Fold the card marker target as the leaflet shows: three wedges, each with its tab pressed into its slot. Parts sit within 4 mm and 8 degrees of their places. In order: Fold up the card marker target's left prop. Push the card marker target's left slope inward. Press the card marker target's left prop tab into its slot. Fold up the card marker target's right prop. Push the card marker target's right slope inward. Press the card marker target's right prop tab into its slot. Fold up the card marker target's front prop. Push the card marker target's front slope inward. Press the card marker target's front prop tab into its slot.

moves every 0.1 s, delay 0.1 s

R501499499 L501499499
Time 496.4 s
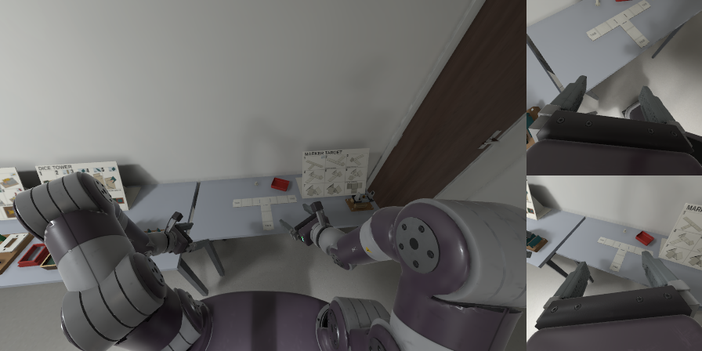C544 R529637338459550576583485554094e551544268 L437668336539573556577508437094e426559291

B504498501
B514495505
L501500501 B527490509
R502502505 B539485513
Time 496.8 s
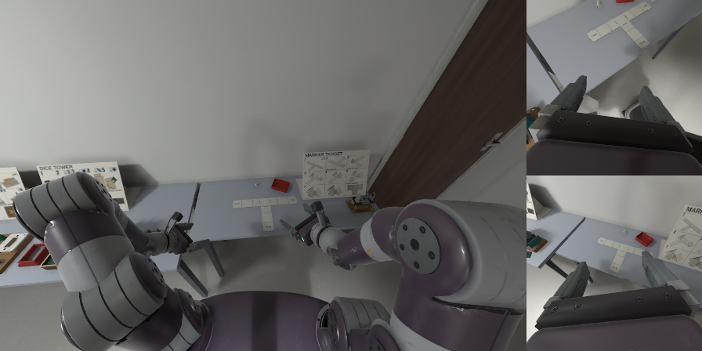C544 R529636338459550577583485554094e552544268 L437668337539573557577508437094e427559292

B549481516
B556479519
B558478520
B556478519
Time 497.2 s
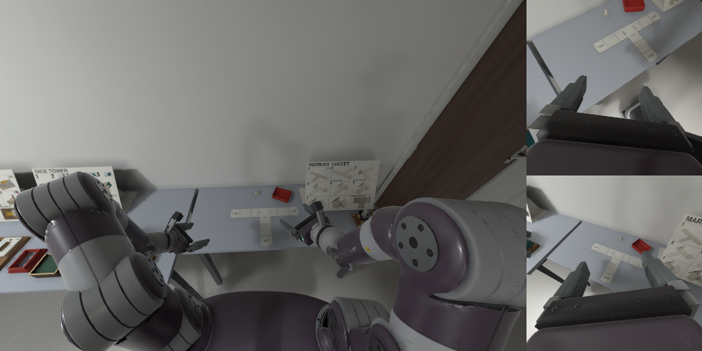C544 R529637338459550576583485554094e550544264 L437668336538573556577508437094e425559288

B551481517
B543484515
B532488511
B519493506
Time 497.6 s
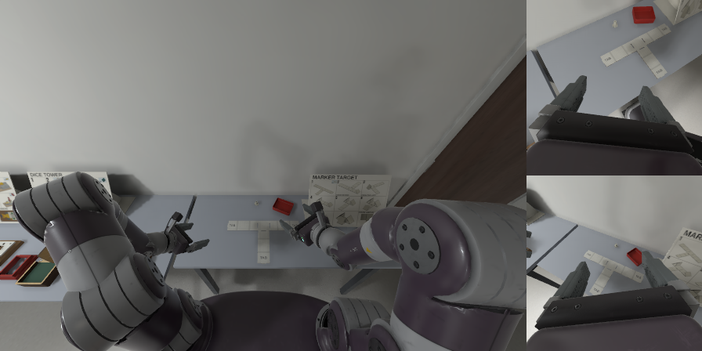C545 R529637337459551576583486554094e550544264 L436668335538573556577508437094e425559288

R499498496
hold
hold
hold
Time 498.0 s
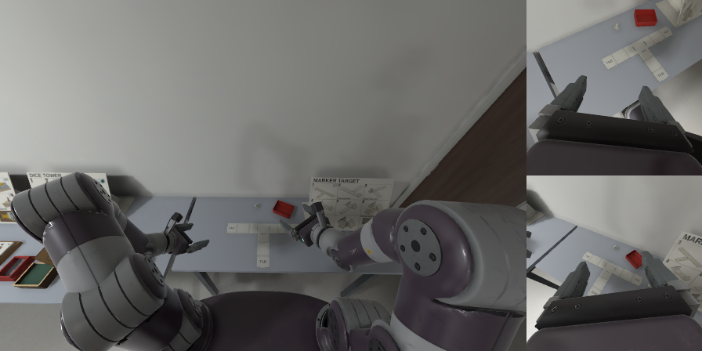C544 R529637337459550576583485554094e552544267 L437668336539573556577508437094e427559290

hold
hold
hold
L500499499
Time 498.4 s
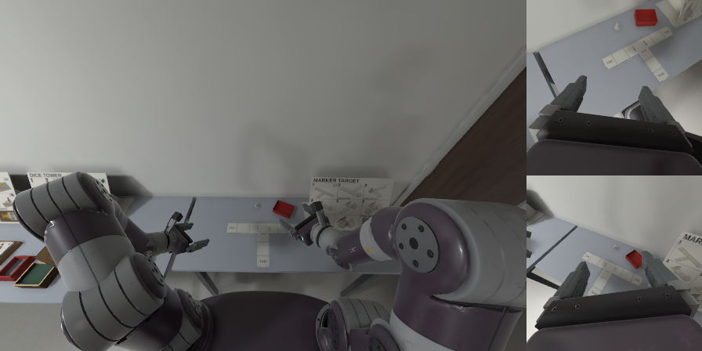C544 R529637338459550576583485554094e551544267 L437668336539573556577508437094e426559290

hold
hold
R492506496498490497488 L504501499501507503484
R483513491497478493500 L507503499502515507500
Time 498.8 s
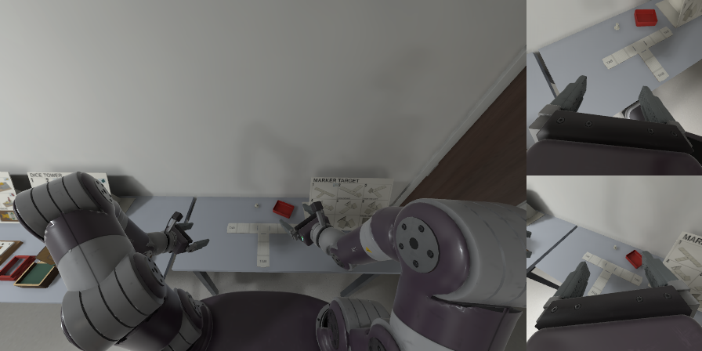C544 R529637338458551575582485555092e552544268 L437668336539573556577508436094e426559291

R477518485496468490500 L509505499503521510500
R476522480496461487500 L510506499504525512500
R478524475496457486500 L511506498505528513500
R482524473497456487500 L510506498505529512500
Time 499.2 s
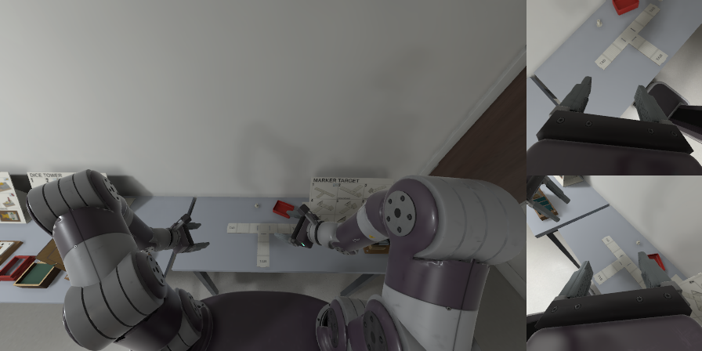C544 R519645331438563547544478587082e553544277 L441671336544577546550522416078e428560293

R488524473498455487500 L508506498506529512500
R493524474500456487500 L507506499506528511500
R498523475501456488500 L507506498506528510500
R501522477501456489500 L506506498507528510500
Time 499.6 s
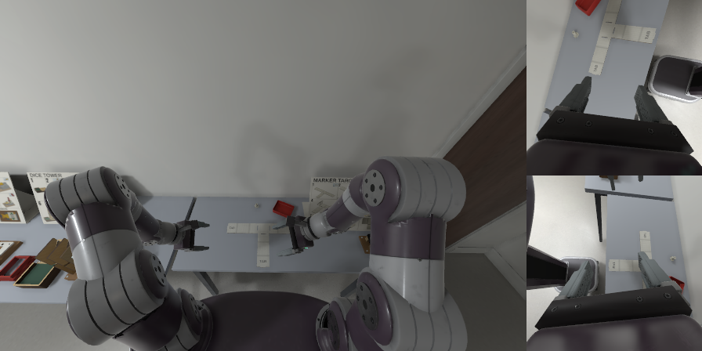C544 R514655320435576503478477595082e552547289 L444674335547582533507534406078e430561296

R505521480501456489500 L505506500507529510500
R509521482502456490500 L504506500507529510500
R512521486503456491500 L504506500507529509500
R514520489503456491500 L503506501507529509500
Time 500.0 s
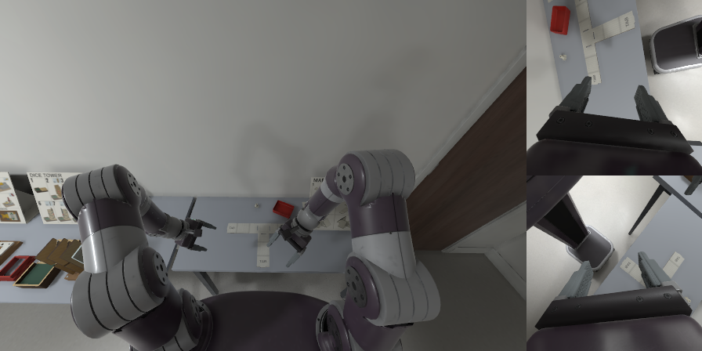C544 R516663313453583472428482567082e547552300 L446676336546585523467541415078e432562300

R516519493503456492500 L503506502507529509500
R517518497503455492500 L502506502507529508500
R517518502503455493500 L502506503507529507500
R516518506502456493500 L501506504507529507500
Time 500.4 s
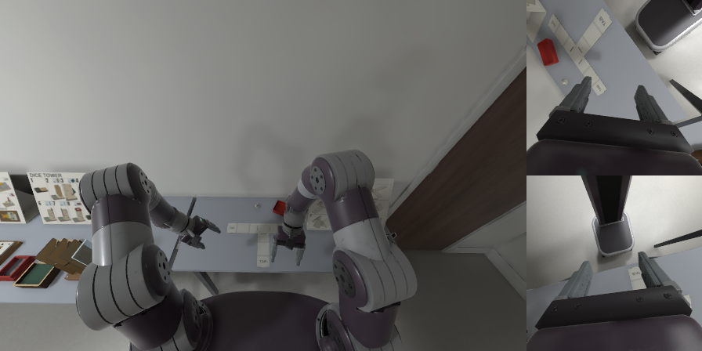C544 R524673310492589455400491500082e538558307 L447680337542590511427541446078e435564303

R516518510502456493500 L501506505507529507500
R515517514502455493500 L501507505507529507500
R512516517502456493500 L501507506507529506500
R510516520502456493500 L501507507507529506500
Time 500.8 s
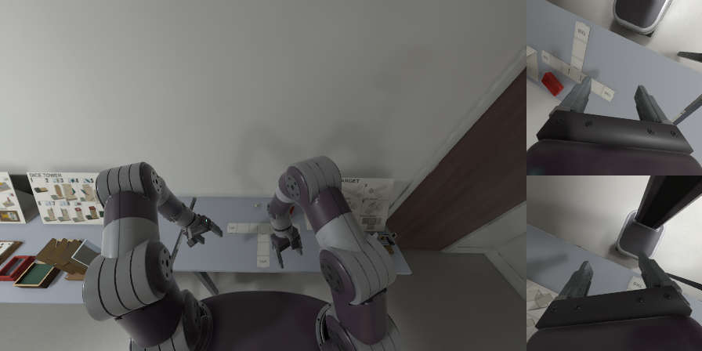C544 R530681315528589463421500439082e528565310 L447683339536593503408536487078e437567307

R507516523502455492500 L501507508507529506500
R503516526502455492500 L501508508506530506500
R499516528502456492500 L501509510506530506500
R496516529502456492500 L501509511506530506500
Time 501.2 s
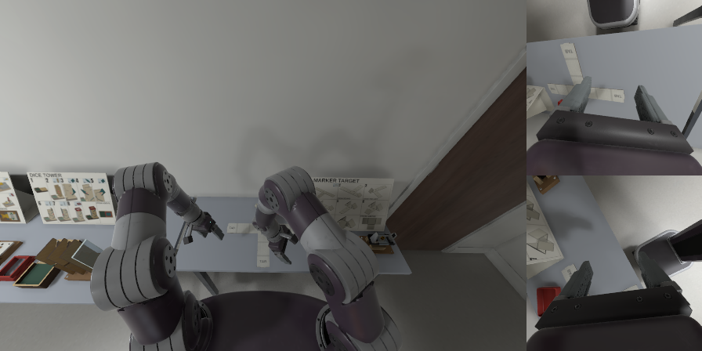C544 R532688326553585492474507404082e517573311 L447687343528596498409528531078e441570311

R491516529503456491500 L501509513506530506500
R486516530504456491500 L501510513506530506500
R482517529504456491500 L501511514506529505500
R478517528505456490500 L502511515505529505500
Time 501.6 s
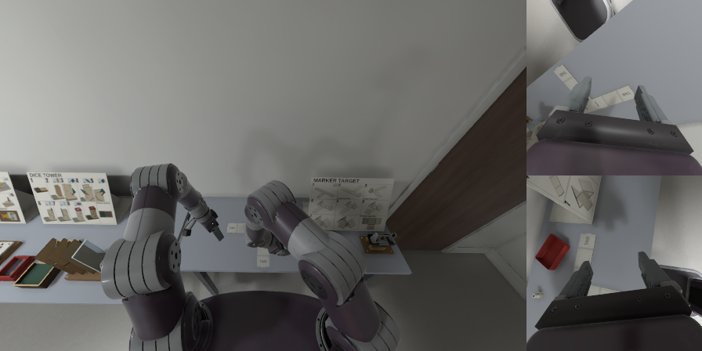C544 R527695340556577531538509408082e507582309 L448692349518598495431516570078e444574316

R473517526506456491500 L502512517505530506500
R469518523507455491500e487530497 L503514518505530506500
R465519519508456492500e490532498 L504516519505530506500e506509508
R462520514508457493500 L504517520505529506500
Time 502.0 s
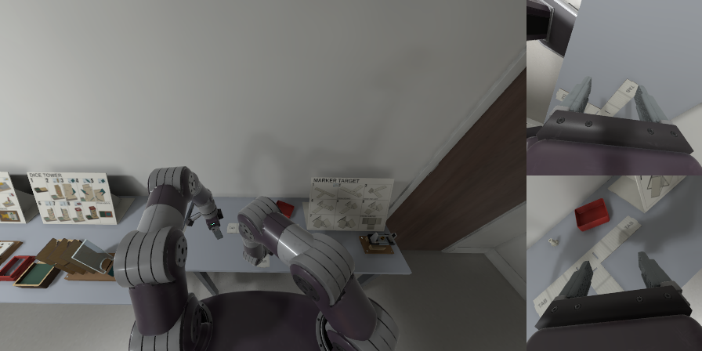C544 R515703351534567566587505450082e501594306 L448698357508600496467507594078e448580321

R466517508507463495500 L504516518504525506500
R473513503507471497496 L504513515504519505500
R486507500505483498500 L503508508503511503500
R497501498e515506489 Le502503503
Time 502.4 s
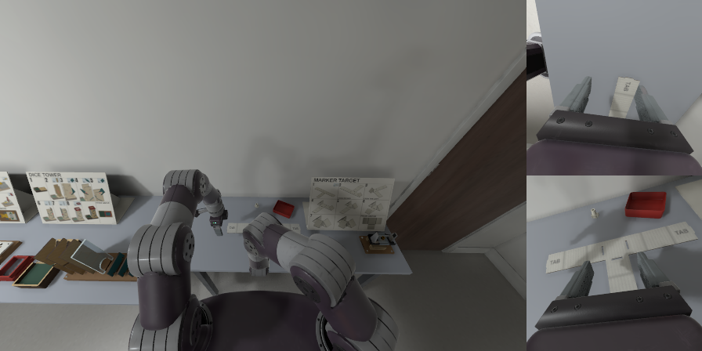C544 R501710354503558582600500497078e504606302 L449704364500600499500501600078e452587325

hold
hold
hold
hold
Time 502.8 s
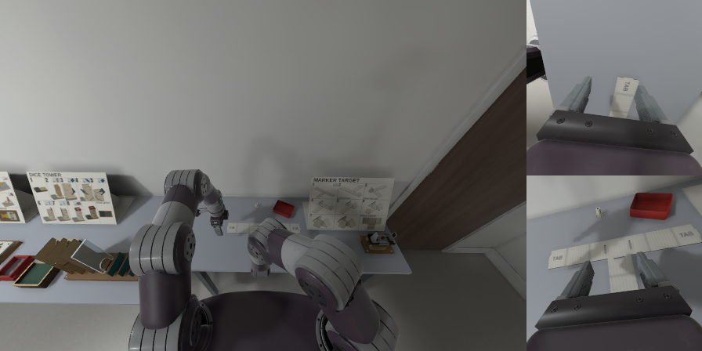C544 R501710354501557582600500499078e507608300 L449704364500600500501500600078e453587326

hold
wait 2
R501498499 L501498498
hold
L501498498
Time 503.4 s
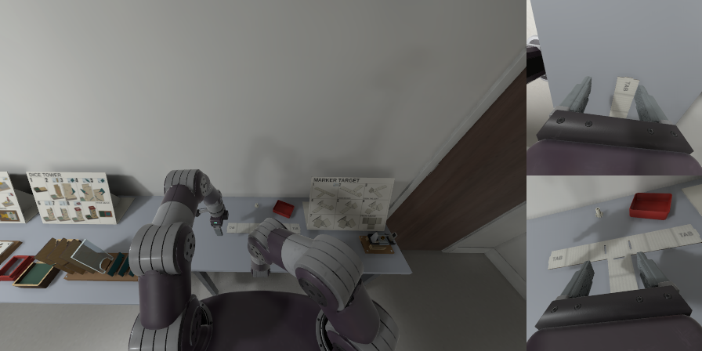C544 R501710354501557582600500499078e507608300 L449704364500600500501500600078e453587326

R501499498
hold
R501500500 L501500500
R504510504500499500500 L502504502
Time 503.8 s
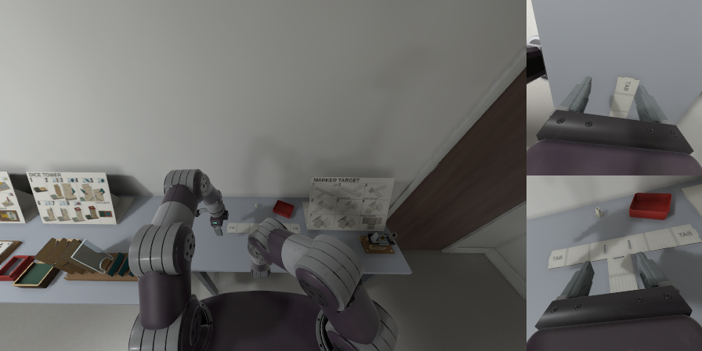C544 R501710354501557582600500499078e507608300 L449704364500600500501500600078e453587326

R506520508 L503508504
R506524508 L504511506
R504522506 L504512507500500500500
R503518503 L504512506
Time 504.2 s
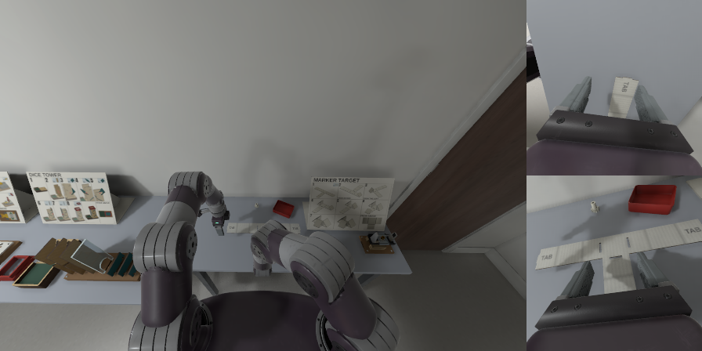C544 R503716357501557582600500500078e508615302 L450707366500600500501500600078e453590328

R502514502 L504511505500500499500
R501508500 L503507503
hold
R501502499
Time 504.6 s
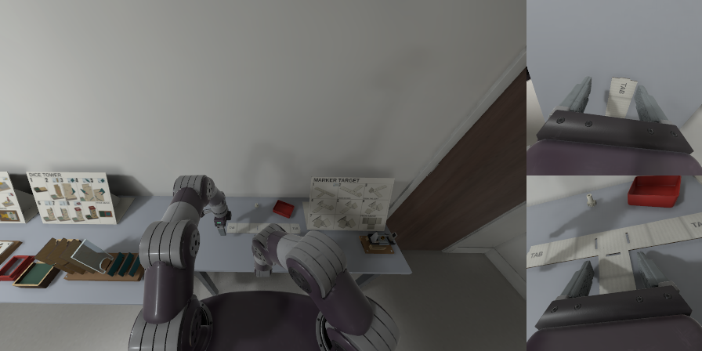C544 R503722358501557582600500500078e509621304 L452712368501600499501501600078e454596330

R501502499499500501460e518506483 Le500500501
R501502499499500501460
R500502499499499501460
R499502500499499501490
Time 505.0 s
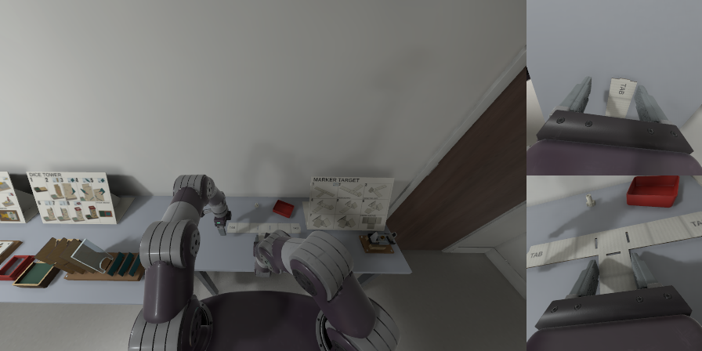C544 R503722359501557582600500499059e513622300 L451712369501600500501500600078e453596331

R499502500499500501490
R499502500500500501490
hold
hold
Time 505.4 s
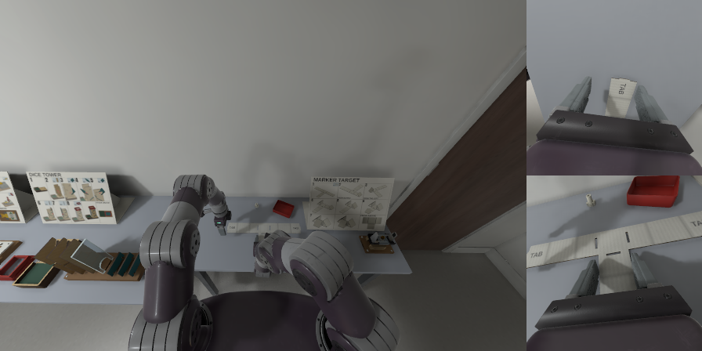C544 R504722358501557582600499499059e513622299 L452712368501600500501500600078e453596330

hold
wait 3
R498492497
R496484494e503484491
R493483489e501485486
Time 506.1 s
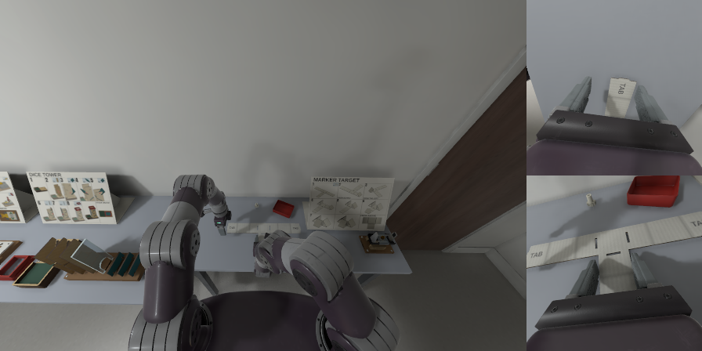C544 R503721358500557582600500500059e513621299 L452712368501600500501500600078e453595330

R492489485500500500500e495491489 Le500500500
R495495489
hold
hold
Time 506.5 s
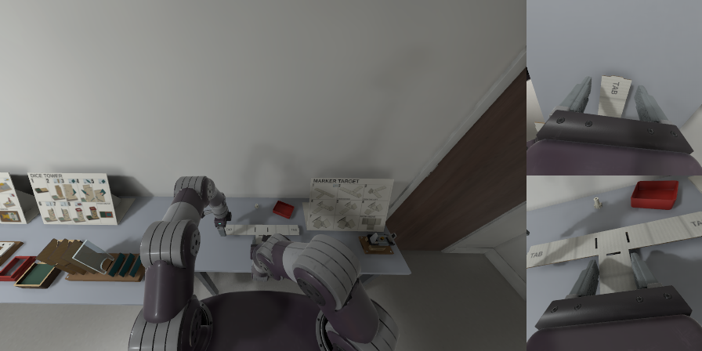C544 R500718353500557582600500500059e512618294 L452713368501600500501500600078e454597330

hold
L499508500500499501500
L498517501
L498519502501499501500
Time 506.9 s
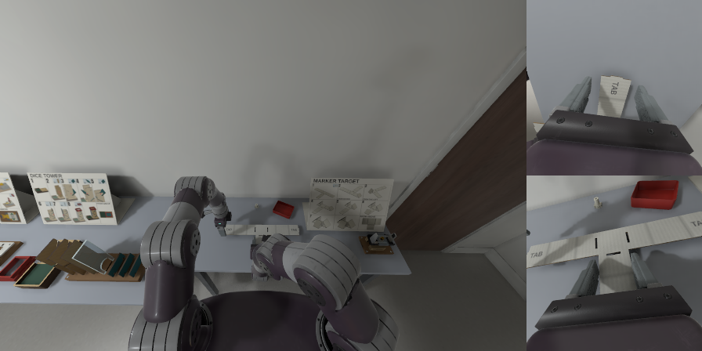C544 R500718353500557582600500500059e512618294 L451715368500600499500501600078e453598330

L499516502501499500500
L500513500501499500500
L500510499
L500505499
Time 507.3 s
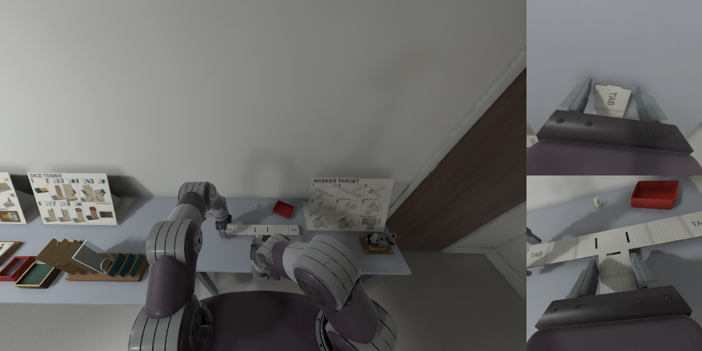C544 R500718353500557582600500500059e512618294 L451722369500600500499500600078e453605332

hold
hold
L501499499500500500474
hold
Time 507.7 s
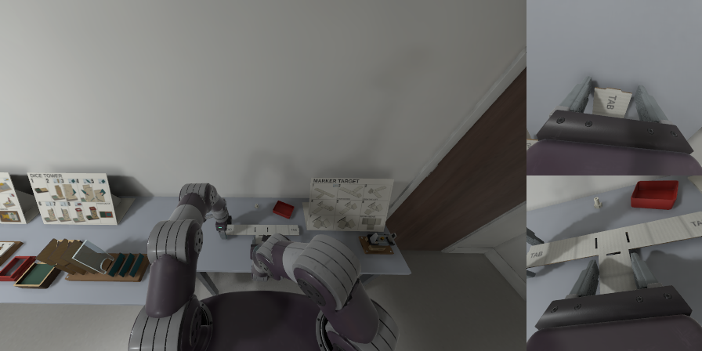C544 R500718353500557582600500500059e512618294 L450724369500600500498500600078e453607332

hold
hold
hold
L500499499500500500493
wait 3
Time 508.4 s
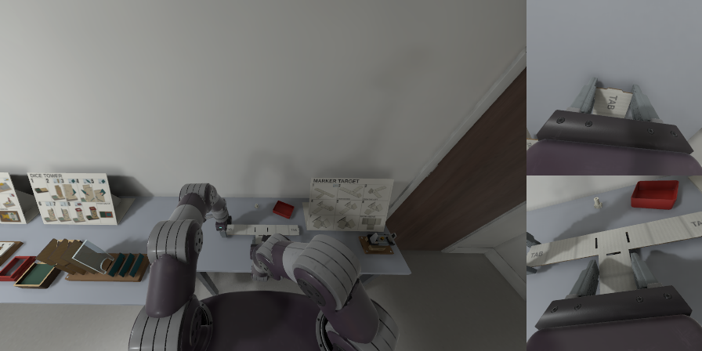C544 R500718353500557582600500500059e512618294 L450724369500600500498500600059e453607332

R501503498 L501498499500500508500
R501506498 L500497499500500516500
R501507499 L501497499500500519500
R501507499 L501497499500500520500
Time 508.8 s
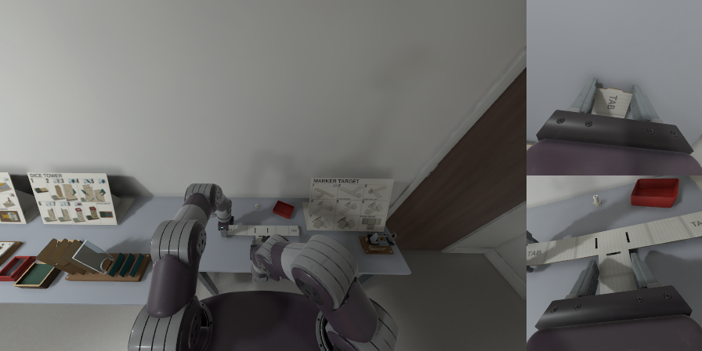C544 R500720353501557582600499499059e512619294 L450724369486599500499500600059e457607332

R501507499 L502497499500500520500
R500507500 L502497500500500520500
R500507500 L503497500501500519500
R500506499501499502500 L503498500501500518506
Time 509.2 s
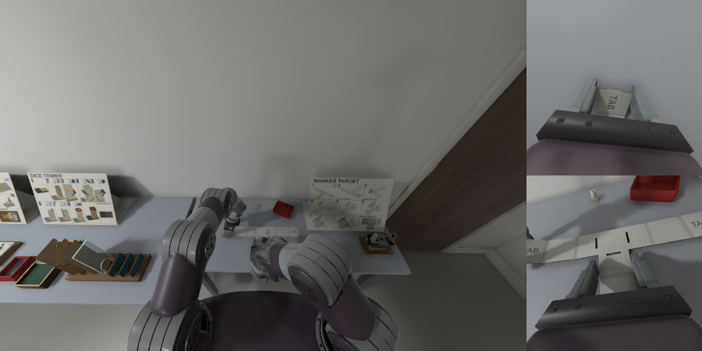C544 R501723353501558582600499499059e511622294 L450723369459591499499501600059e468611331

L503498499500500512500
L504498499
R499503499 L510493499500500497500
L517488499500500492500
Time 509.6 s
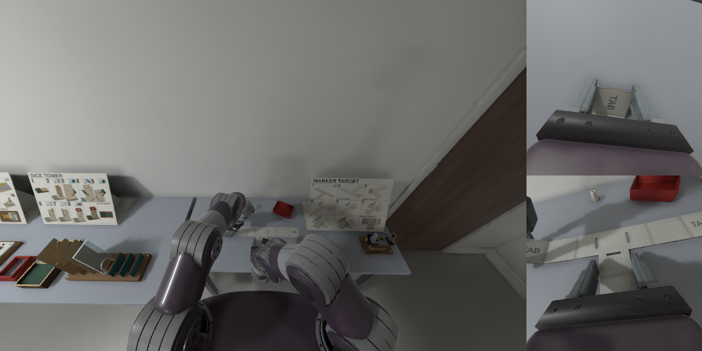C544 R501724353501556583600499499059e511624295 L451722369446584499498500600059e474617331

L523487499500500491500
L525490499499499491500
L526494499499499491500
L527498499500499490500
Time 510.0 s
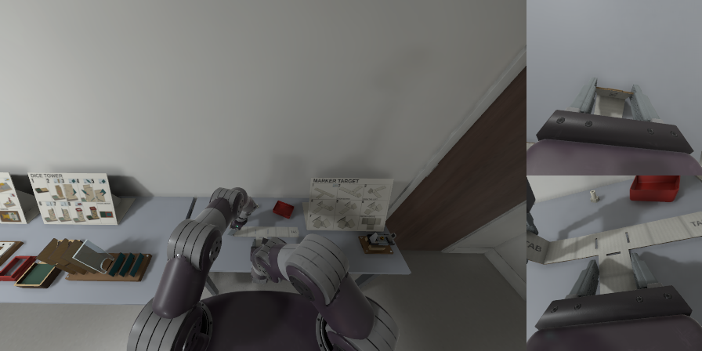C544 R501724354501556583600499499059e511624295 L458718370454589500500500600059e475610330

L527502499500499490500
L525506499500500490500
L522511499500500490500
L520512499500500491500
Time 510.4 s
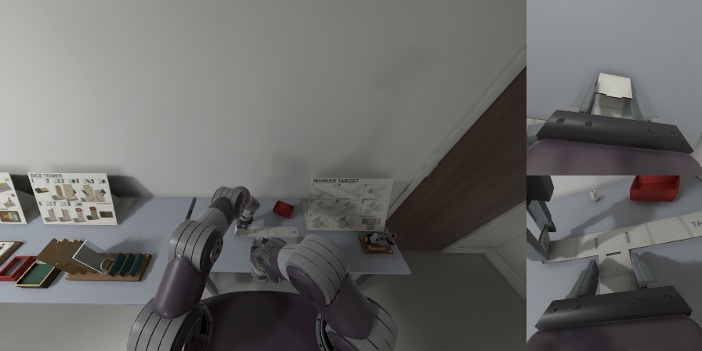C544 R501724354501556583600500499059e511624295 L468719370466594500498500600059e477609330

L516507499499501492500
L512500499499500493500
L512491499499499493500
L514484498498499492500
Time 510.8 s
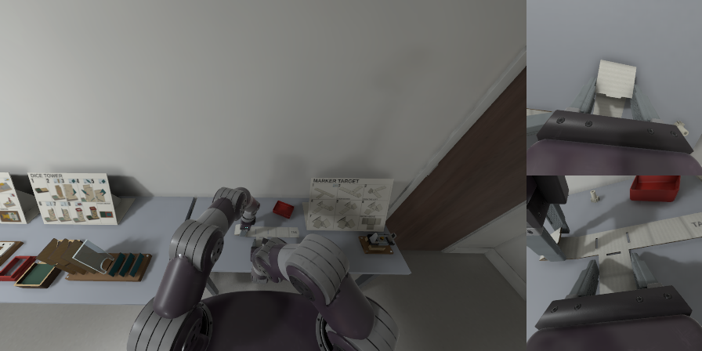C544 R501724354501556583600500499059e511624295 L474722370476597501499499600060e478610330

L516481498498499492500
L517482498499499492500
L518484498499499492500
L518486499499500492500
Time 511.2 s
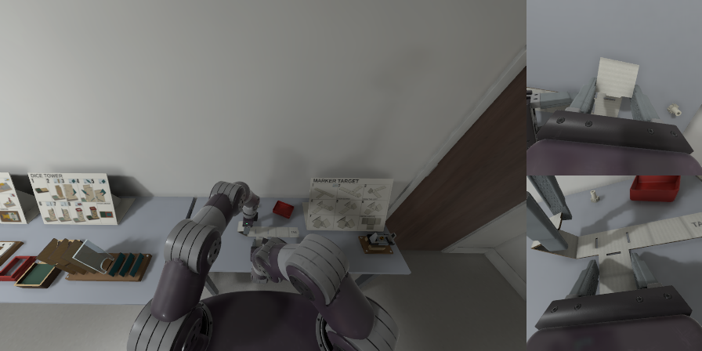C544 R500724354501556583600500499059e511624295 L481714370487599501499499600059e477602329

L518490499499500493500
L516493499499500495500
L511496499
L503500499500500498525
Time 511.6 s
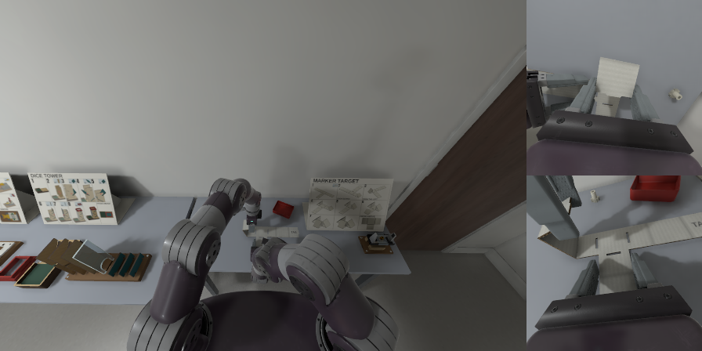C544 R500724354501556583600500499059e511624295 L488710370495600501499499600059e478598328

L484505499500500498500
L465509499499500497529
L455511499499500497500
L457510499500500498504
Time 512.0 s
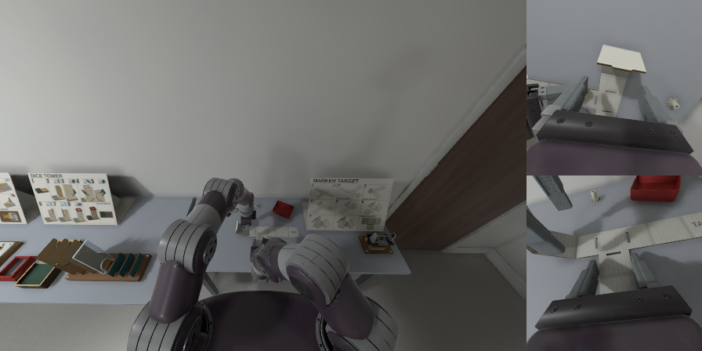C544 R500724354501556583600500500059e511624295 L478713370498600500499500600089e473599329

L474506499
L491501499
hold
hold
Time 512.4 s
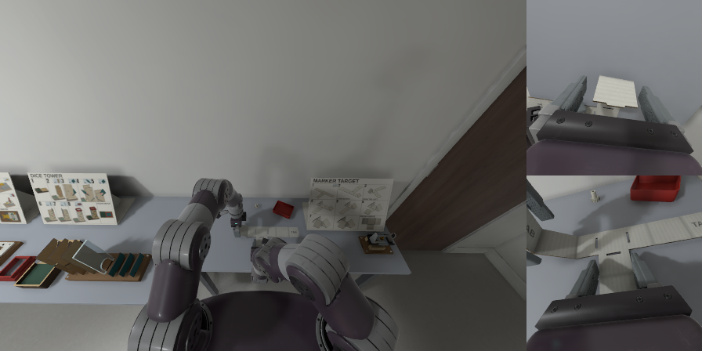C544 R500724354501556583600500499059e511624295 L469715370500600500499500600093e465600331

hold
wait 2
L500500500
hold
hold
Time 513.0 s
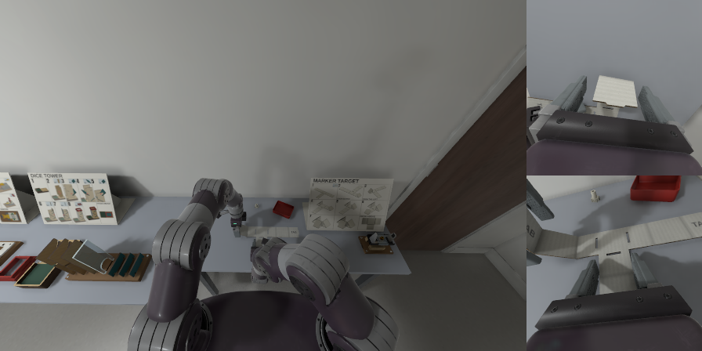C544 R500724354501556583600500499059e511624295 L469715370499600500499500600093e465600331

hold
L500500500500478500500
L500500500500456500500
L500499500501447500500
L500499499501447500500
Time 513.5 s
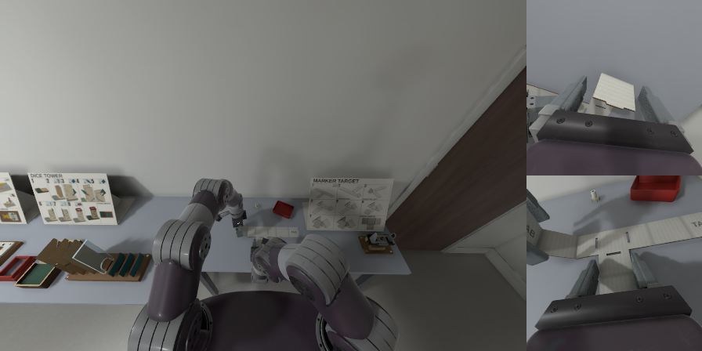C544 R500724354501556583600500499059e511624295 L469715370499600500468500595093e465600331

L500499499500448500500
L500499499500447500500
L500499500501447500500
L501500500500451499500
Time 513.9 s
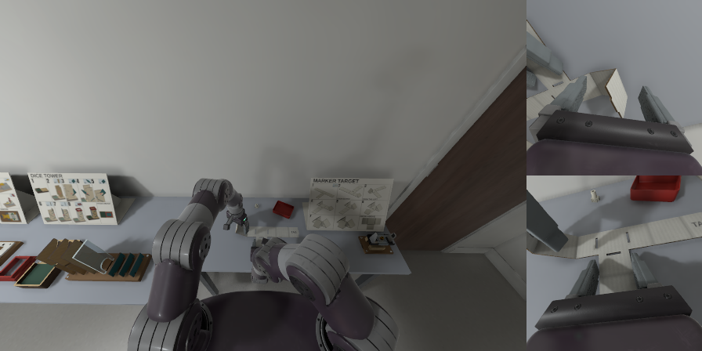C544 R500724354501556583600500499059e511624295 L469715370499600500411499545093e465600331

L503501501499469493500
L505501503499488486500
L506501504500498482500
L507500504500501481500
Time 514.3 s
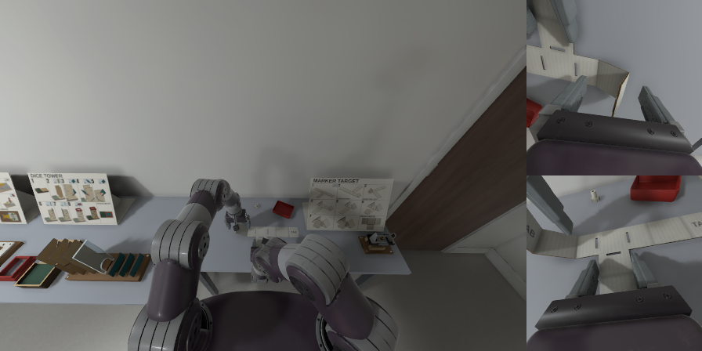C544 R500724354501556583600500499059e511624295 L470716371509600500400509499093e462601331

L507500504500501481500
L509498504500501482500
L516493502501501486500
L524486501501500491500
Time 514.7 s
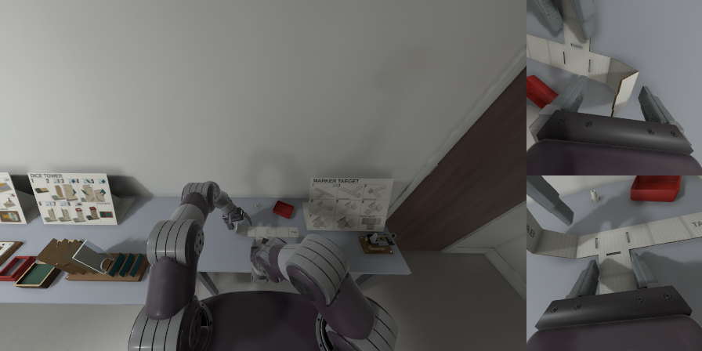C544 R501724353501556583600500499059e511624295 L474716373534594500406534499093e455605331

L528483500500500493500
L529484499500500493496
L526486499500501490500
L522489499500501488486
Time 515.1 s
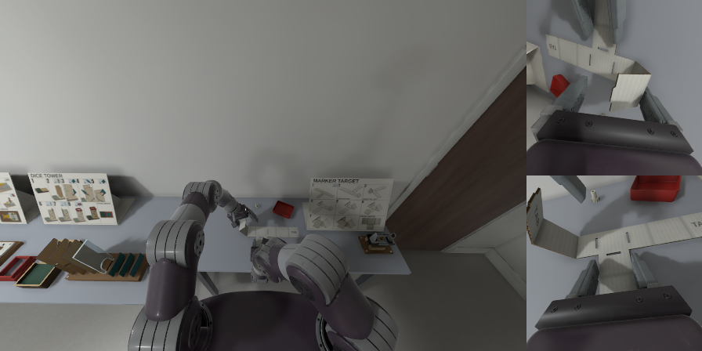C544 R500724354501556583600500499059e511624295 L483710373544590500410544499091e458603331

L517495500500500489500
L512501500500500493476
L503507499500500496500
L496509499500500499497
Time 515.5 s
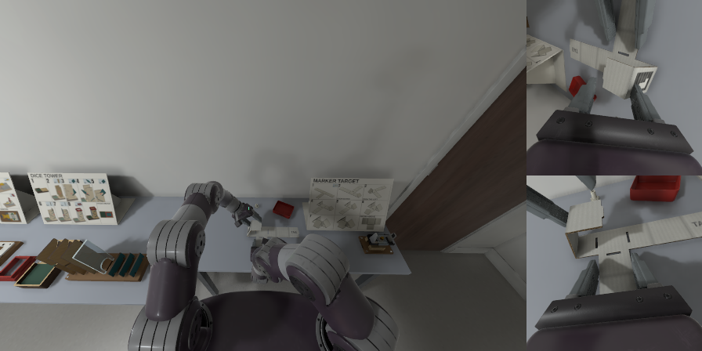C544 R501724354501556583600500499059e511624295 L492708373556583500417556500051e458605331

L495509499500500507500
L498507499500500514500
L501505500501500518500
L502504499501500519500
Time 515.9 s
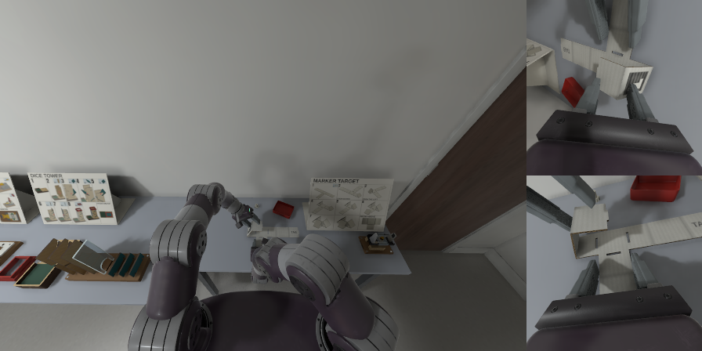C544 R501724354501556583600500499059e511624295 L491711373549587500413549500049e460606331

L502504500500500519500
L502504500500500518494
L500505501501500516500
L498505500501500513492
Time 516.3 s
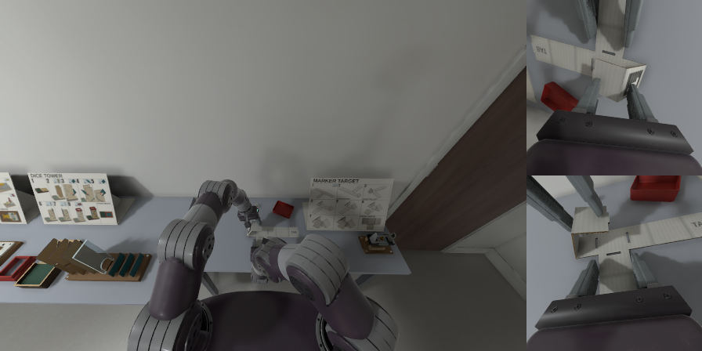C544 R500724354501556583600500499059e511624295 L491714373525597499403525499049e469603331

L497505500501500512500
L497505500501500510500
L498503500500500507500
L499501499500500503500
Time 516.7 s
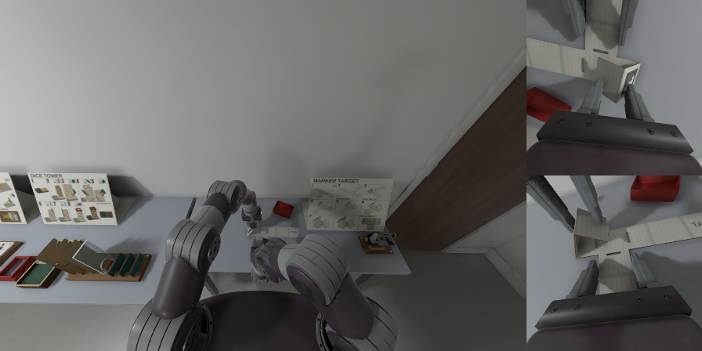C544 R500724354501556583600500499059e511624295 L490716373510600500400510500041e475604331

hold
L500500499500500500496
L500500500
hold
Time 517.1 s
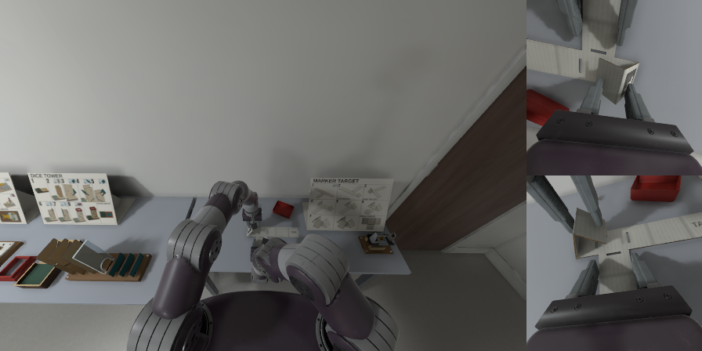C544 R500724354500556583600500500059e511624295 L490716373505600500400505500037e476604331

hold
hold
hold
L499502498501500504496
L498504497501500508492
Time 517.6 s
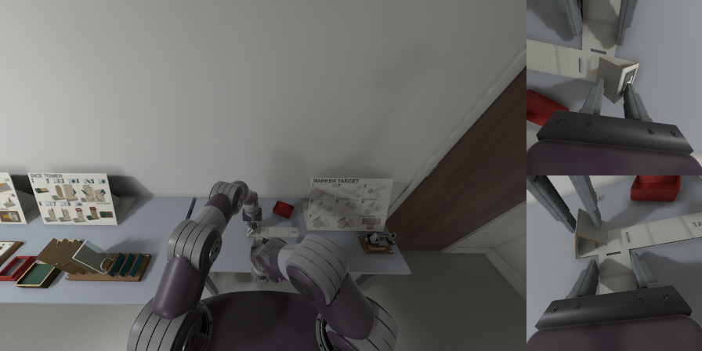C544 R500724354501556583600500499059e511624295 L490716373505600500400505500037e476604331

L498506497500500509496
L498506498500500509500
L498504499500500508500
L499503500500500506500
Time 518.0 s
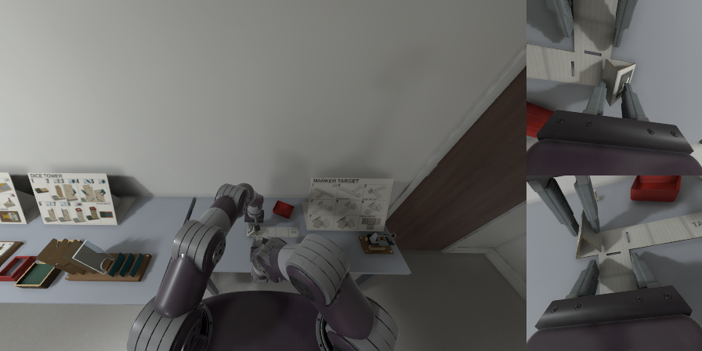C544 R500724353500556583600500500059e511624295 L489719372492600500400492500030e480607331

hold
hold
hold
L500500499500500500490
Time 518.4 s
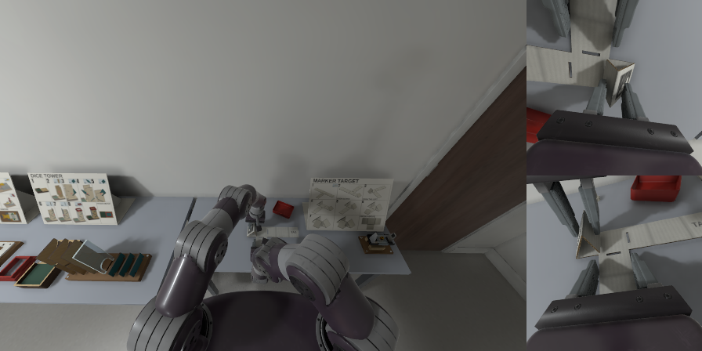C544 R500724354500556583600500500059e511624295 L489719373488599500401488500030e481608330

L500500499500500500490
L500500499500500500490
L500500499500500500490
L500500499500500500490
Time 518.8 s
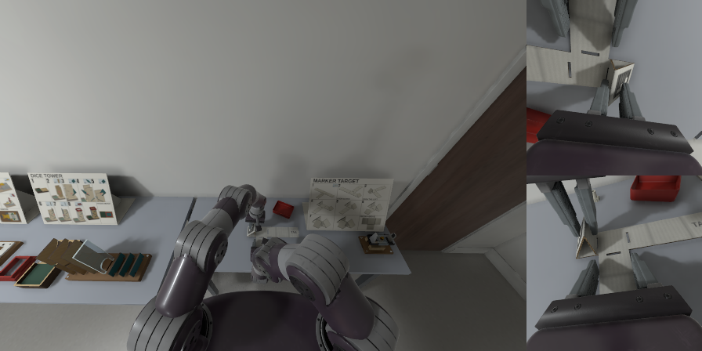C544 R500724354501556583600500499059e511624295 L489719373488599500401488500022e481608330

L500500499500500500490
L501500499500500501500
L501501499500500503500
L502502499500499504500
L502502499500499504500
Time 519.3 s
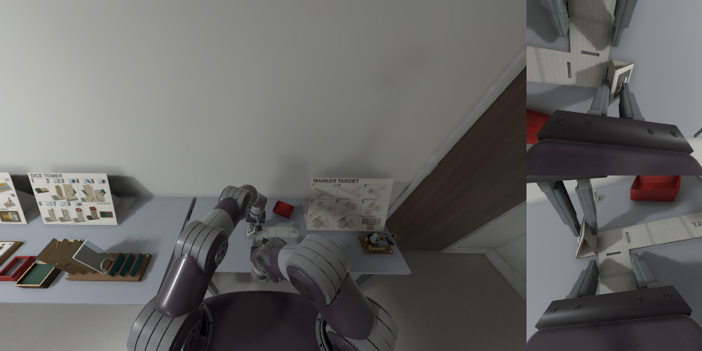C544 R500724354501556583600500499059e511624295 L489719373486599500401486500022e482609330

L502503499500500503500
hold
hold
L501502499
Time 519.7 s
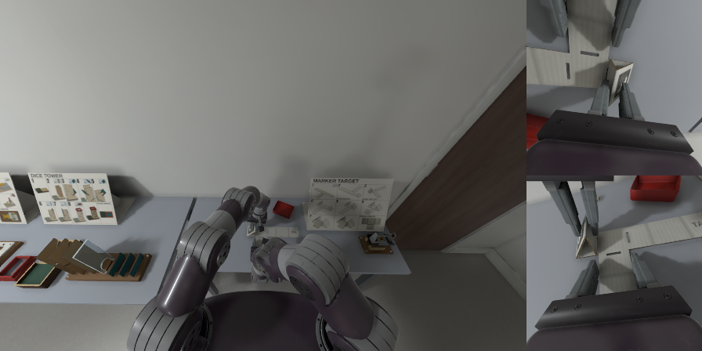C544 R500724354501556583600500499059e511624295 L489719373481598500402481500022e484610330

hold
R500500500500499501500 L500500500500500500500
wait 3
R500499499 L500499499
hold
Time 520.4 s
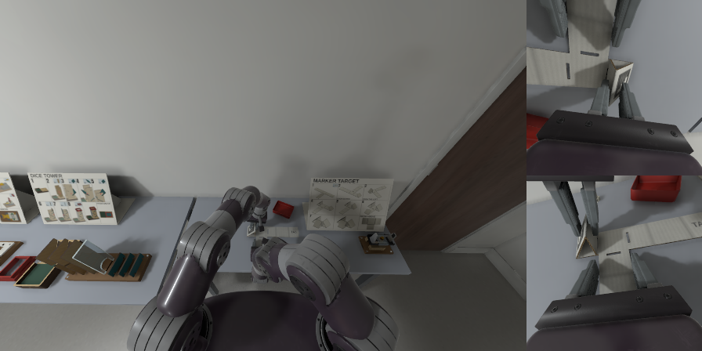C544 R500724354500556583600500500059e511624295 L489719372481598500402481500021e484610330

hold
hold
hold
R500499499500500500519 L500499499500500500540
L500499499500500500540
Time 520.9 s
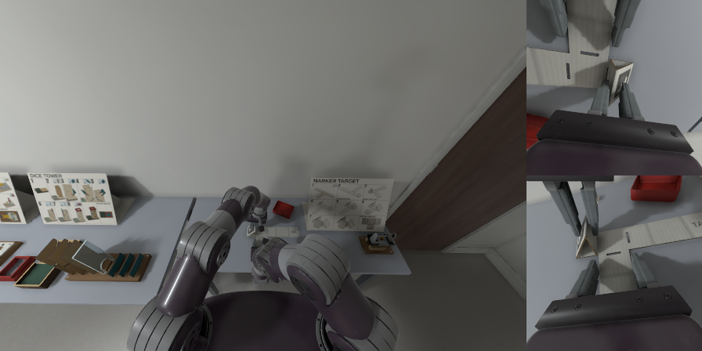C544 R500724353500556583600500500059e511624294 L489719372481598500402481500021e484610329

L501500500500500500540
hold
L500499499
hold
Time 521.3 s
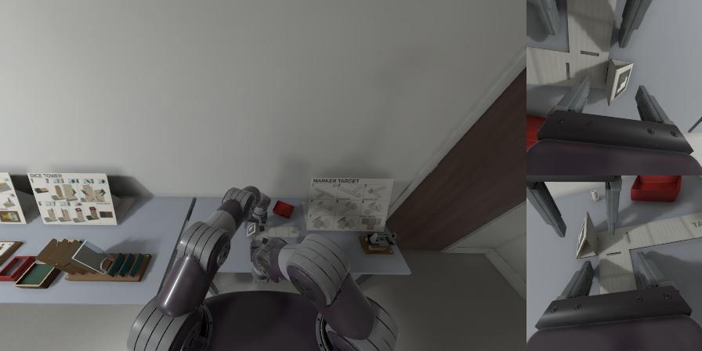C544 R500724353500556583600500500078e511624294 L489720372480598499402480500081e484611329

R505493492497504502500 L499492498499495497500
R514480480493510505500 L498480496497487493500
R523473477491516509500 L496475495495480490500
R529476485489521511500 L494479494493476489500
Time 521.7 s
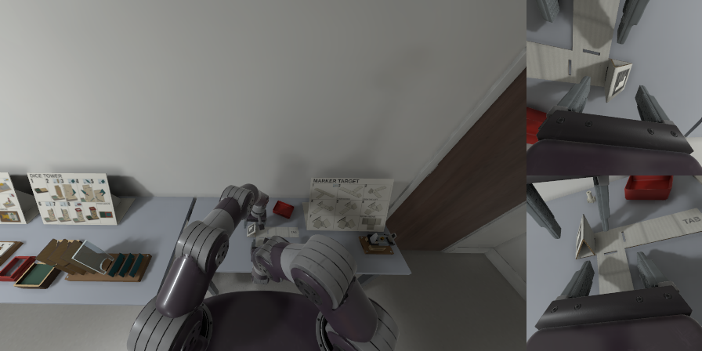C544 R503720349503560580600503494078e512618292 L489716371485599496401485491081e482607329

R533482494488524512500 L493486495492474488500
R534487500487524512500 L494490497492474488500
R534490504487524512500 L495492497492475488500
R533492506487525512500 L495493496492474488500
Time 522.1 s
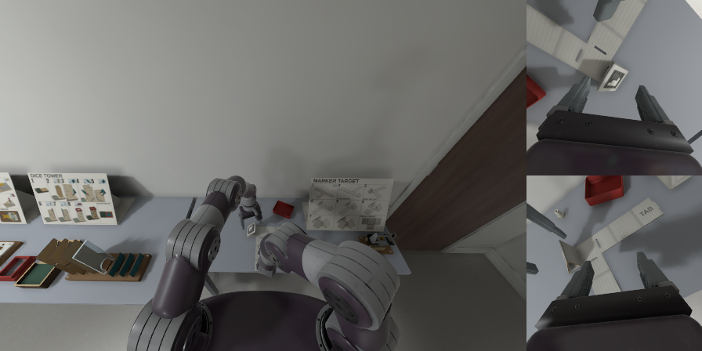C544 R516712346515574565591516462078e519602295 L486709370505599485409498458081e473602332

R532493507487525512500 L495495496493474488500
R530495509487524512500 L495496497493475488500
R529498512488524512500 L495497498493475488500
R529500514488524512500 L495499498493474488500
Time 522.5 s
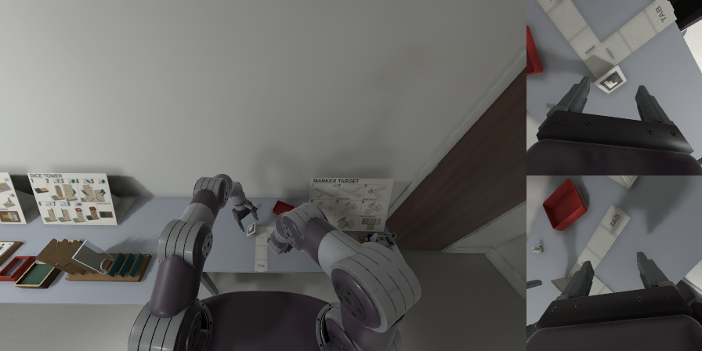C544 R529709350519588544568520430078e528593303 L484707369529594481432506427081e463601333

R526501514488522511500 L496500499493477489500
R521502513490519509500 L497501499494480490500
R518502512491517508500 L497501499495482491500
R515502513492515507500 L497502499496484492500
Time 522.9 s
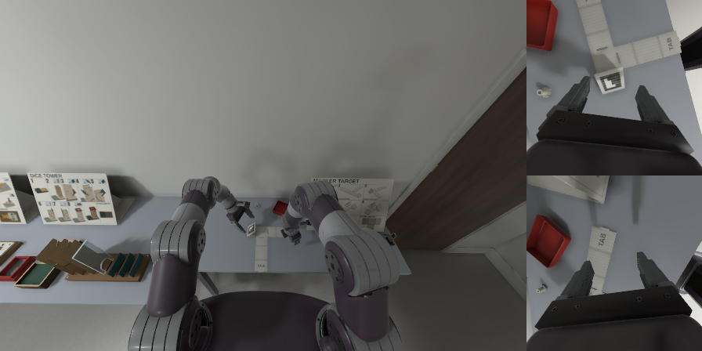C544 R539710355515596522539515409078e536589319 L482707369549586486461507408081e455603333

R514503514494514506500 L498504499496486493500
R513504514495513506500 L499505499496487494500
R513504515494513507500 L500507499496487494500
R513506519493515508500 L502514499496486493500
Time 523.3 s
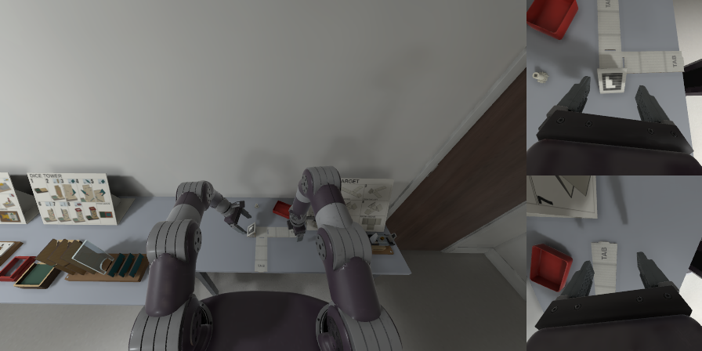C544 R546712360509599508518507402078e543589332 L481709369560579493483504402081e450606333

R510507519493514509500 L503518499497487494496
R505504511496508506500 L501513499499492497500
hold
R500498500
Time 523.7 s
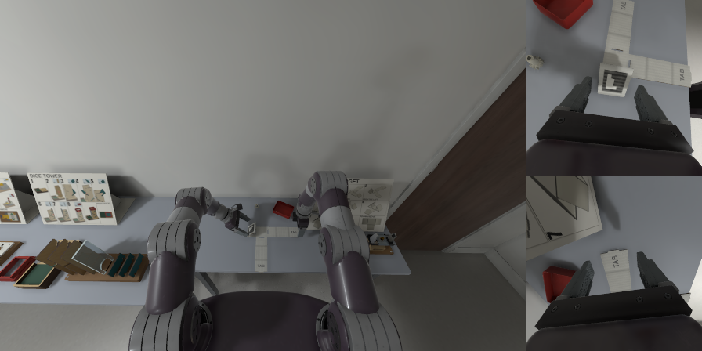C544 R549715367499600498500498400078e550596335 L482715369567574500500500400077e447613332

L500498498500500500500
hold
hold
hold
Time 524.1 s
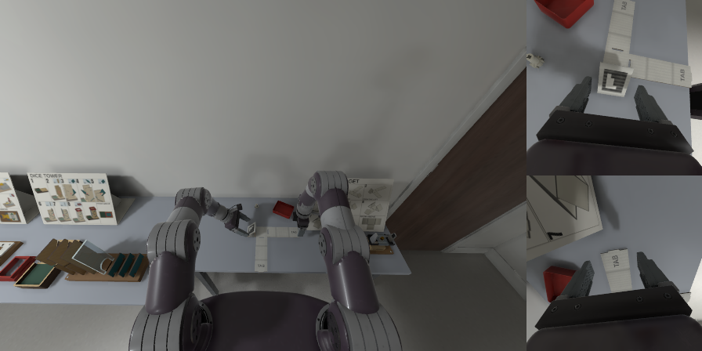C544 R550715368499600498500498400078e550596335 L482715369567574500500500400077e447613333

hold
L500499499
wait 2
R499499499
hold
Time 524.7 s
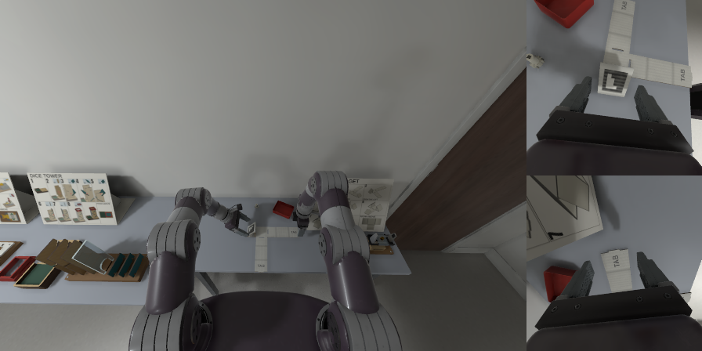C544 R549715368499600498500498400078e550596335 L482715369567574500500500400077e447613333

hold
L506504499
L511509499
L512510499
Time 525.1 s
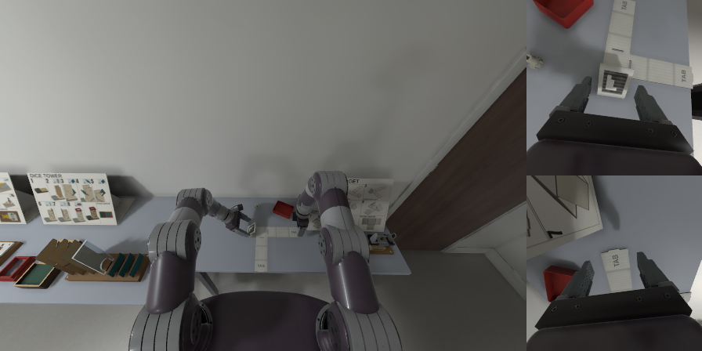C544 R549715368499600498500498400078e550596335 L484717369567574500500500400077e448613333

L510509499
L509508499
L507507499
L504503499
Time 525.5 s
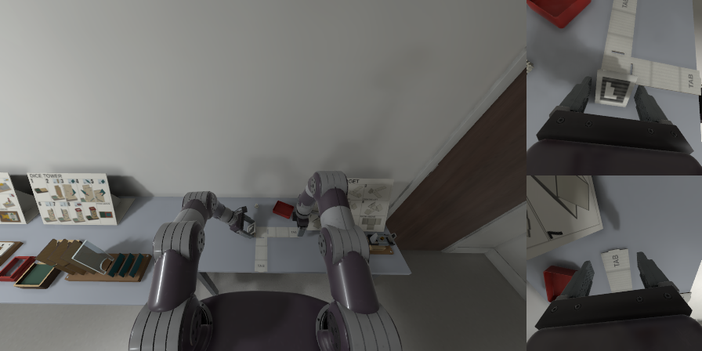C544 R549715367499600498500498400078e550596335 L488721369567574500500500400077e451618333

hold
L500499499
L500499499500500500460
L500499499500500500460
L500499499500500500460
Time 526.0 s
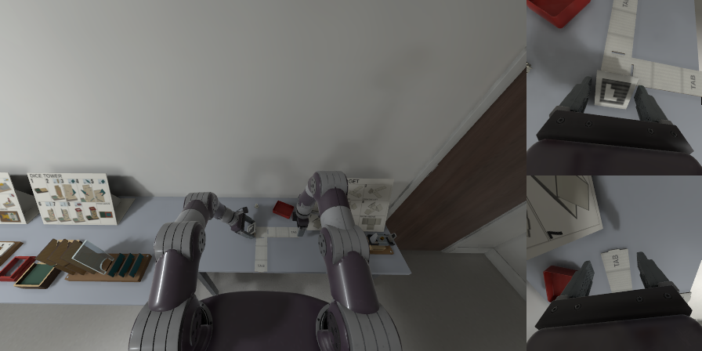C544 R549715367499600498500498400078e550596335 L488721369567574500500500400076e452619333

L500499499500500500490
L500499499500500500490
L500499499500500500490
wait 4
L500492499
L500485498
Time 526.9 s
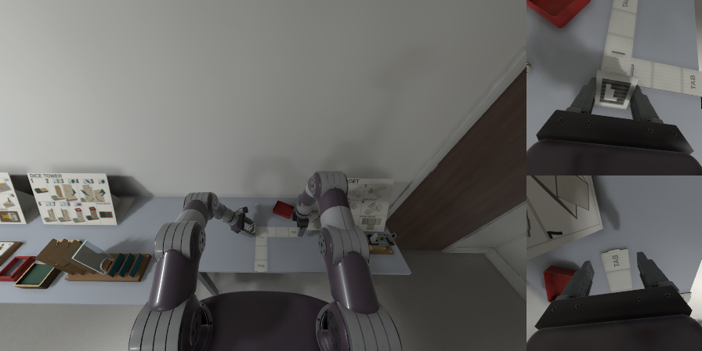C544 R549715367499600498500498400078e550596335 L488721369567574500500500400058e452619333

L501483495500501500500
L502487493
L501492495
hold
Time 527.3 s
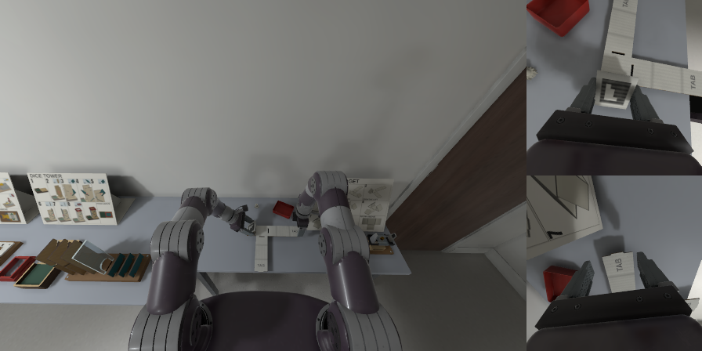C544 R549715367499600498500498400078e550596335 L489715368567574500500500400058e452612333

hold
hold
R501507496501501500500
R501515494
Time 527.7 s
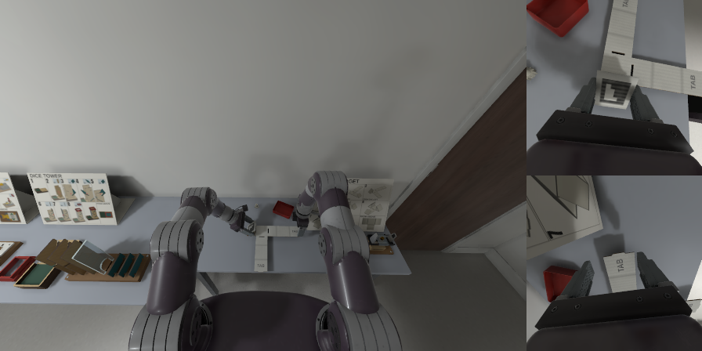C544 R549715368499600499500499400078e550596335 L488715367567574500499500400058e452612332

R501517494501501500500
R500514496
R500511498
R500510498501500499500
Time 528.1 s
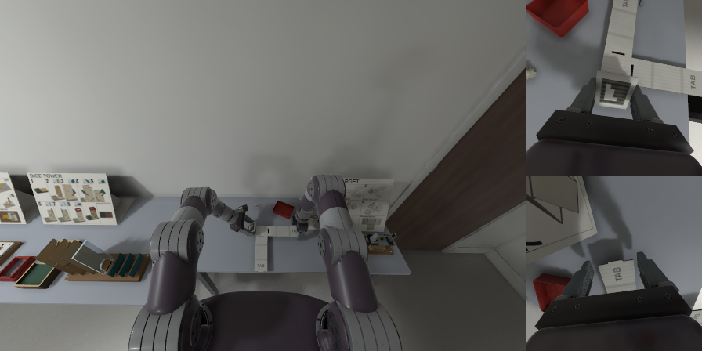C544 R549722366499600500499500400078e550601336 L488715368567574500500500400058e452612332

R500505499
hold
hold
R500499499500500500474
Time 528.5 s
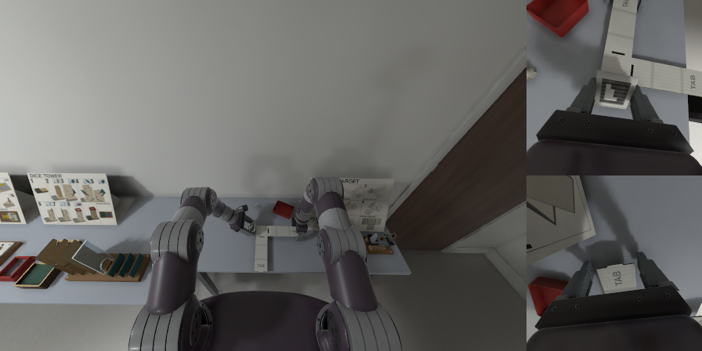C544 R549724366500600500499500400078e550603336 L488715368567574500500500400058e452612332

hold
hold
L500499499500501500500
hold
hold
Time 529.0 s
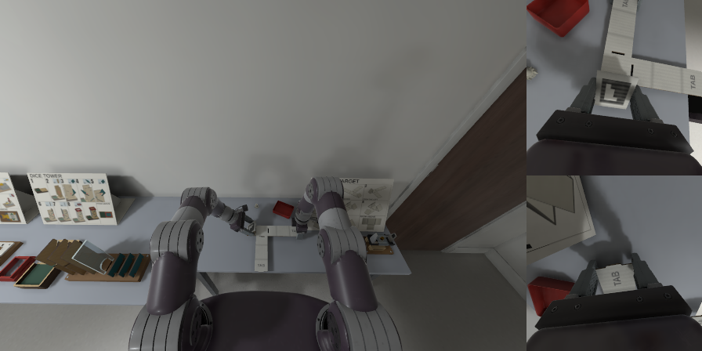C544 R549724366500600500499500400059e550603336 L488715368567574500500500400058e452612333

L501499498
hold
hold
R500499498499500493500 L500502498
R500498498499500486500 L500505499
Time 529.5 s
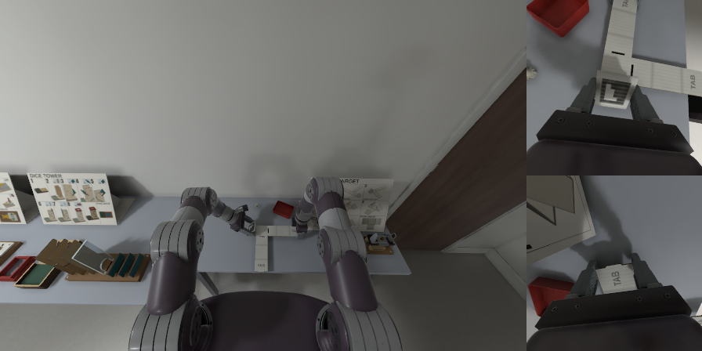C544 R550724366501600500499500400059e550603336 L489715368567574500500500400058e452612332

R499498499499500482500 L500507499
R498498499499500481500 L500508499
R498497499499500481500 L501507499501501498500
R498497499500500481500 L502507499
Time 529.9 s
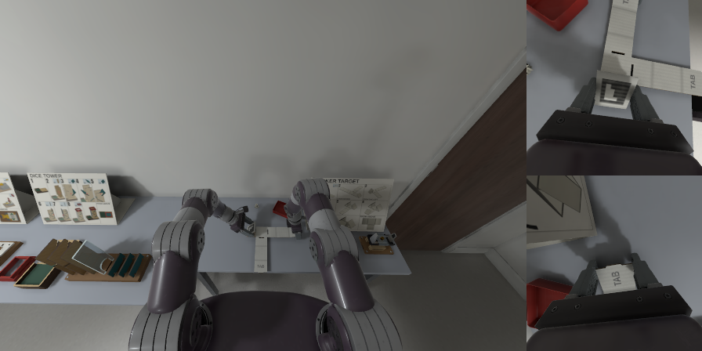C544 R550724365527596499498500400059e540605336 L488718368565576499500499400058e452614333

R497497499500499481500 L503507499
R496498499500499482506 L503506499
R496498499500499489500 L503504498
R496498500 L503502498
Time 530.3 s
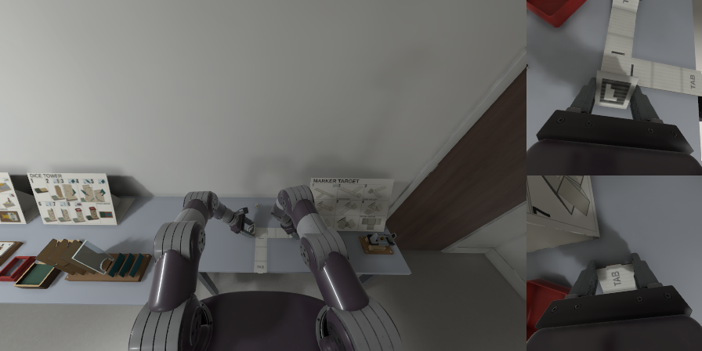C544 R549723365552585499499500400059e529612334 L488721368566575499499500400058e452617333

R491492500500500504500
R484487500500500507500
R478486500500500509500
R476490500500500510500
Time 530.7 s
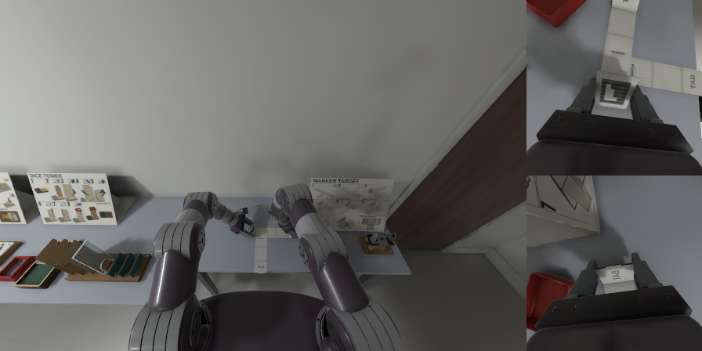C544 R545720366549587500500500400060e527610334 L488721368567575499499500400059e452618333

R475494500500501510500
R474498500501501510500
R474502500501501510500
R475506500501501511500
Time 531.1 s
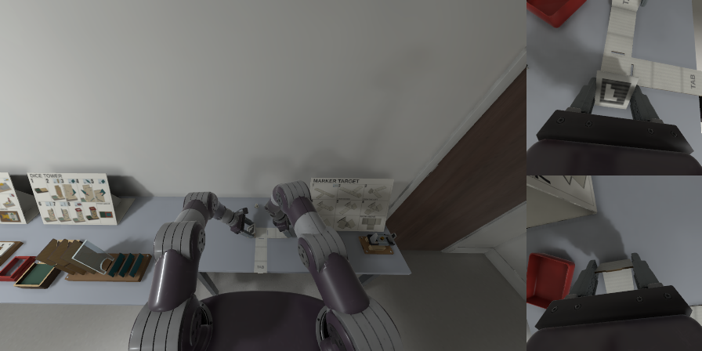C544 R536718366539592499500500400060e525605333 L488721368567575499499500400059e452618333

R477510500501501511500
R479512500501500510500
R484507500501500509500
R488500500501500507500
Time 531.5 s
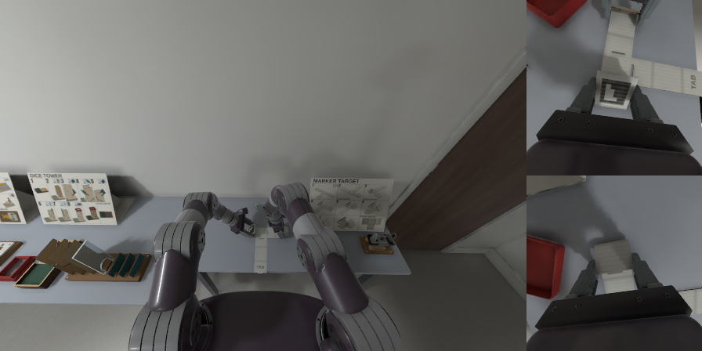C544 R528723366527596499498499400060e524607332 L488721368567574499499500400059e452618333

R488490500501500508500
R486484500501500508500
R484481500501500509500
R483481500500500509500
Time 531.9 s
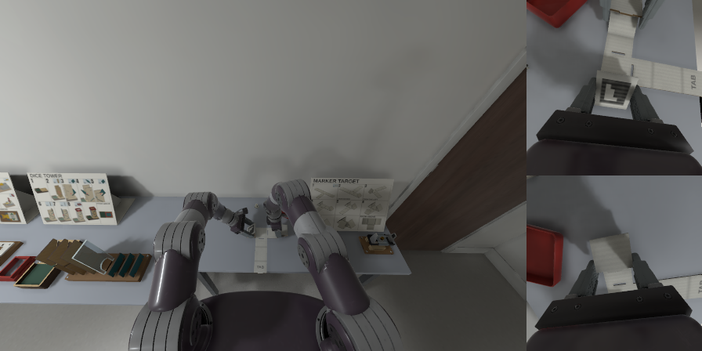C544 R524719366519598500499500400060e525603332 L488721368567574500499500400058e452618333

R483483500500500508500
R483485500501500508500
R483489500501500507500
R484492500501500505500 L501500498
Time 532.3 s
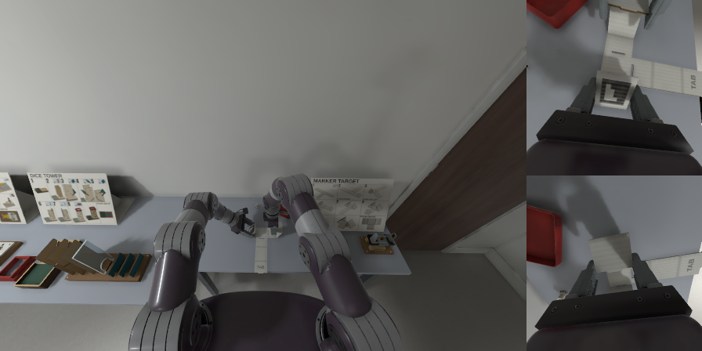C544 R515712366507600499499500400059e525596331 L489721368567574500499501400058e452618333

R489496500501500503500
R498499499501500502525
R517504499501500502500
R535509499500500502511
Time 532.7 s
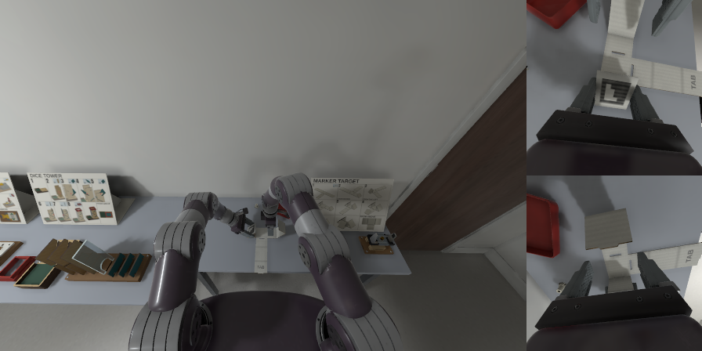C544 R513711366503600500499500400084e524595330 L489721368567574499499500400058e452618333

R545511499500500503500
R544511498501500502504
R528506498501500501500
hold
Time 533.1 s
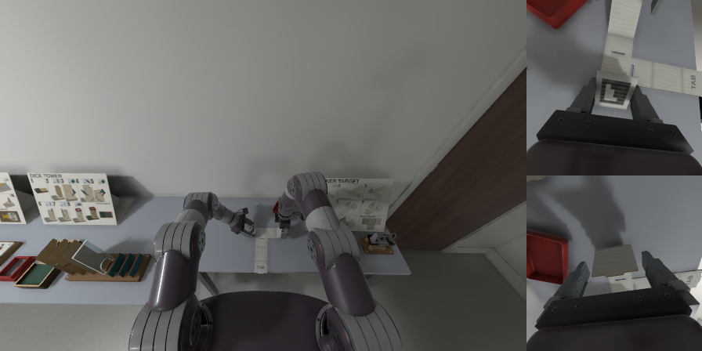C544 R529716366500600500499500400094e535596333 L488721368567574499499500400058e452618333

hold
hold
hold
hold
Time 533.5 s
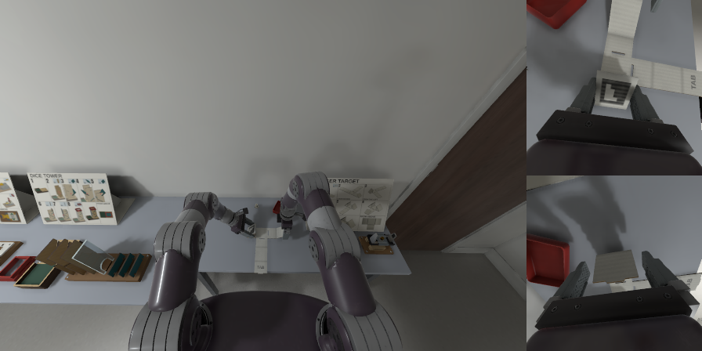C544 R530715366500600500499500400094e537596334 L489721368567574499499500400058e452618333

R501500499500522500500
R501500499500544500500
R500499500500553501500
R500499499500554501500
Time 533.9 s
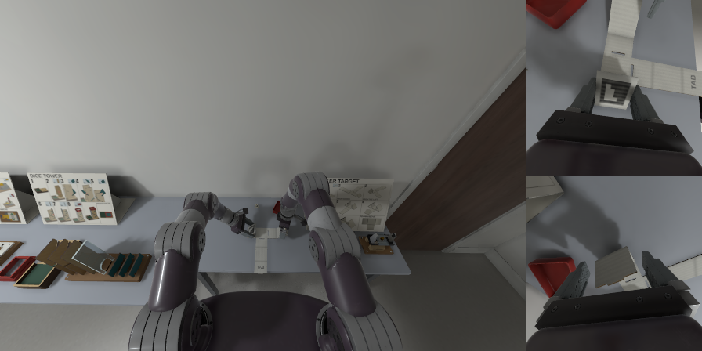C544 R530716366500600500459500409094e537596334 L489721368567574499499500400058e452618333

R500499499499554500500
R500499499499554500500
R500499499500553501500
R500499499500549502500
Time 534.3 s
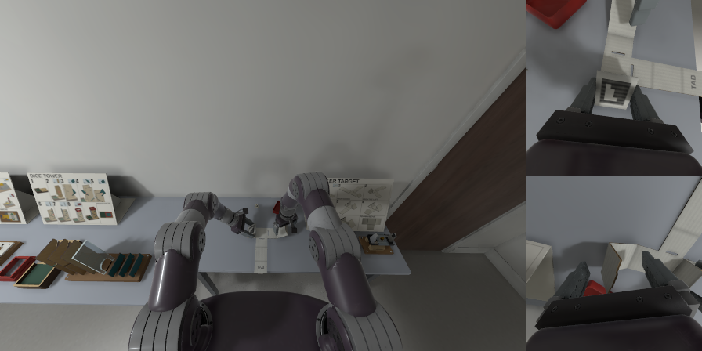C544 R530716366500600500410500456094e537596334 L489721368567574499499500400058e452618333

R498500498499531507500
R495500498499512513500
R495499499500502517500
R495498500501499518500
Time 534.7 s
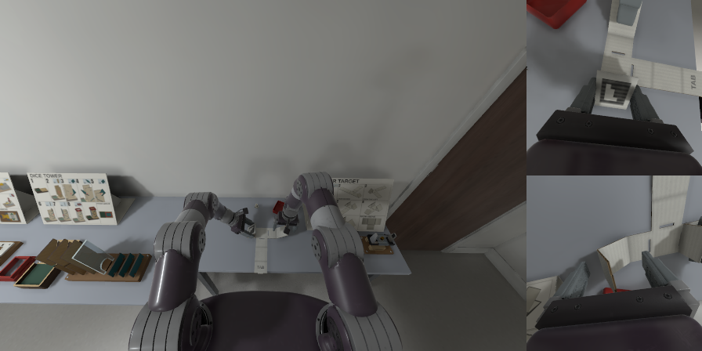C544 R529716365488599500401488503094e540596334 L489721368567574499499500400058e452618333

R494499500501499518500
R492498499501499517500
R485492499501499514500
R477486500501499510500
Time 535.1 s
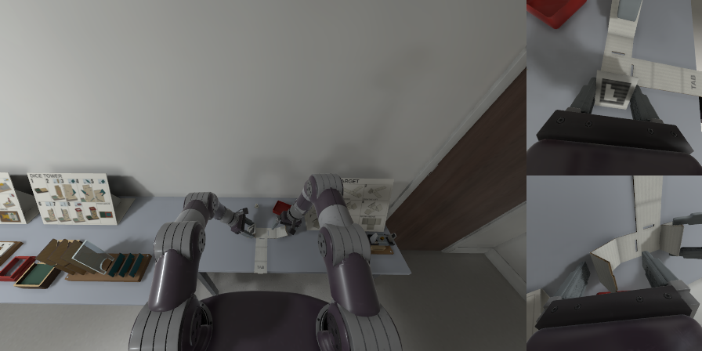C544 R526715365464593500407464503094e547598335 L488721368567574499499500400058e452618333

R473484500501500507500
R472484500501500507496
R474486500500499510500
R477488500500499512483
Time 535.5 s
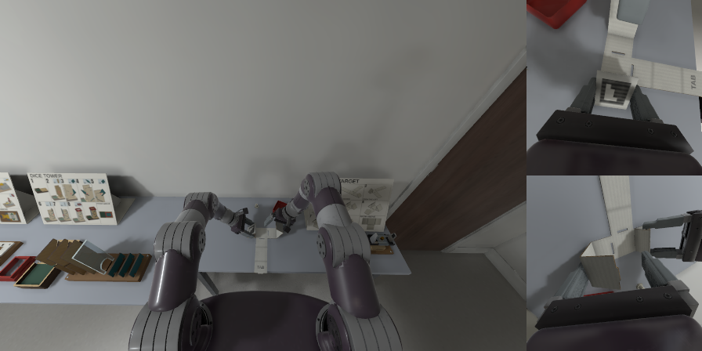C544 R515709366454589501411454502090e545596334 L489721368567574499499500400058e452618333

R483495500501500510500
R489501499501500507476
R497506499500500504500
R505509499500500501497
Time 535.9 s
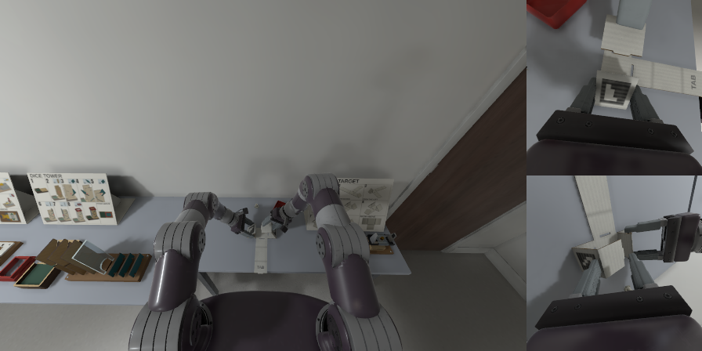C544 R508708366443582501418443502052e544598334 L489721368567574499499500400058e452618333

R505509498500500493500
R502506498500500486500
R499504499499500482500
R498504499499500481500
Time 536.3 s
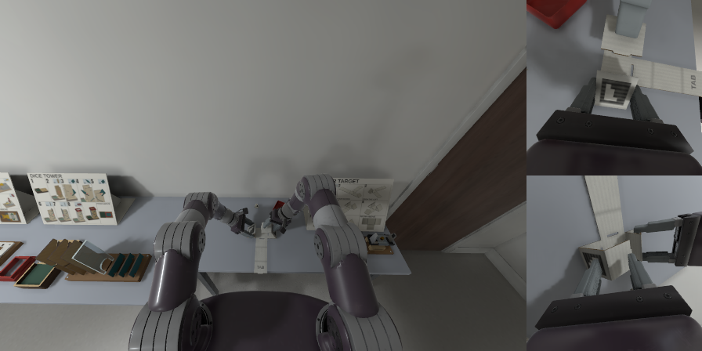C544 R510711366454589500411454502049e542599334 L488721368567574499499500400058e452618333

R498505499500500481500
R498505500500500482494
R500505500500500485500
R502505500501500487493
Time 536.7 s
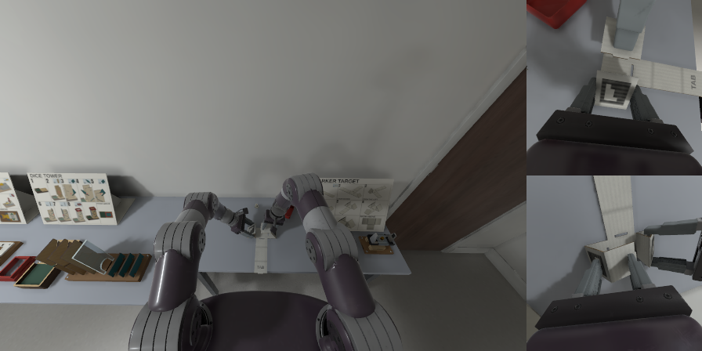C544 R509714366478598499402478502043e532597333 L489721368567574499499500400058e452618333

R503505500501500488500
R503505500500500490500
R502503499500500494500
hold
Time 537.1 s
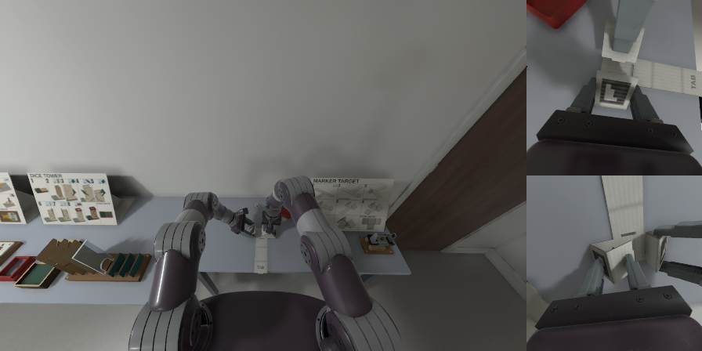C544 R510716366493600499400493502041e526599332 L489721368567574499499500400058e452618333

R501499499
R501499499500500499496
hold
hold
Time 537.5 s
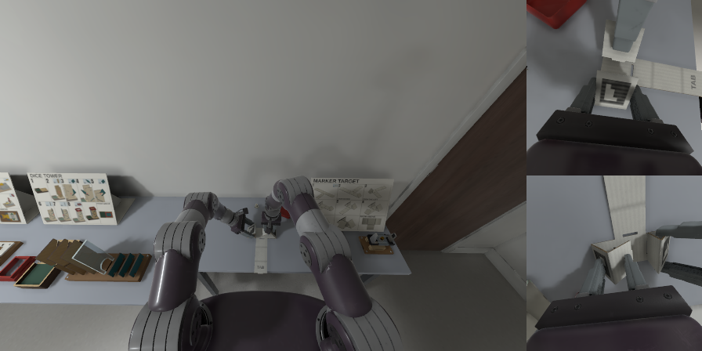C544 R511716366495600500400495502037e526599331 L489721368567574499499500400058e452618333

hold
R502502499500500497497
R503505500501500493492
R503506499501500491500
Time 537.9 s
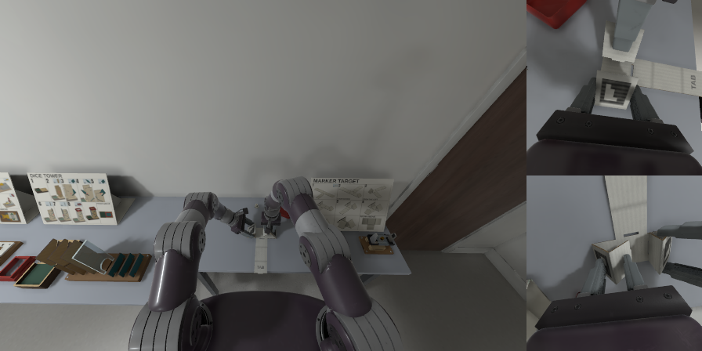C544 R511717366498600500400498502029e525600331 L489721368567574499499500400058e452618333

R503505499500500491500
R503504499500500493500
R502503500500500494500
R501502500
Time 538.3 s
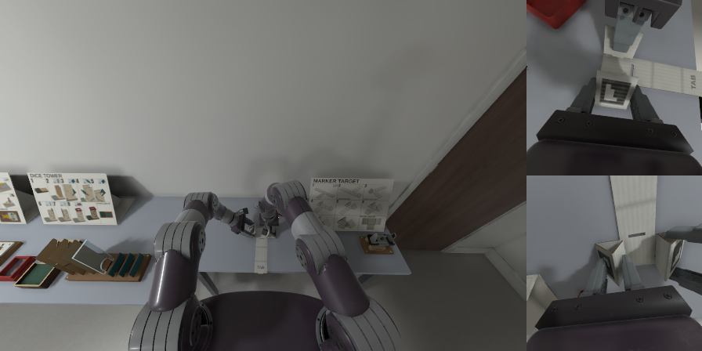C544 R512719366510600500400510502029e521603331 L489721368567574499499500400058e452618333

hold
hold
R500500499501500500490
R500499499501500500490
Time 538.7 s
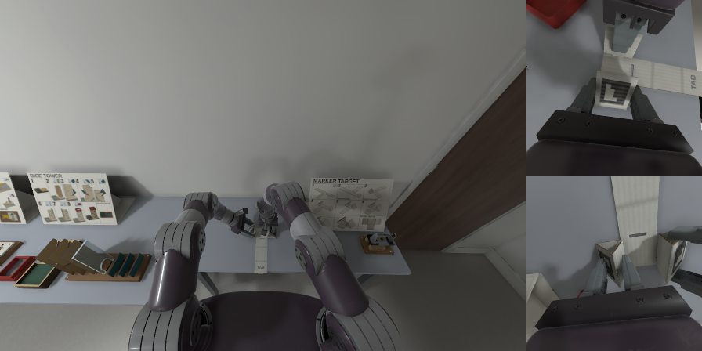C544 R512720366512599500401512502029e520604330 L489721368567574499499500400058e452618333

R500499499500500500490
R500500499500500500490
R500500499500500500490
R500500499500501501490
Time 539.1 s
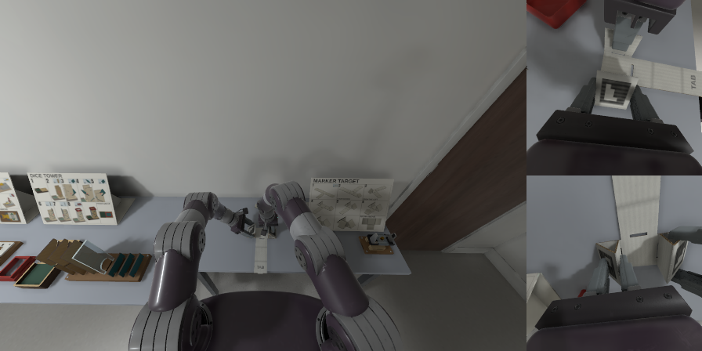C544 R512719366512599500401512502023e520604330 L489721368567574499499500400058e452618333

R500500499500501500500
R500500499500500499500
R499501499500500497500
R499502499500500496500
R498502499500500496500
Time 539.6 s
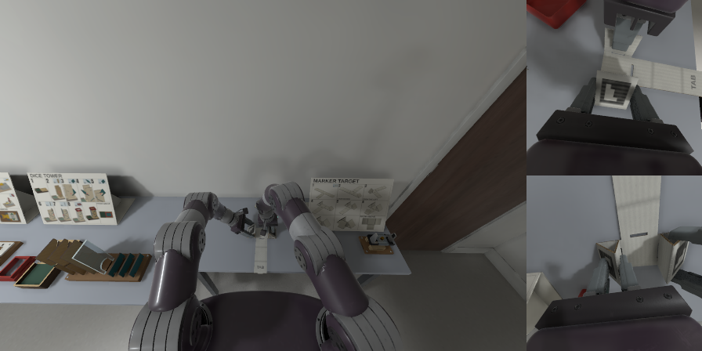C544 R512719366515599500401515502022e519605330 L488721368567574499498500400058e452618333

hold
R499502499
hold
hold
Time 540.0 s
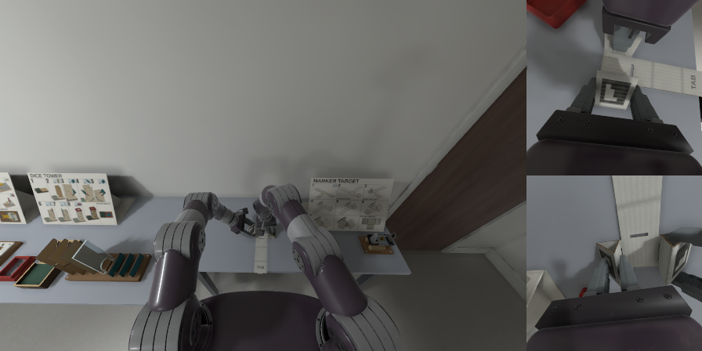C544 R512720366519598500402519502022e518606330 L488722368567574499499500400058e452618333

R498503499500500498505
R498504499500500495500
hold
R498503499500500500528
hold
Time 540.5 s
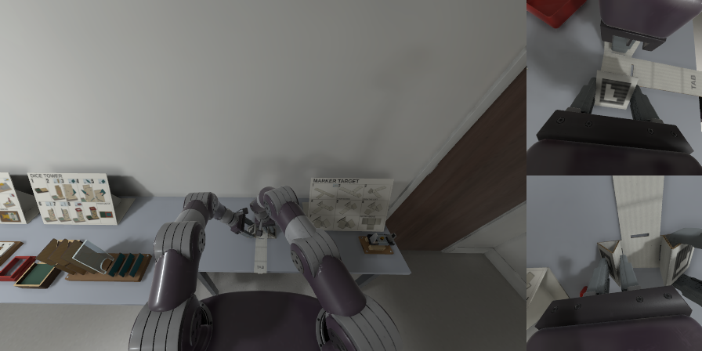C544 R512720367524597500403524502022e516608329 L488722368567574499499500400058e452618333

hold
hold
R501495499
R501477499
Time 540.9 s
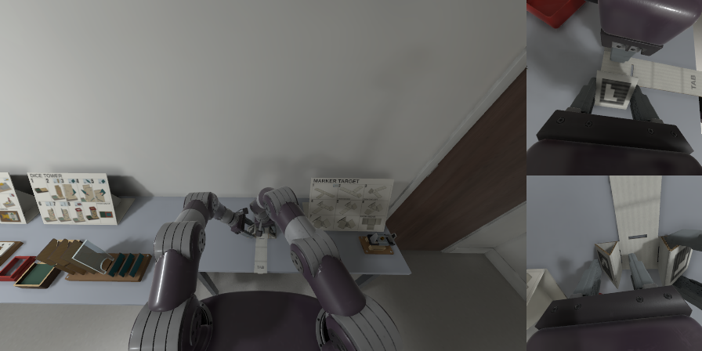C544 R511721366524597500403524502050e516609329 L489721368567574499499500400058e452618333

R500460496500500500523
R497460481500500502500
R493470464500500505500 L501499499
R490484452499500507500 L501492499
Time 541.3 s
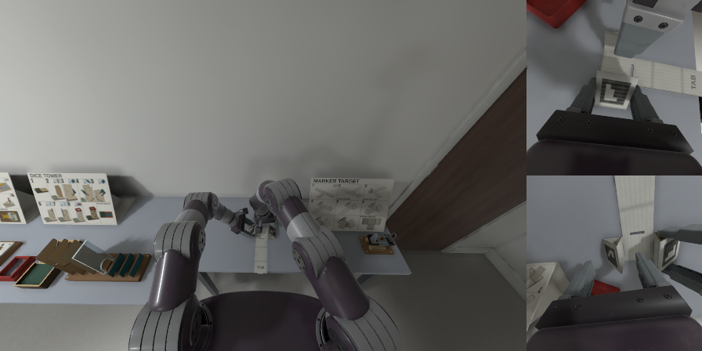C544 R510708363522597501403522502073e516596326 L489721368567574499499500400058e452618333

R488495448499500507500 L501485500
R488502445499500508500 L500483502500499500500
R488507445499500508500 L500486503
R489510447499500508500 L500491502500499500500
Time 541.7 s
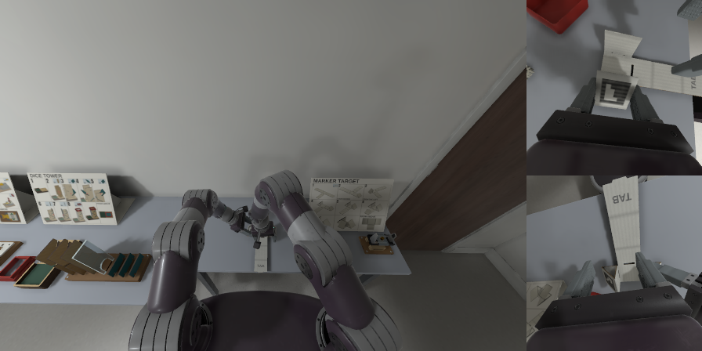C544 R505705343512599501401512502073e513583319 L489717368567574499499500400058e452614333

R490513451499500507500
R492518459499500506500
R494520467499499505505
R498515478
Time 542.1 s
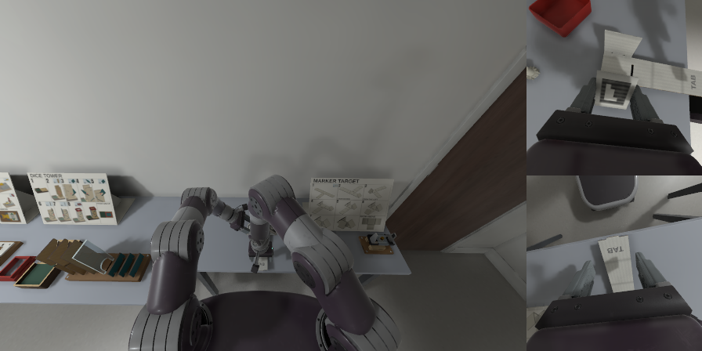C544 R501710324502600500400502501073e507584314 L489715369567574500500500400058e452612333

R501507488500500501500
hold
hold
hold
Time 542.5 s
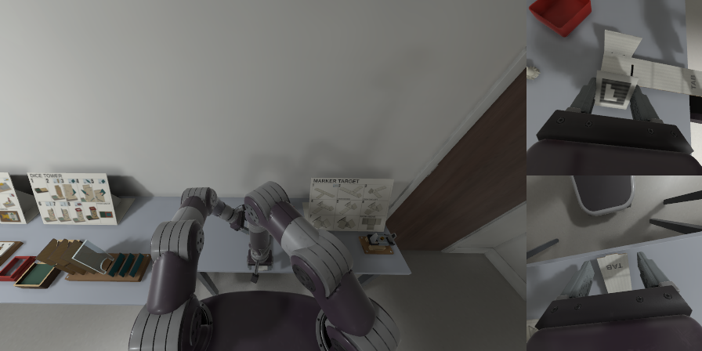C544 R500714319500600500400500501078e505587312 L489715369567574500500500400058e452612333

hold
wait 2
R502500499 L501499499
hold
hold
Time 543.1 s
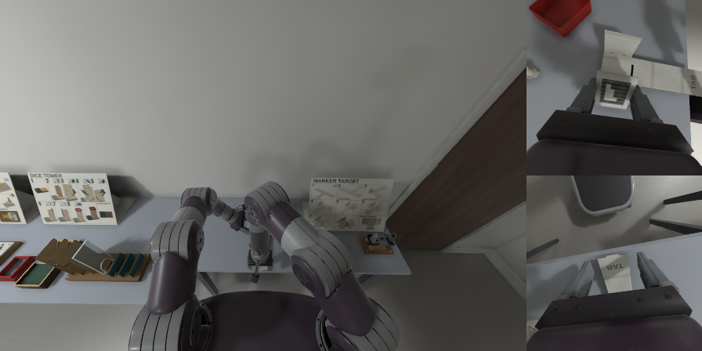C544 R500714318500600499400500501078e505587313 L489715369567574500500500400058e452612333

hold
R502508498
R503515499
R503516499 L501499499
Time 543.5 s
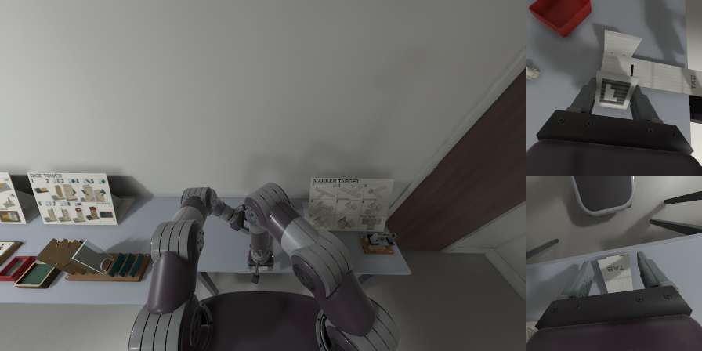C544 R500717318500600499400500501078e505588313 L489715369567574500500500400058e452612333

R503514499
R502512499
R501509499e498511503
R500505499e497506503 Le500501499
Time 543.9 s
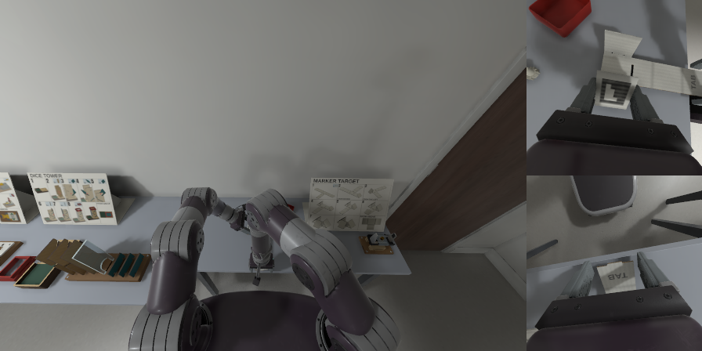C544 R501723318500600499400500501078e505595313 L489715369567574500500500400058e452612333

Re499503502
R501500499
R501499499501499500474
hold
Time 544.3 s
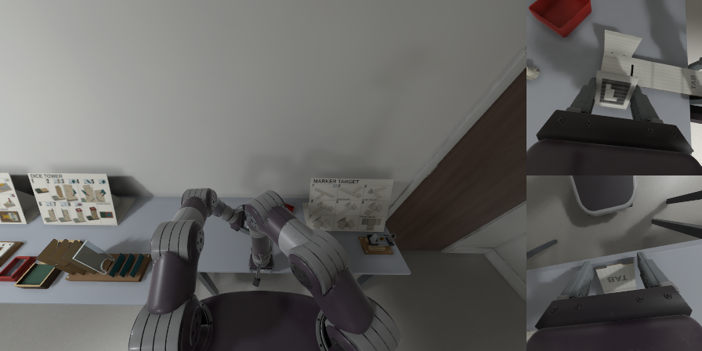C544 R501724318500600500400500501078e505597314 L489716369567574500500500400058e452613333

R501499499500500500500
hold
hold
R501499499500500500493
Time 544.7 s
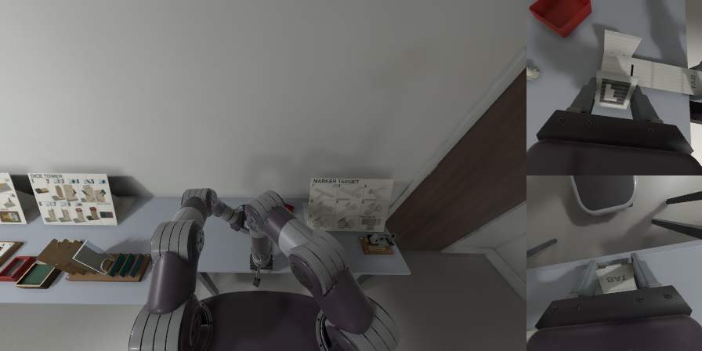C544 R501724318500600500400500500059e505597314 L489716369567574500500500400058e452613333

hold
hold
R497499504 L497499503
R494499508 L494499507
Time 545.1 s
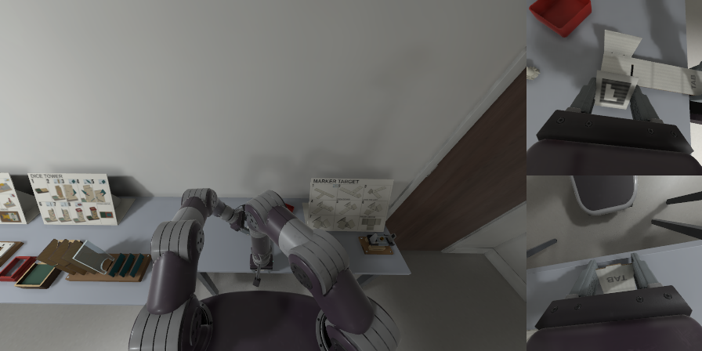C544 R501724318500600500400500500059e505597314 L489716369567574500501500400058e452613333

R492499510 L492499509
R493499510 L492499508
R498499506496500499500 L496501504
R499499502491501500500 L499503501
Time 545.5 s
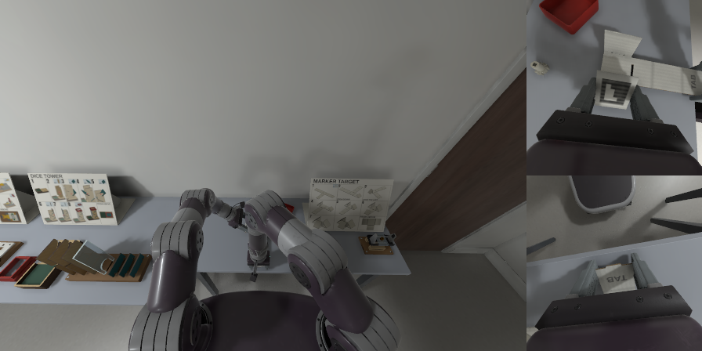C544 R498724322501600499400501500059e504597314 L485716373567574501501500400058e450615333

R499498499488502501500 L501505498
R500498499486501501500 L501505497
R500498500483501501500 L501506498
R500498501482501501500 L501507498
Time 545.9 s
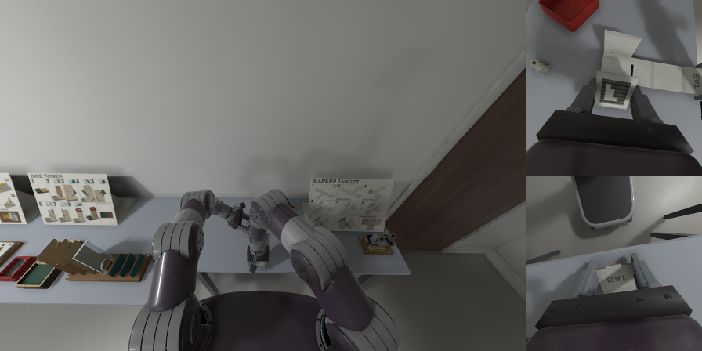C544 R497724322500598480400500500059e508600318 L485718374567574501501501400058e450617334

R501498502481501500500 L501507497
R501498502482501500500 L501507497
R501498503483501500506 L501506497
R501499503489501500500 L502503497
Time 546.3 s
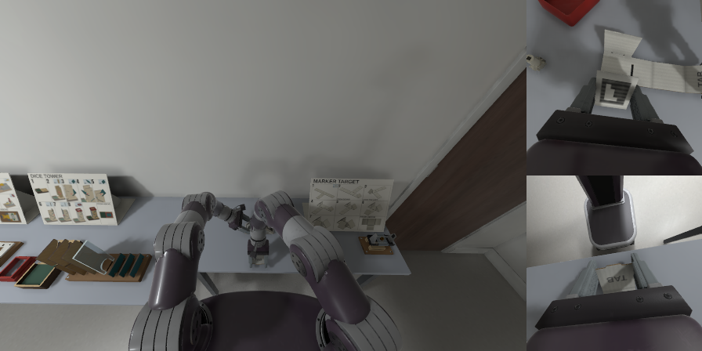C544 R497723323500588453400500500059e512608323 L485722374567574501501501400058e450621333

R501499502
R501494507503501501500
R501487515507501501500 L501500495
R500486522509501500500
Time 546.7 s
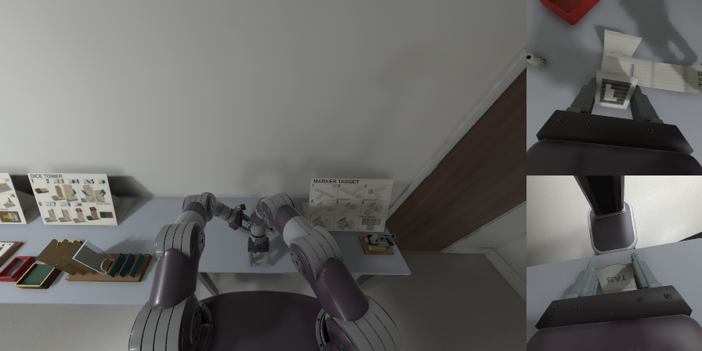C544 R498722324500586448400500500060e514612325 L485722374567574502501501400058e450622333

R500489525510501500500
R500493527510501500500
R501497527510501500500
R500501528511502500500
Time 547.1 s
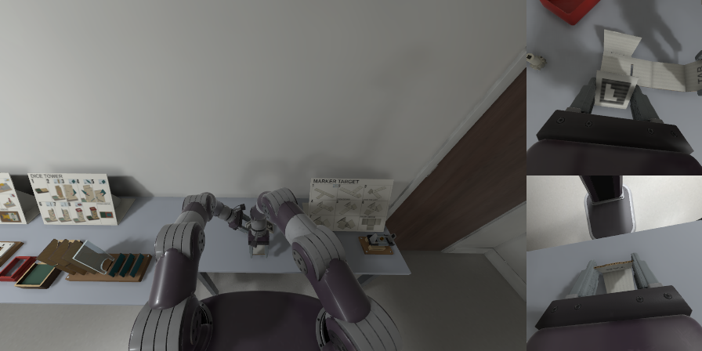C544 R498718333500591458400500499060e515606326 L485722374567574502501501400059e450622334

R500505527511501500500 L502501494499501500500
R500509524511500501500
R500511521510499501500
R500507516509500501500
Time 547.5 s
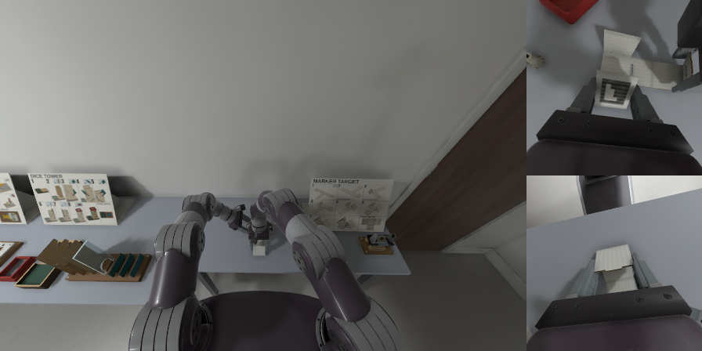C544 R498721343501595470400501501060e515607326 L485722374567574501501500400058e450622334

R499500513507500501500
R500491512507500502500
R500484513508500502500
R500480514508500501500
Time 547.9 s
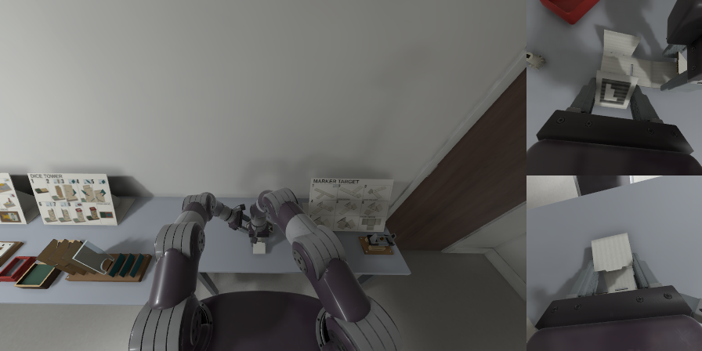C544 R498721348501598479400501501060e515607326 L485722374567574501502500400058e450622333

R500480515508500501500
R500482517508500501500
R501485518508500501500
R501488517507500501500
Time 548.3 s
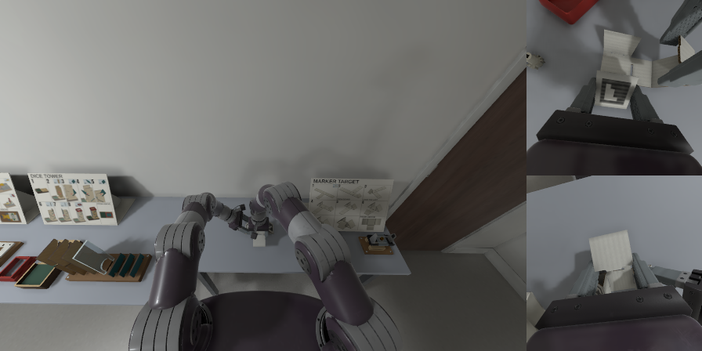C544 R498713355501599490400501501059e516599325 L485722374567574501501500400058e450622333

R501492516506500501500
R501495511
R501499504502500501525
R501504485502500501500
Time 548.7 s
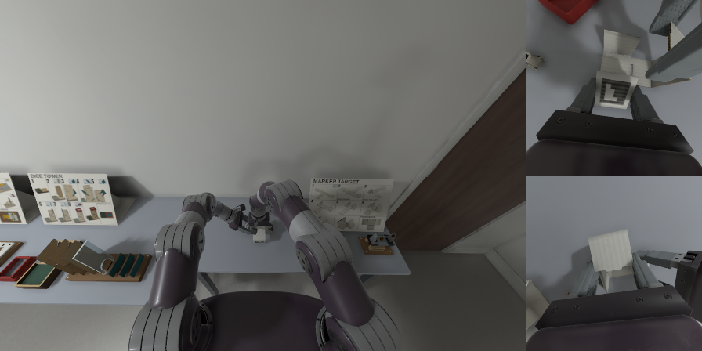C544 R498710361501600496400501501059e517597325 L485722373567574501501500400058e450622333

R500509465502500501523
R499511455502500501500
R499511456502500500504
R500506471502500500500
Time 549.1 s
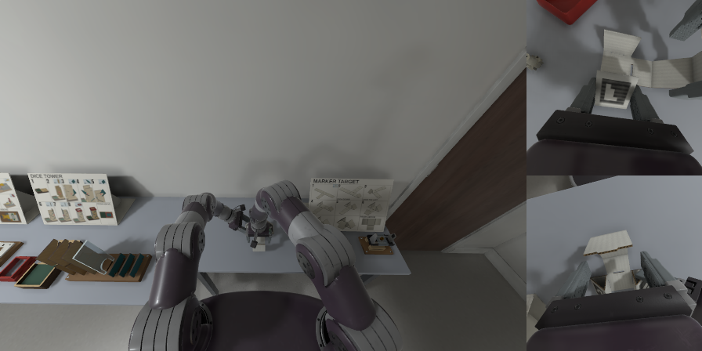C544 R497714347500600499400500501094e514594321 L485722373567574500500500400058e450622334

R501502488
hold
hold
hold
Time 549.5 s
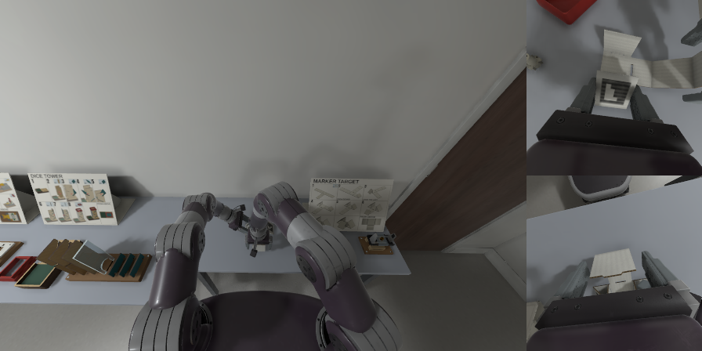C544 R498716342500600501400500501094e512593319 L485722373567574500500500400058e450622334

hold
hold
hold
R500499500
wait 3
R500499499500478500500
R500499499500456500500
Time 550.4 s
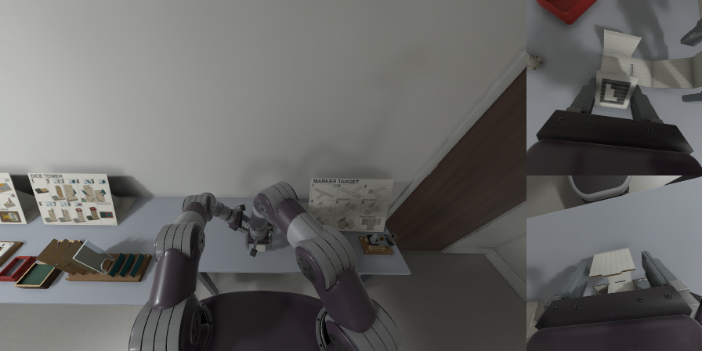C544 R497715342500600501400500501094e512593319 L485722373567574500500500400058e450622334

R501499499500447500500
R501499500500446499500
R501499500501446499500
R501499499501446500500
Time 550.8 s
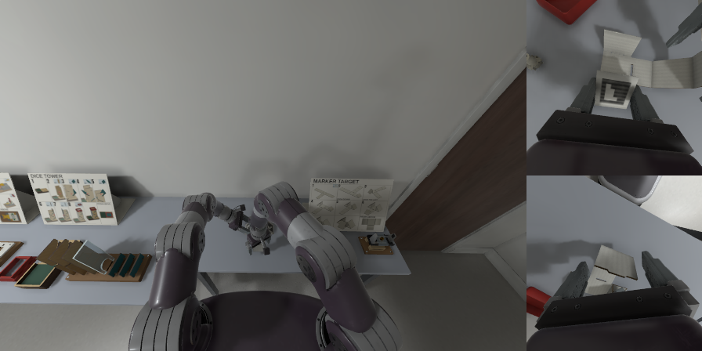C544 R497715342500600500417500444094e512594319 L485722373567574500500500400058e450622334

R501499499500446500500
R501500500501450499500
R502500502508468498500
R501501504514488499500
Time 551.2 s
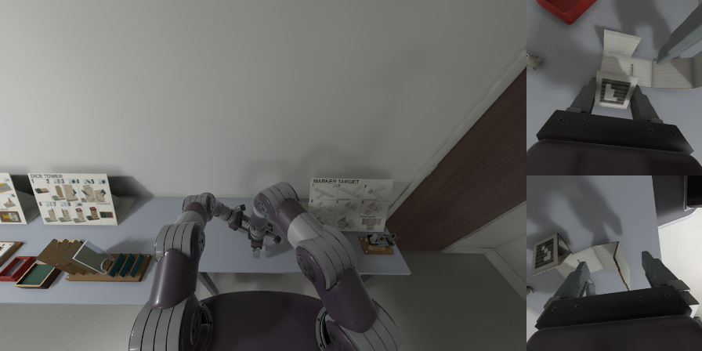C544 R497715342500600500490500400094e512594319 L485722373567574500500500400058e450622334

R499501504516499500500
R499501504517501501500
R501500504518501500500
R501499505517501500500
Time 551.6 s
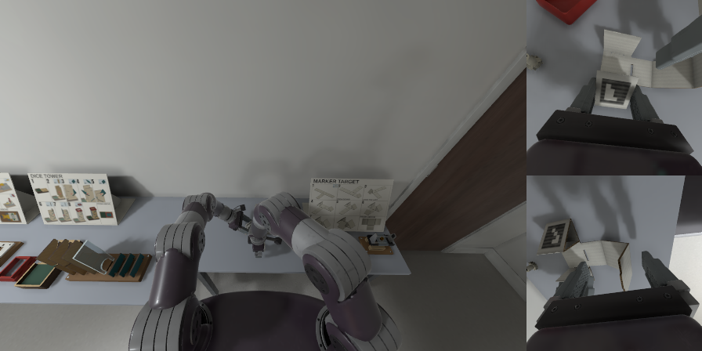C544 R497716344500598519502519402094e514596309 L485722373567574500500500400058e450622334

R501492514513501500500
R501486523509500501500
R501483528507500500500
R500483529508500500496
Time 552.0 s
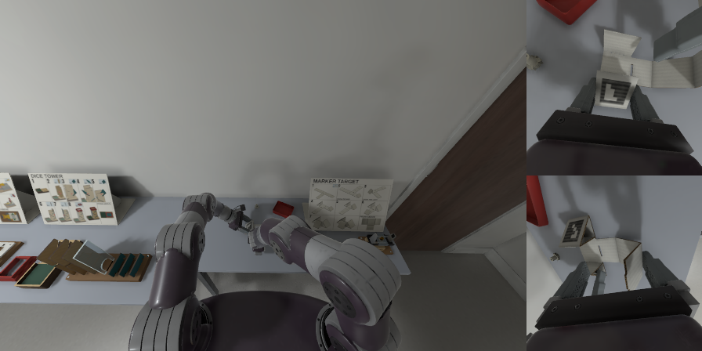C544 R498714351499592540501540408094e520602298 L485722374567574500501500400058e450622334

R500485526510501500500
R501488522512501500486e506508494
R500494517511500500500
R500501511508500500476
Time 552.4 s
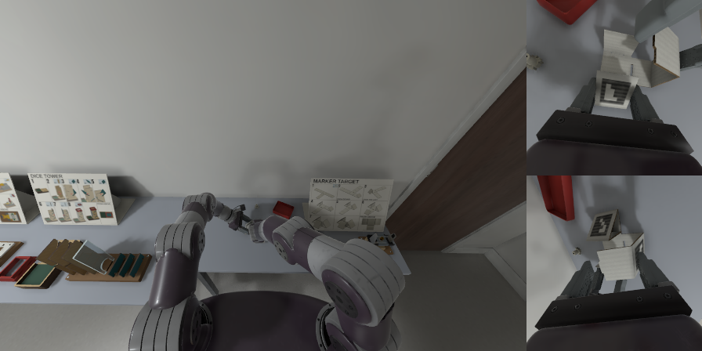C544 R497708361500587549501549413078e522603297 L485722373567574500501500400058e450622334

R500506502
R501508494500500500497e498506500
R501508494493500500500
R501508498486500500500
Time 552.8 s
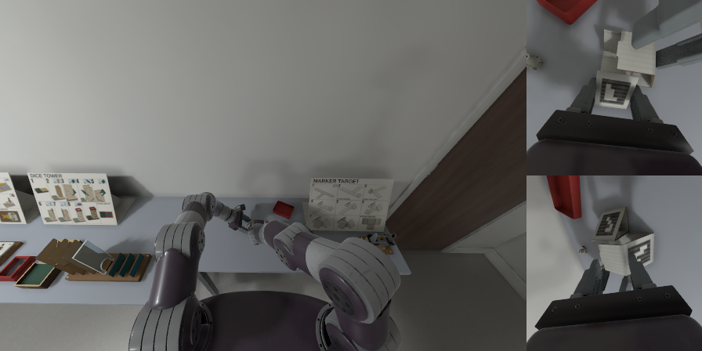C544 R497710364500583556501556417049e523607296 L485722373567574500501500400058e450622334

R500506501482500500500
R500504501482500500500
R501503501483500500500
R502503500484500500494
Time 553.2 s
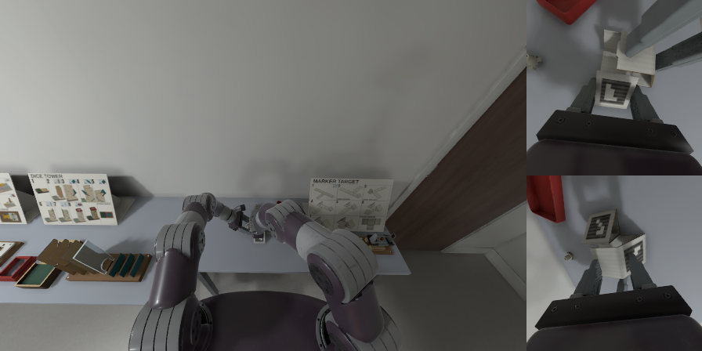C544 R497713364500593536501536407049e516600312 L485722373567574500501500400058e450622334

R502504498486500501500
R501506497488500501500
R501506495489500500500
R500506495489500500500
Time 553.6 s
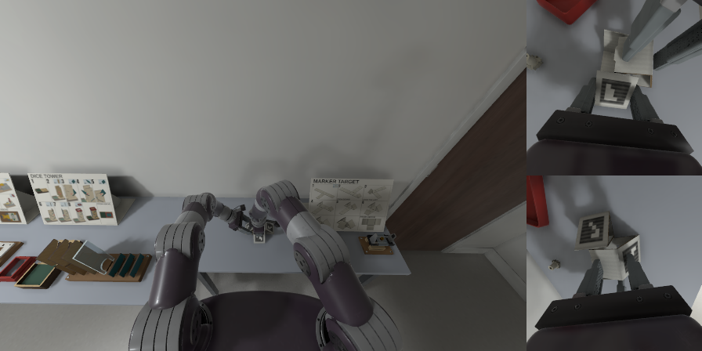C544 R497715363500599516501516401043e514597324 L485722373567574500501500400058e450622333

R500504496492500501500
R500502498496500501497
hold
R501499499500500500496
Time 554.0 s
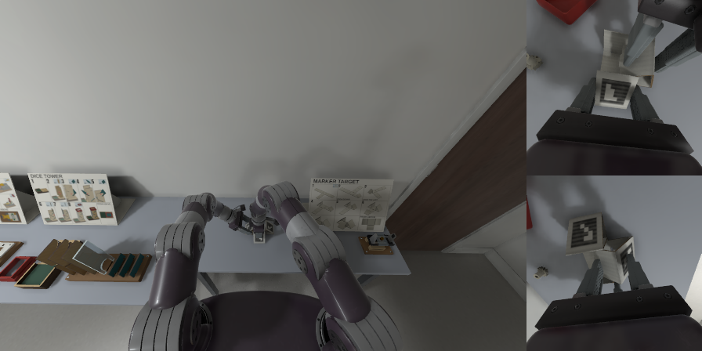C544 R497717362500600505501505400041e515600326 L485722373567574500500500400058e450622333

hold
hold
hold
R501502498497500500496
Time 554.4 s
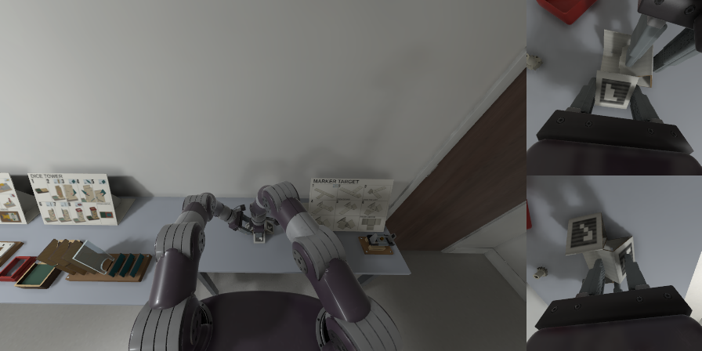C544 R497717362500600504501504400037e515600326 L485722373567574500500500400058e450622334

R500505497494499500492
R500506497492499500500
R501506496491500500500
R501505497492500500500
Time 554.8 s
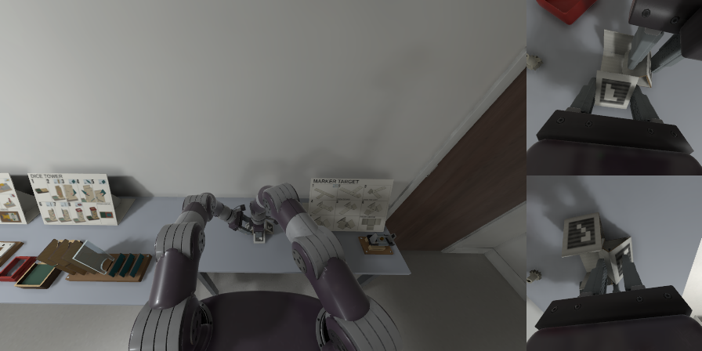C544 R497718361500600497502497400029e515604327 L485722373567574500500500400058e450622334

R501504497494500500500
R500502498
hold
hold
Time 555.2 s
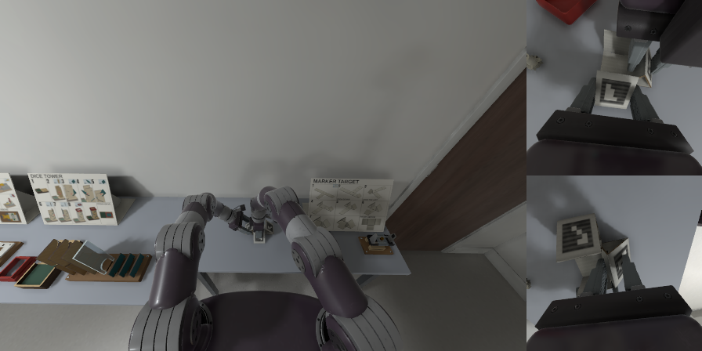C544 R497720361500599488501488401030e516608328 L485722373567574500500500400058e450622333

R501500499500500500490
R501500499500500500490
R500500500500500500490
R500500500500500500490
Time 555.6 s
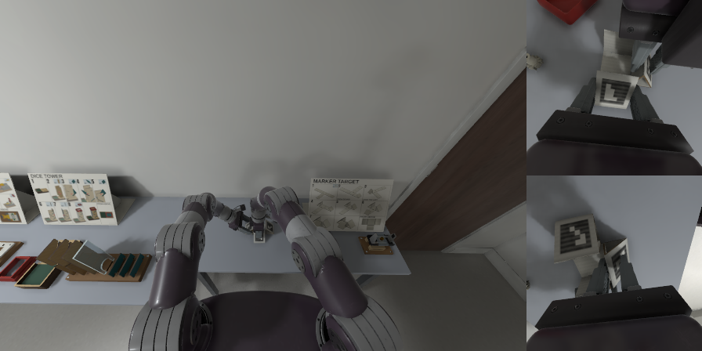C544 R497720361500599488501488401023e516608329 L485722373567574500501500400058e450622334

R500500500501500500490
R500500500501500501490
hold
R500500501499500500500
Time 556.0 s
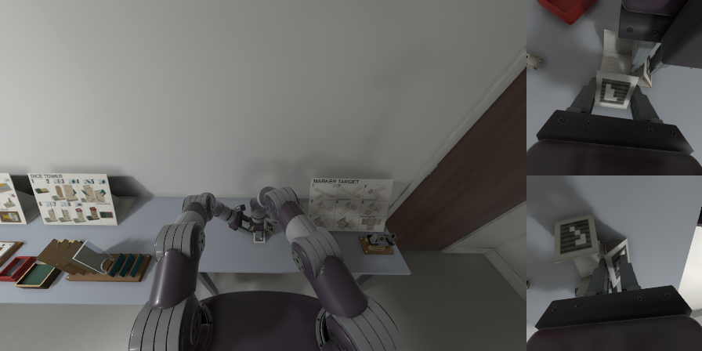C544 R497720361500599488501488401022e516608329 L485722373567574500501500400058e450622334

R500501501497500500500
R500501501496500500500
R501502502496500500500
hold
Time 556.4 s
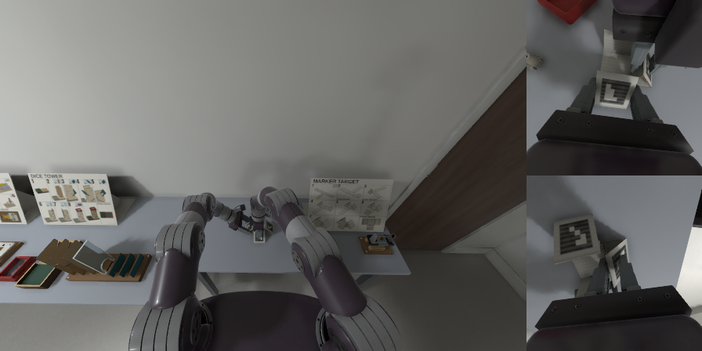C544 R497720361501598483502483402022e517611329 L485722373567574500501500400058e450622334

hold
hold
R500503502497500501506
R500504503494500501500
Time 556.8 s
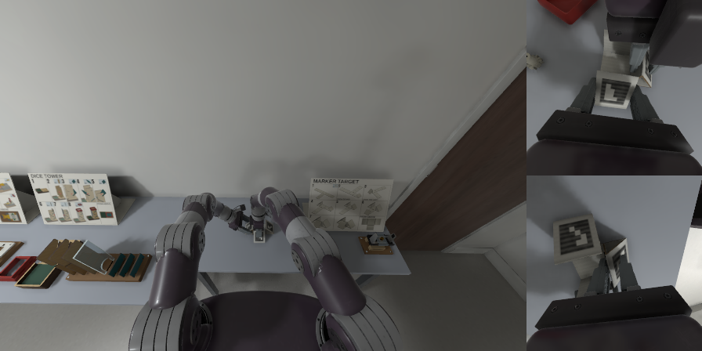C544 R497720361501598481502481402022e517612330 L485722374567574501501500400058e450622334

R500504502496501501500
R501503502500501500528 L501500498500501500519
hold
hold
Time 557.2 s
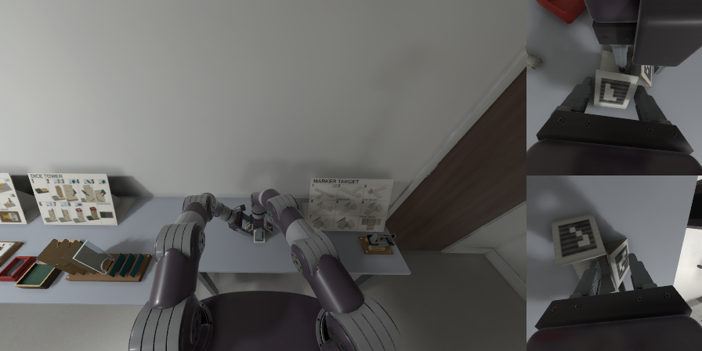C544 R497721362501597474501474403050e518618330 L485723373567574500500499400078e450622333

hold
R501495498 L499496498501500500500
R504477498503500501500 L489485496503500500500
R508458498505500501500 L478473492505500500500
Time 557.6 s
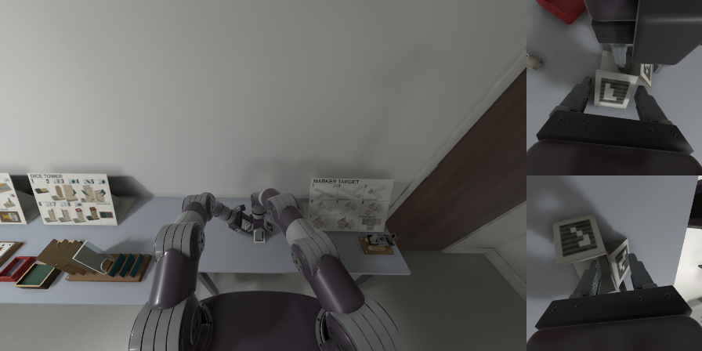C544 R497720361501597475501475403050e518617330 L484722372567574500500500400077e450622333

R516451495510500500500 L474468486509500500500
R524455493514500499500 L477470480513500500500
R529461492517500499500 L482474477515500500500
R532469492518500499500 L486478477515500500500
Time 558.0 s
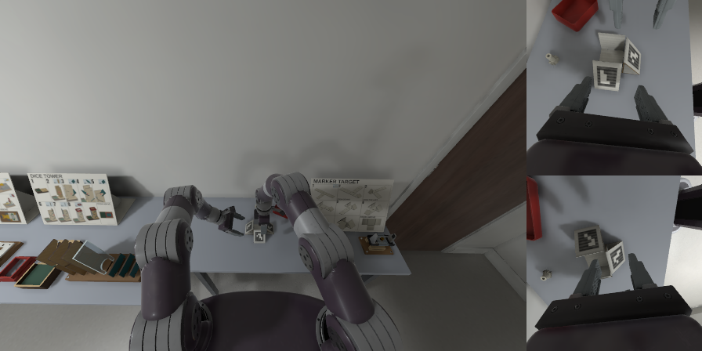C544 R505701360500600492501492400050e521592327 L474709367567573513501516401077e443607329

R533476493518500499500 L489482477515501500500
R530480494517500500500 L491485479514501500500
R518488495510500500500 L495491486509500500500
hold
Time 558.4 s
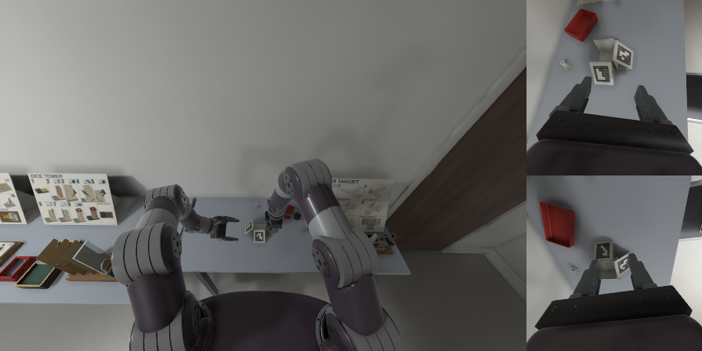C544 R517692358499599517501517401050e528574319 L469702358567569528500536407077e438597321

L500499499
R500500500500500500500
R501499499
hold
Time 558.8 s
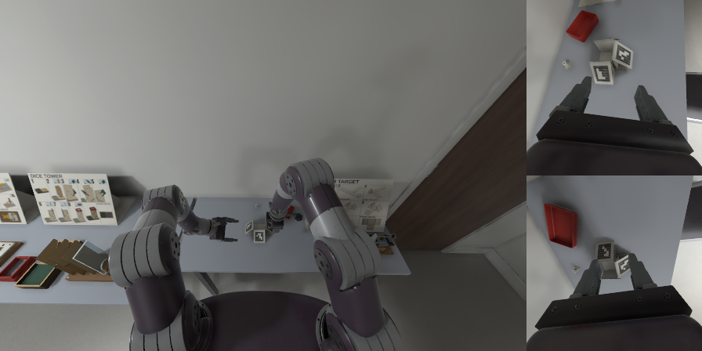C544 R517692358500598518501518402050e529572318 L469702358567569528501537407077e437597319

hold
hold
hold
hold
R501500498
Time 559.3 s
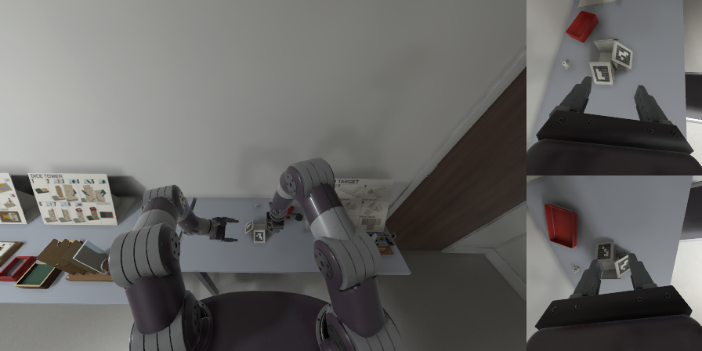C544 R517692358500598518501518402050e529572318 L469702358567569528501537407077e437596319

hold
hold
R500499499
hold
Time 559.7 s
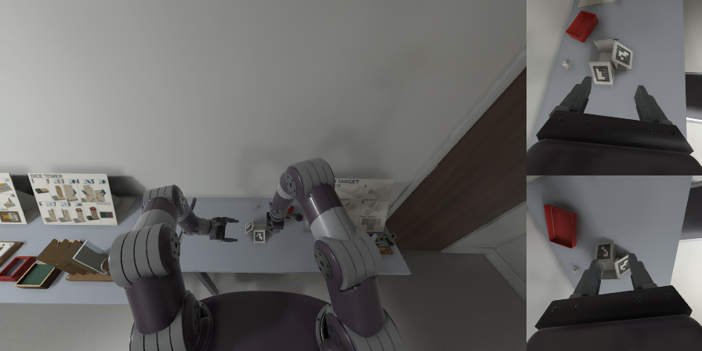C544 R517692358500598518501518402050e529572318 L469702358567569528501537407077e437596319

hold
hold
hold
hold
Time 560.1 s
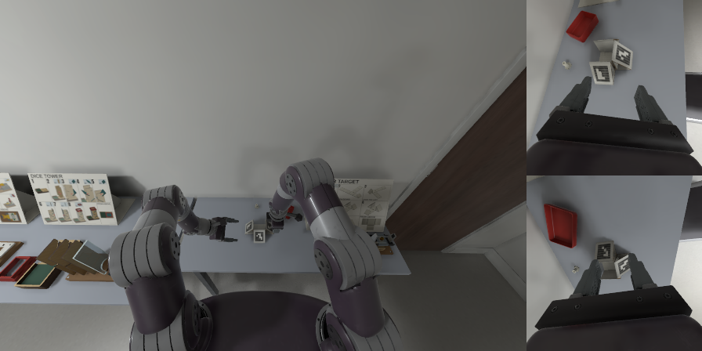C544 R517692358500598518501518402050e528572318 L469702358567569528501537407077e437596319

hold
hold
hold
hold
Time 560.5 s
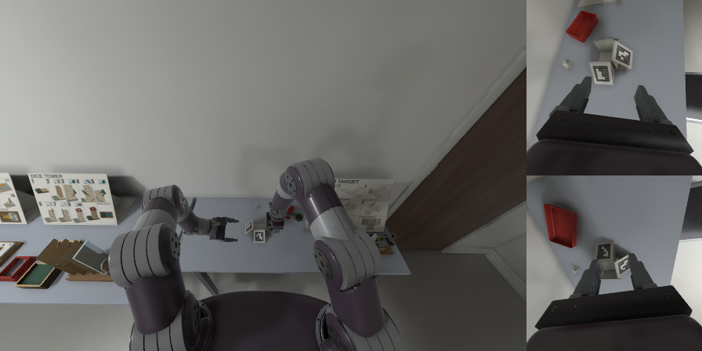C544 R517692358500598518501518402050e528572318 L469702358567569528501537407077e437596319

done
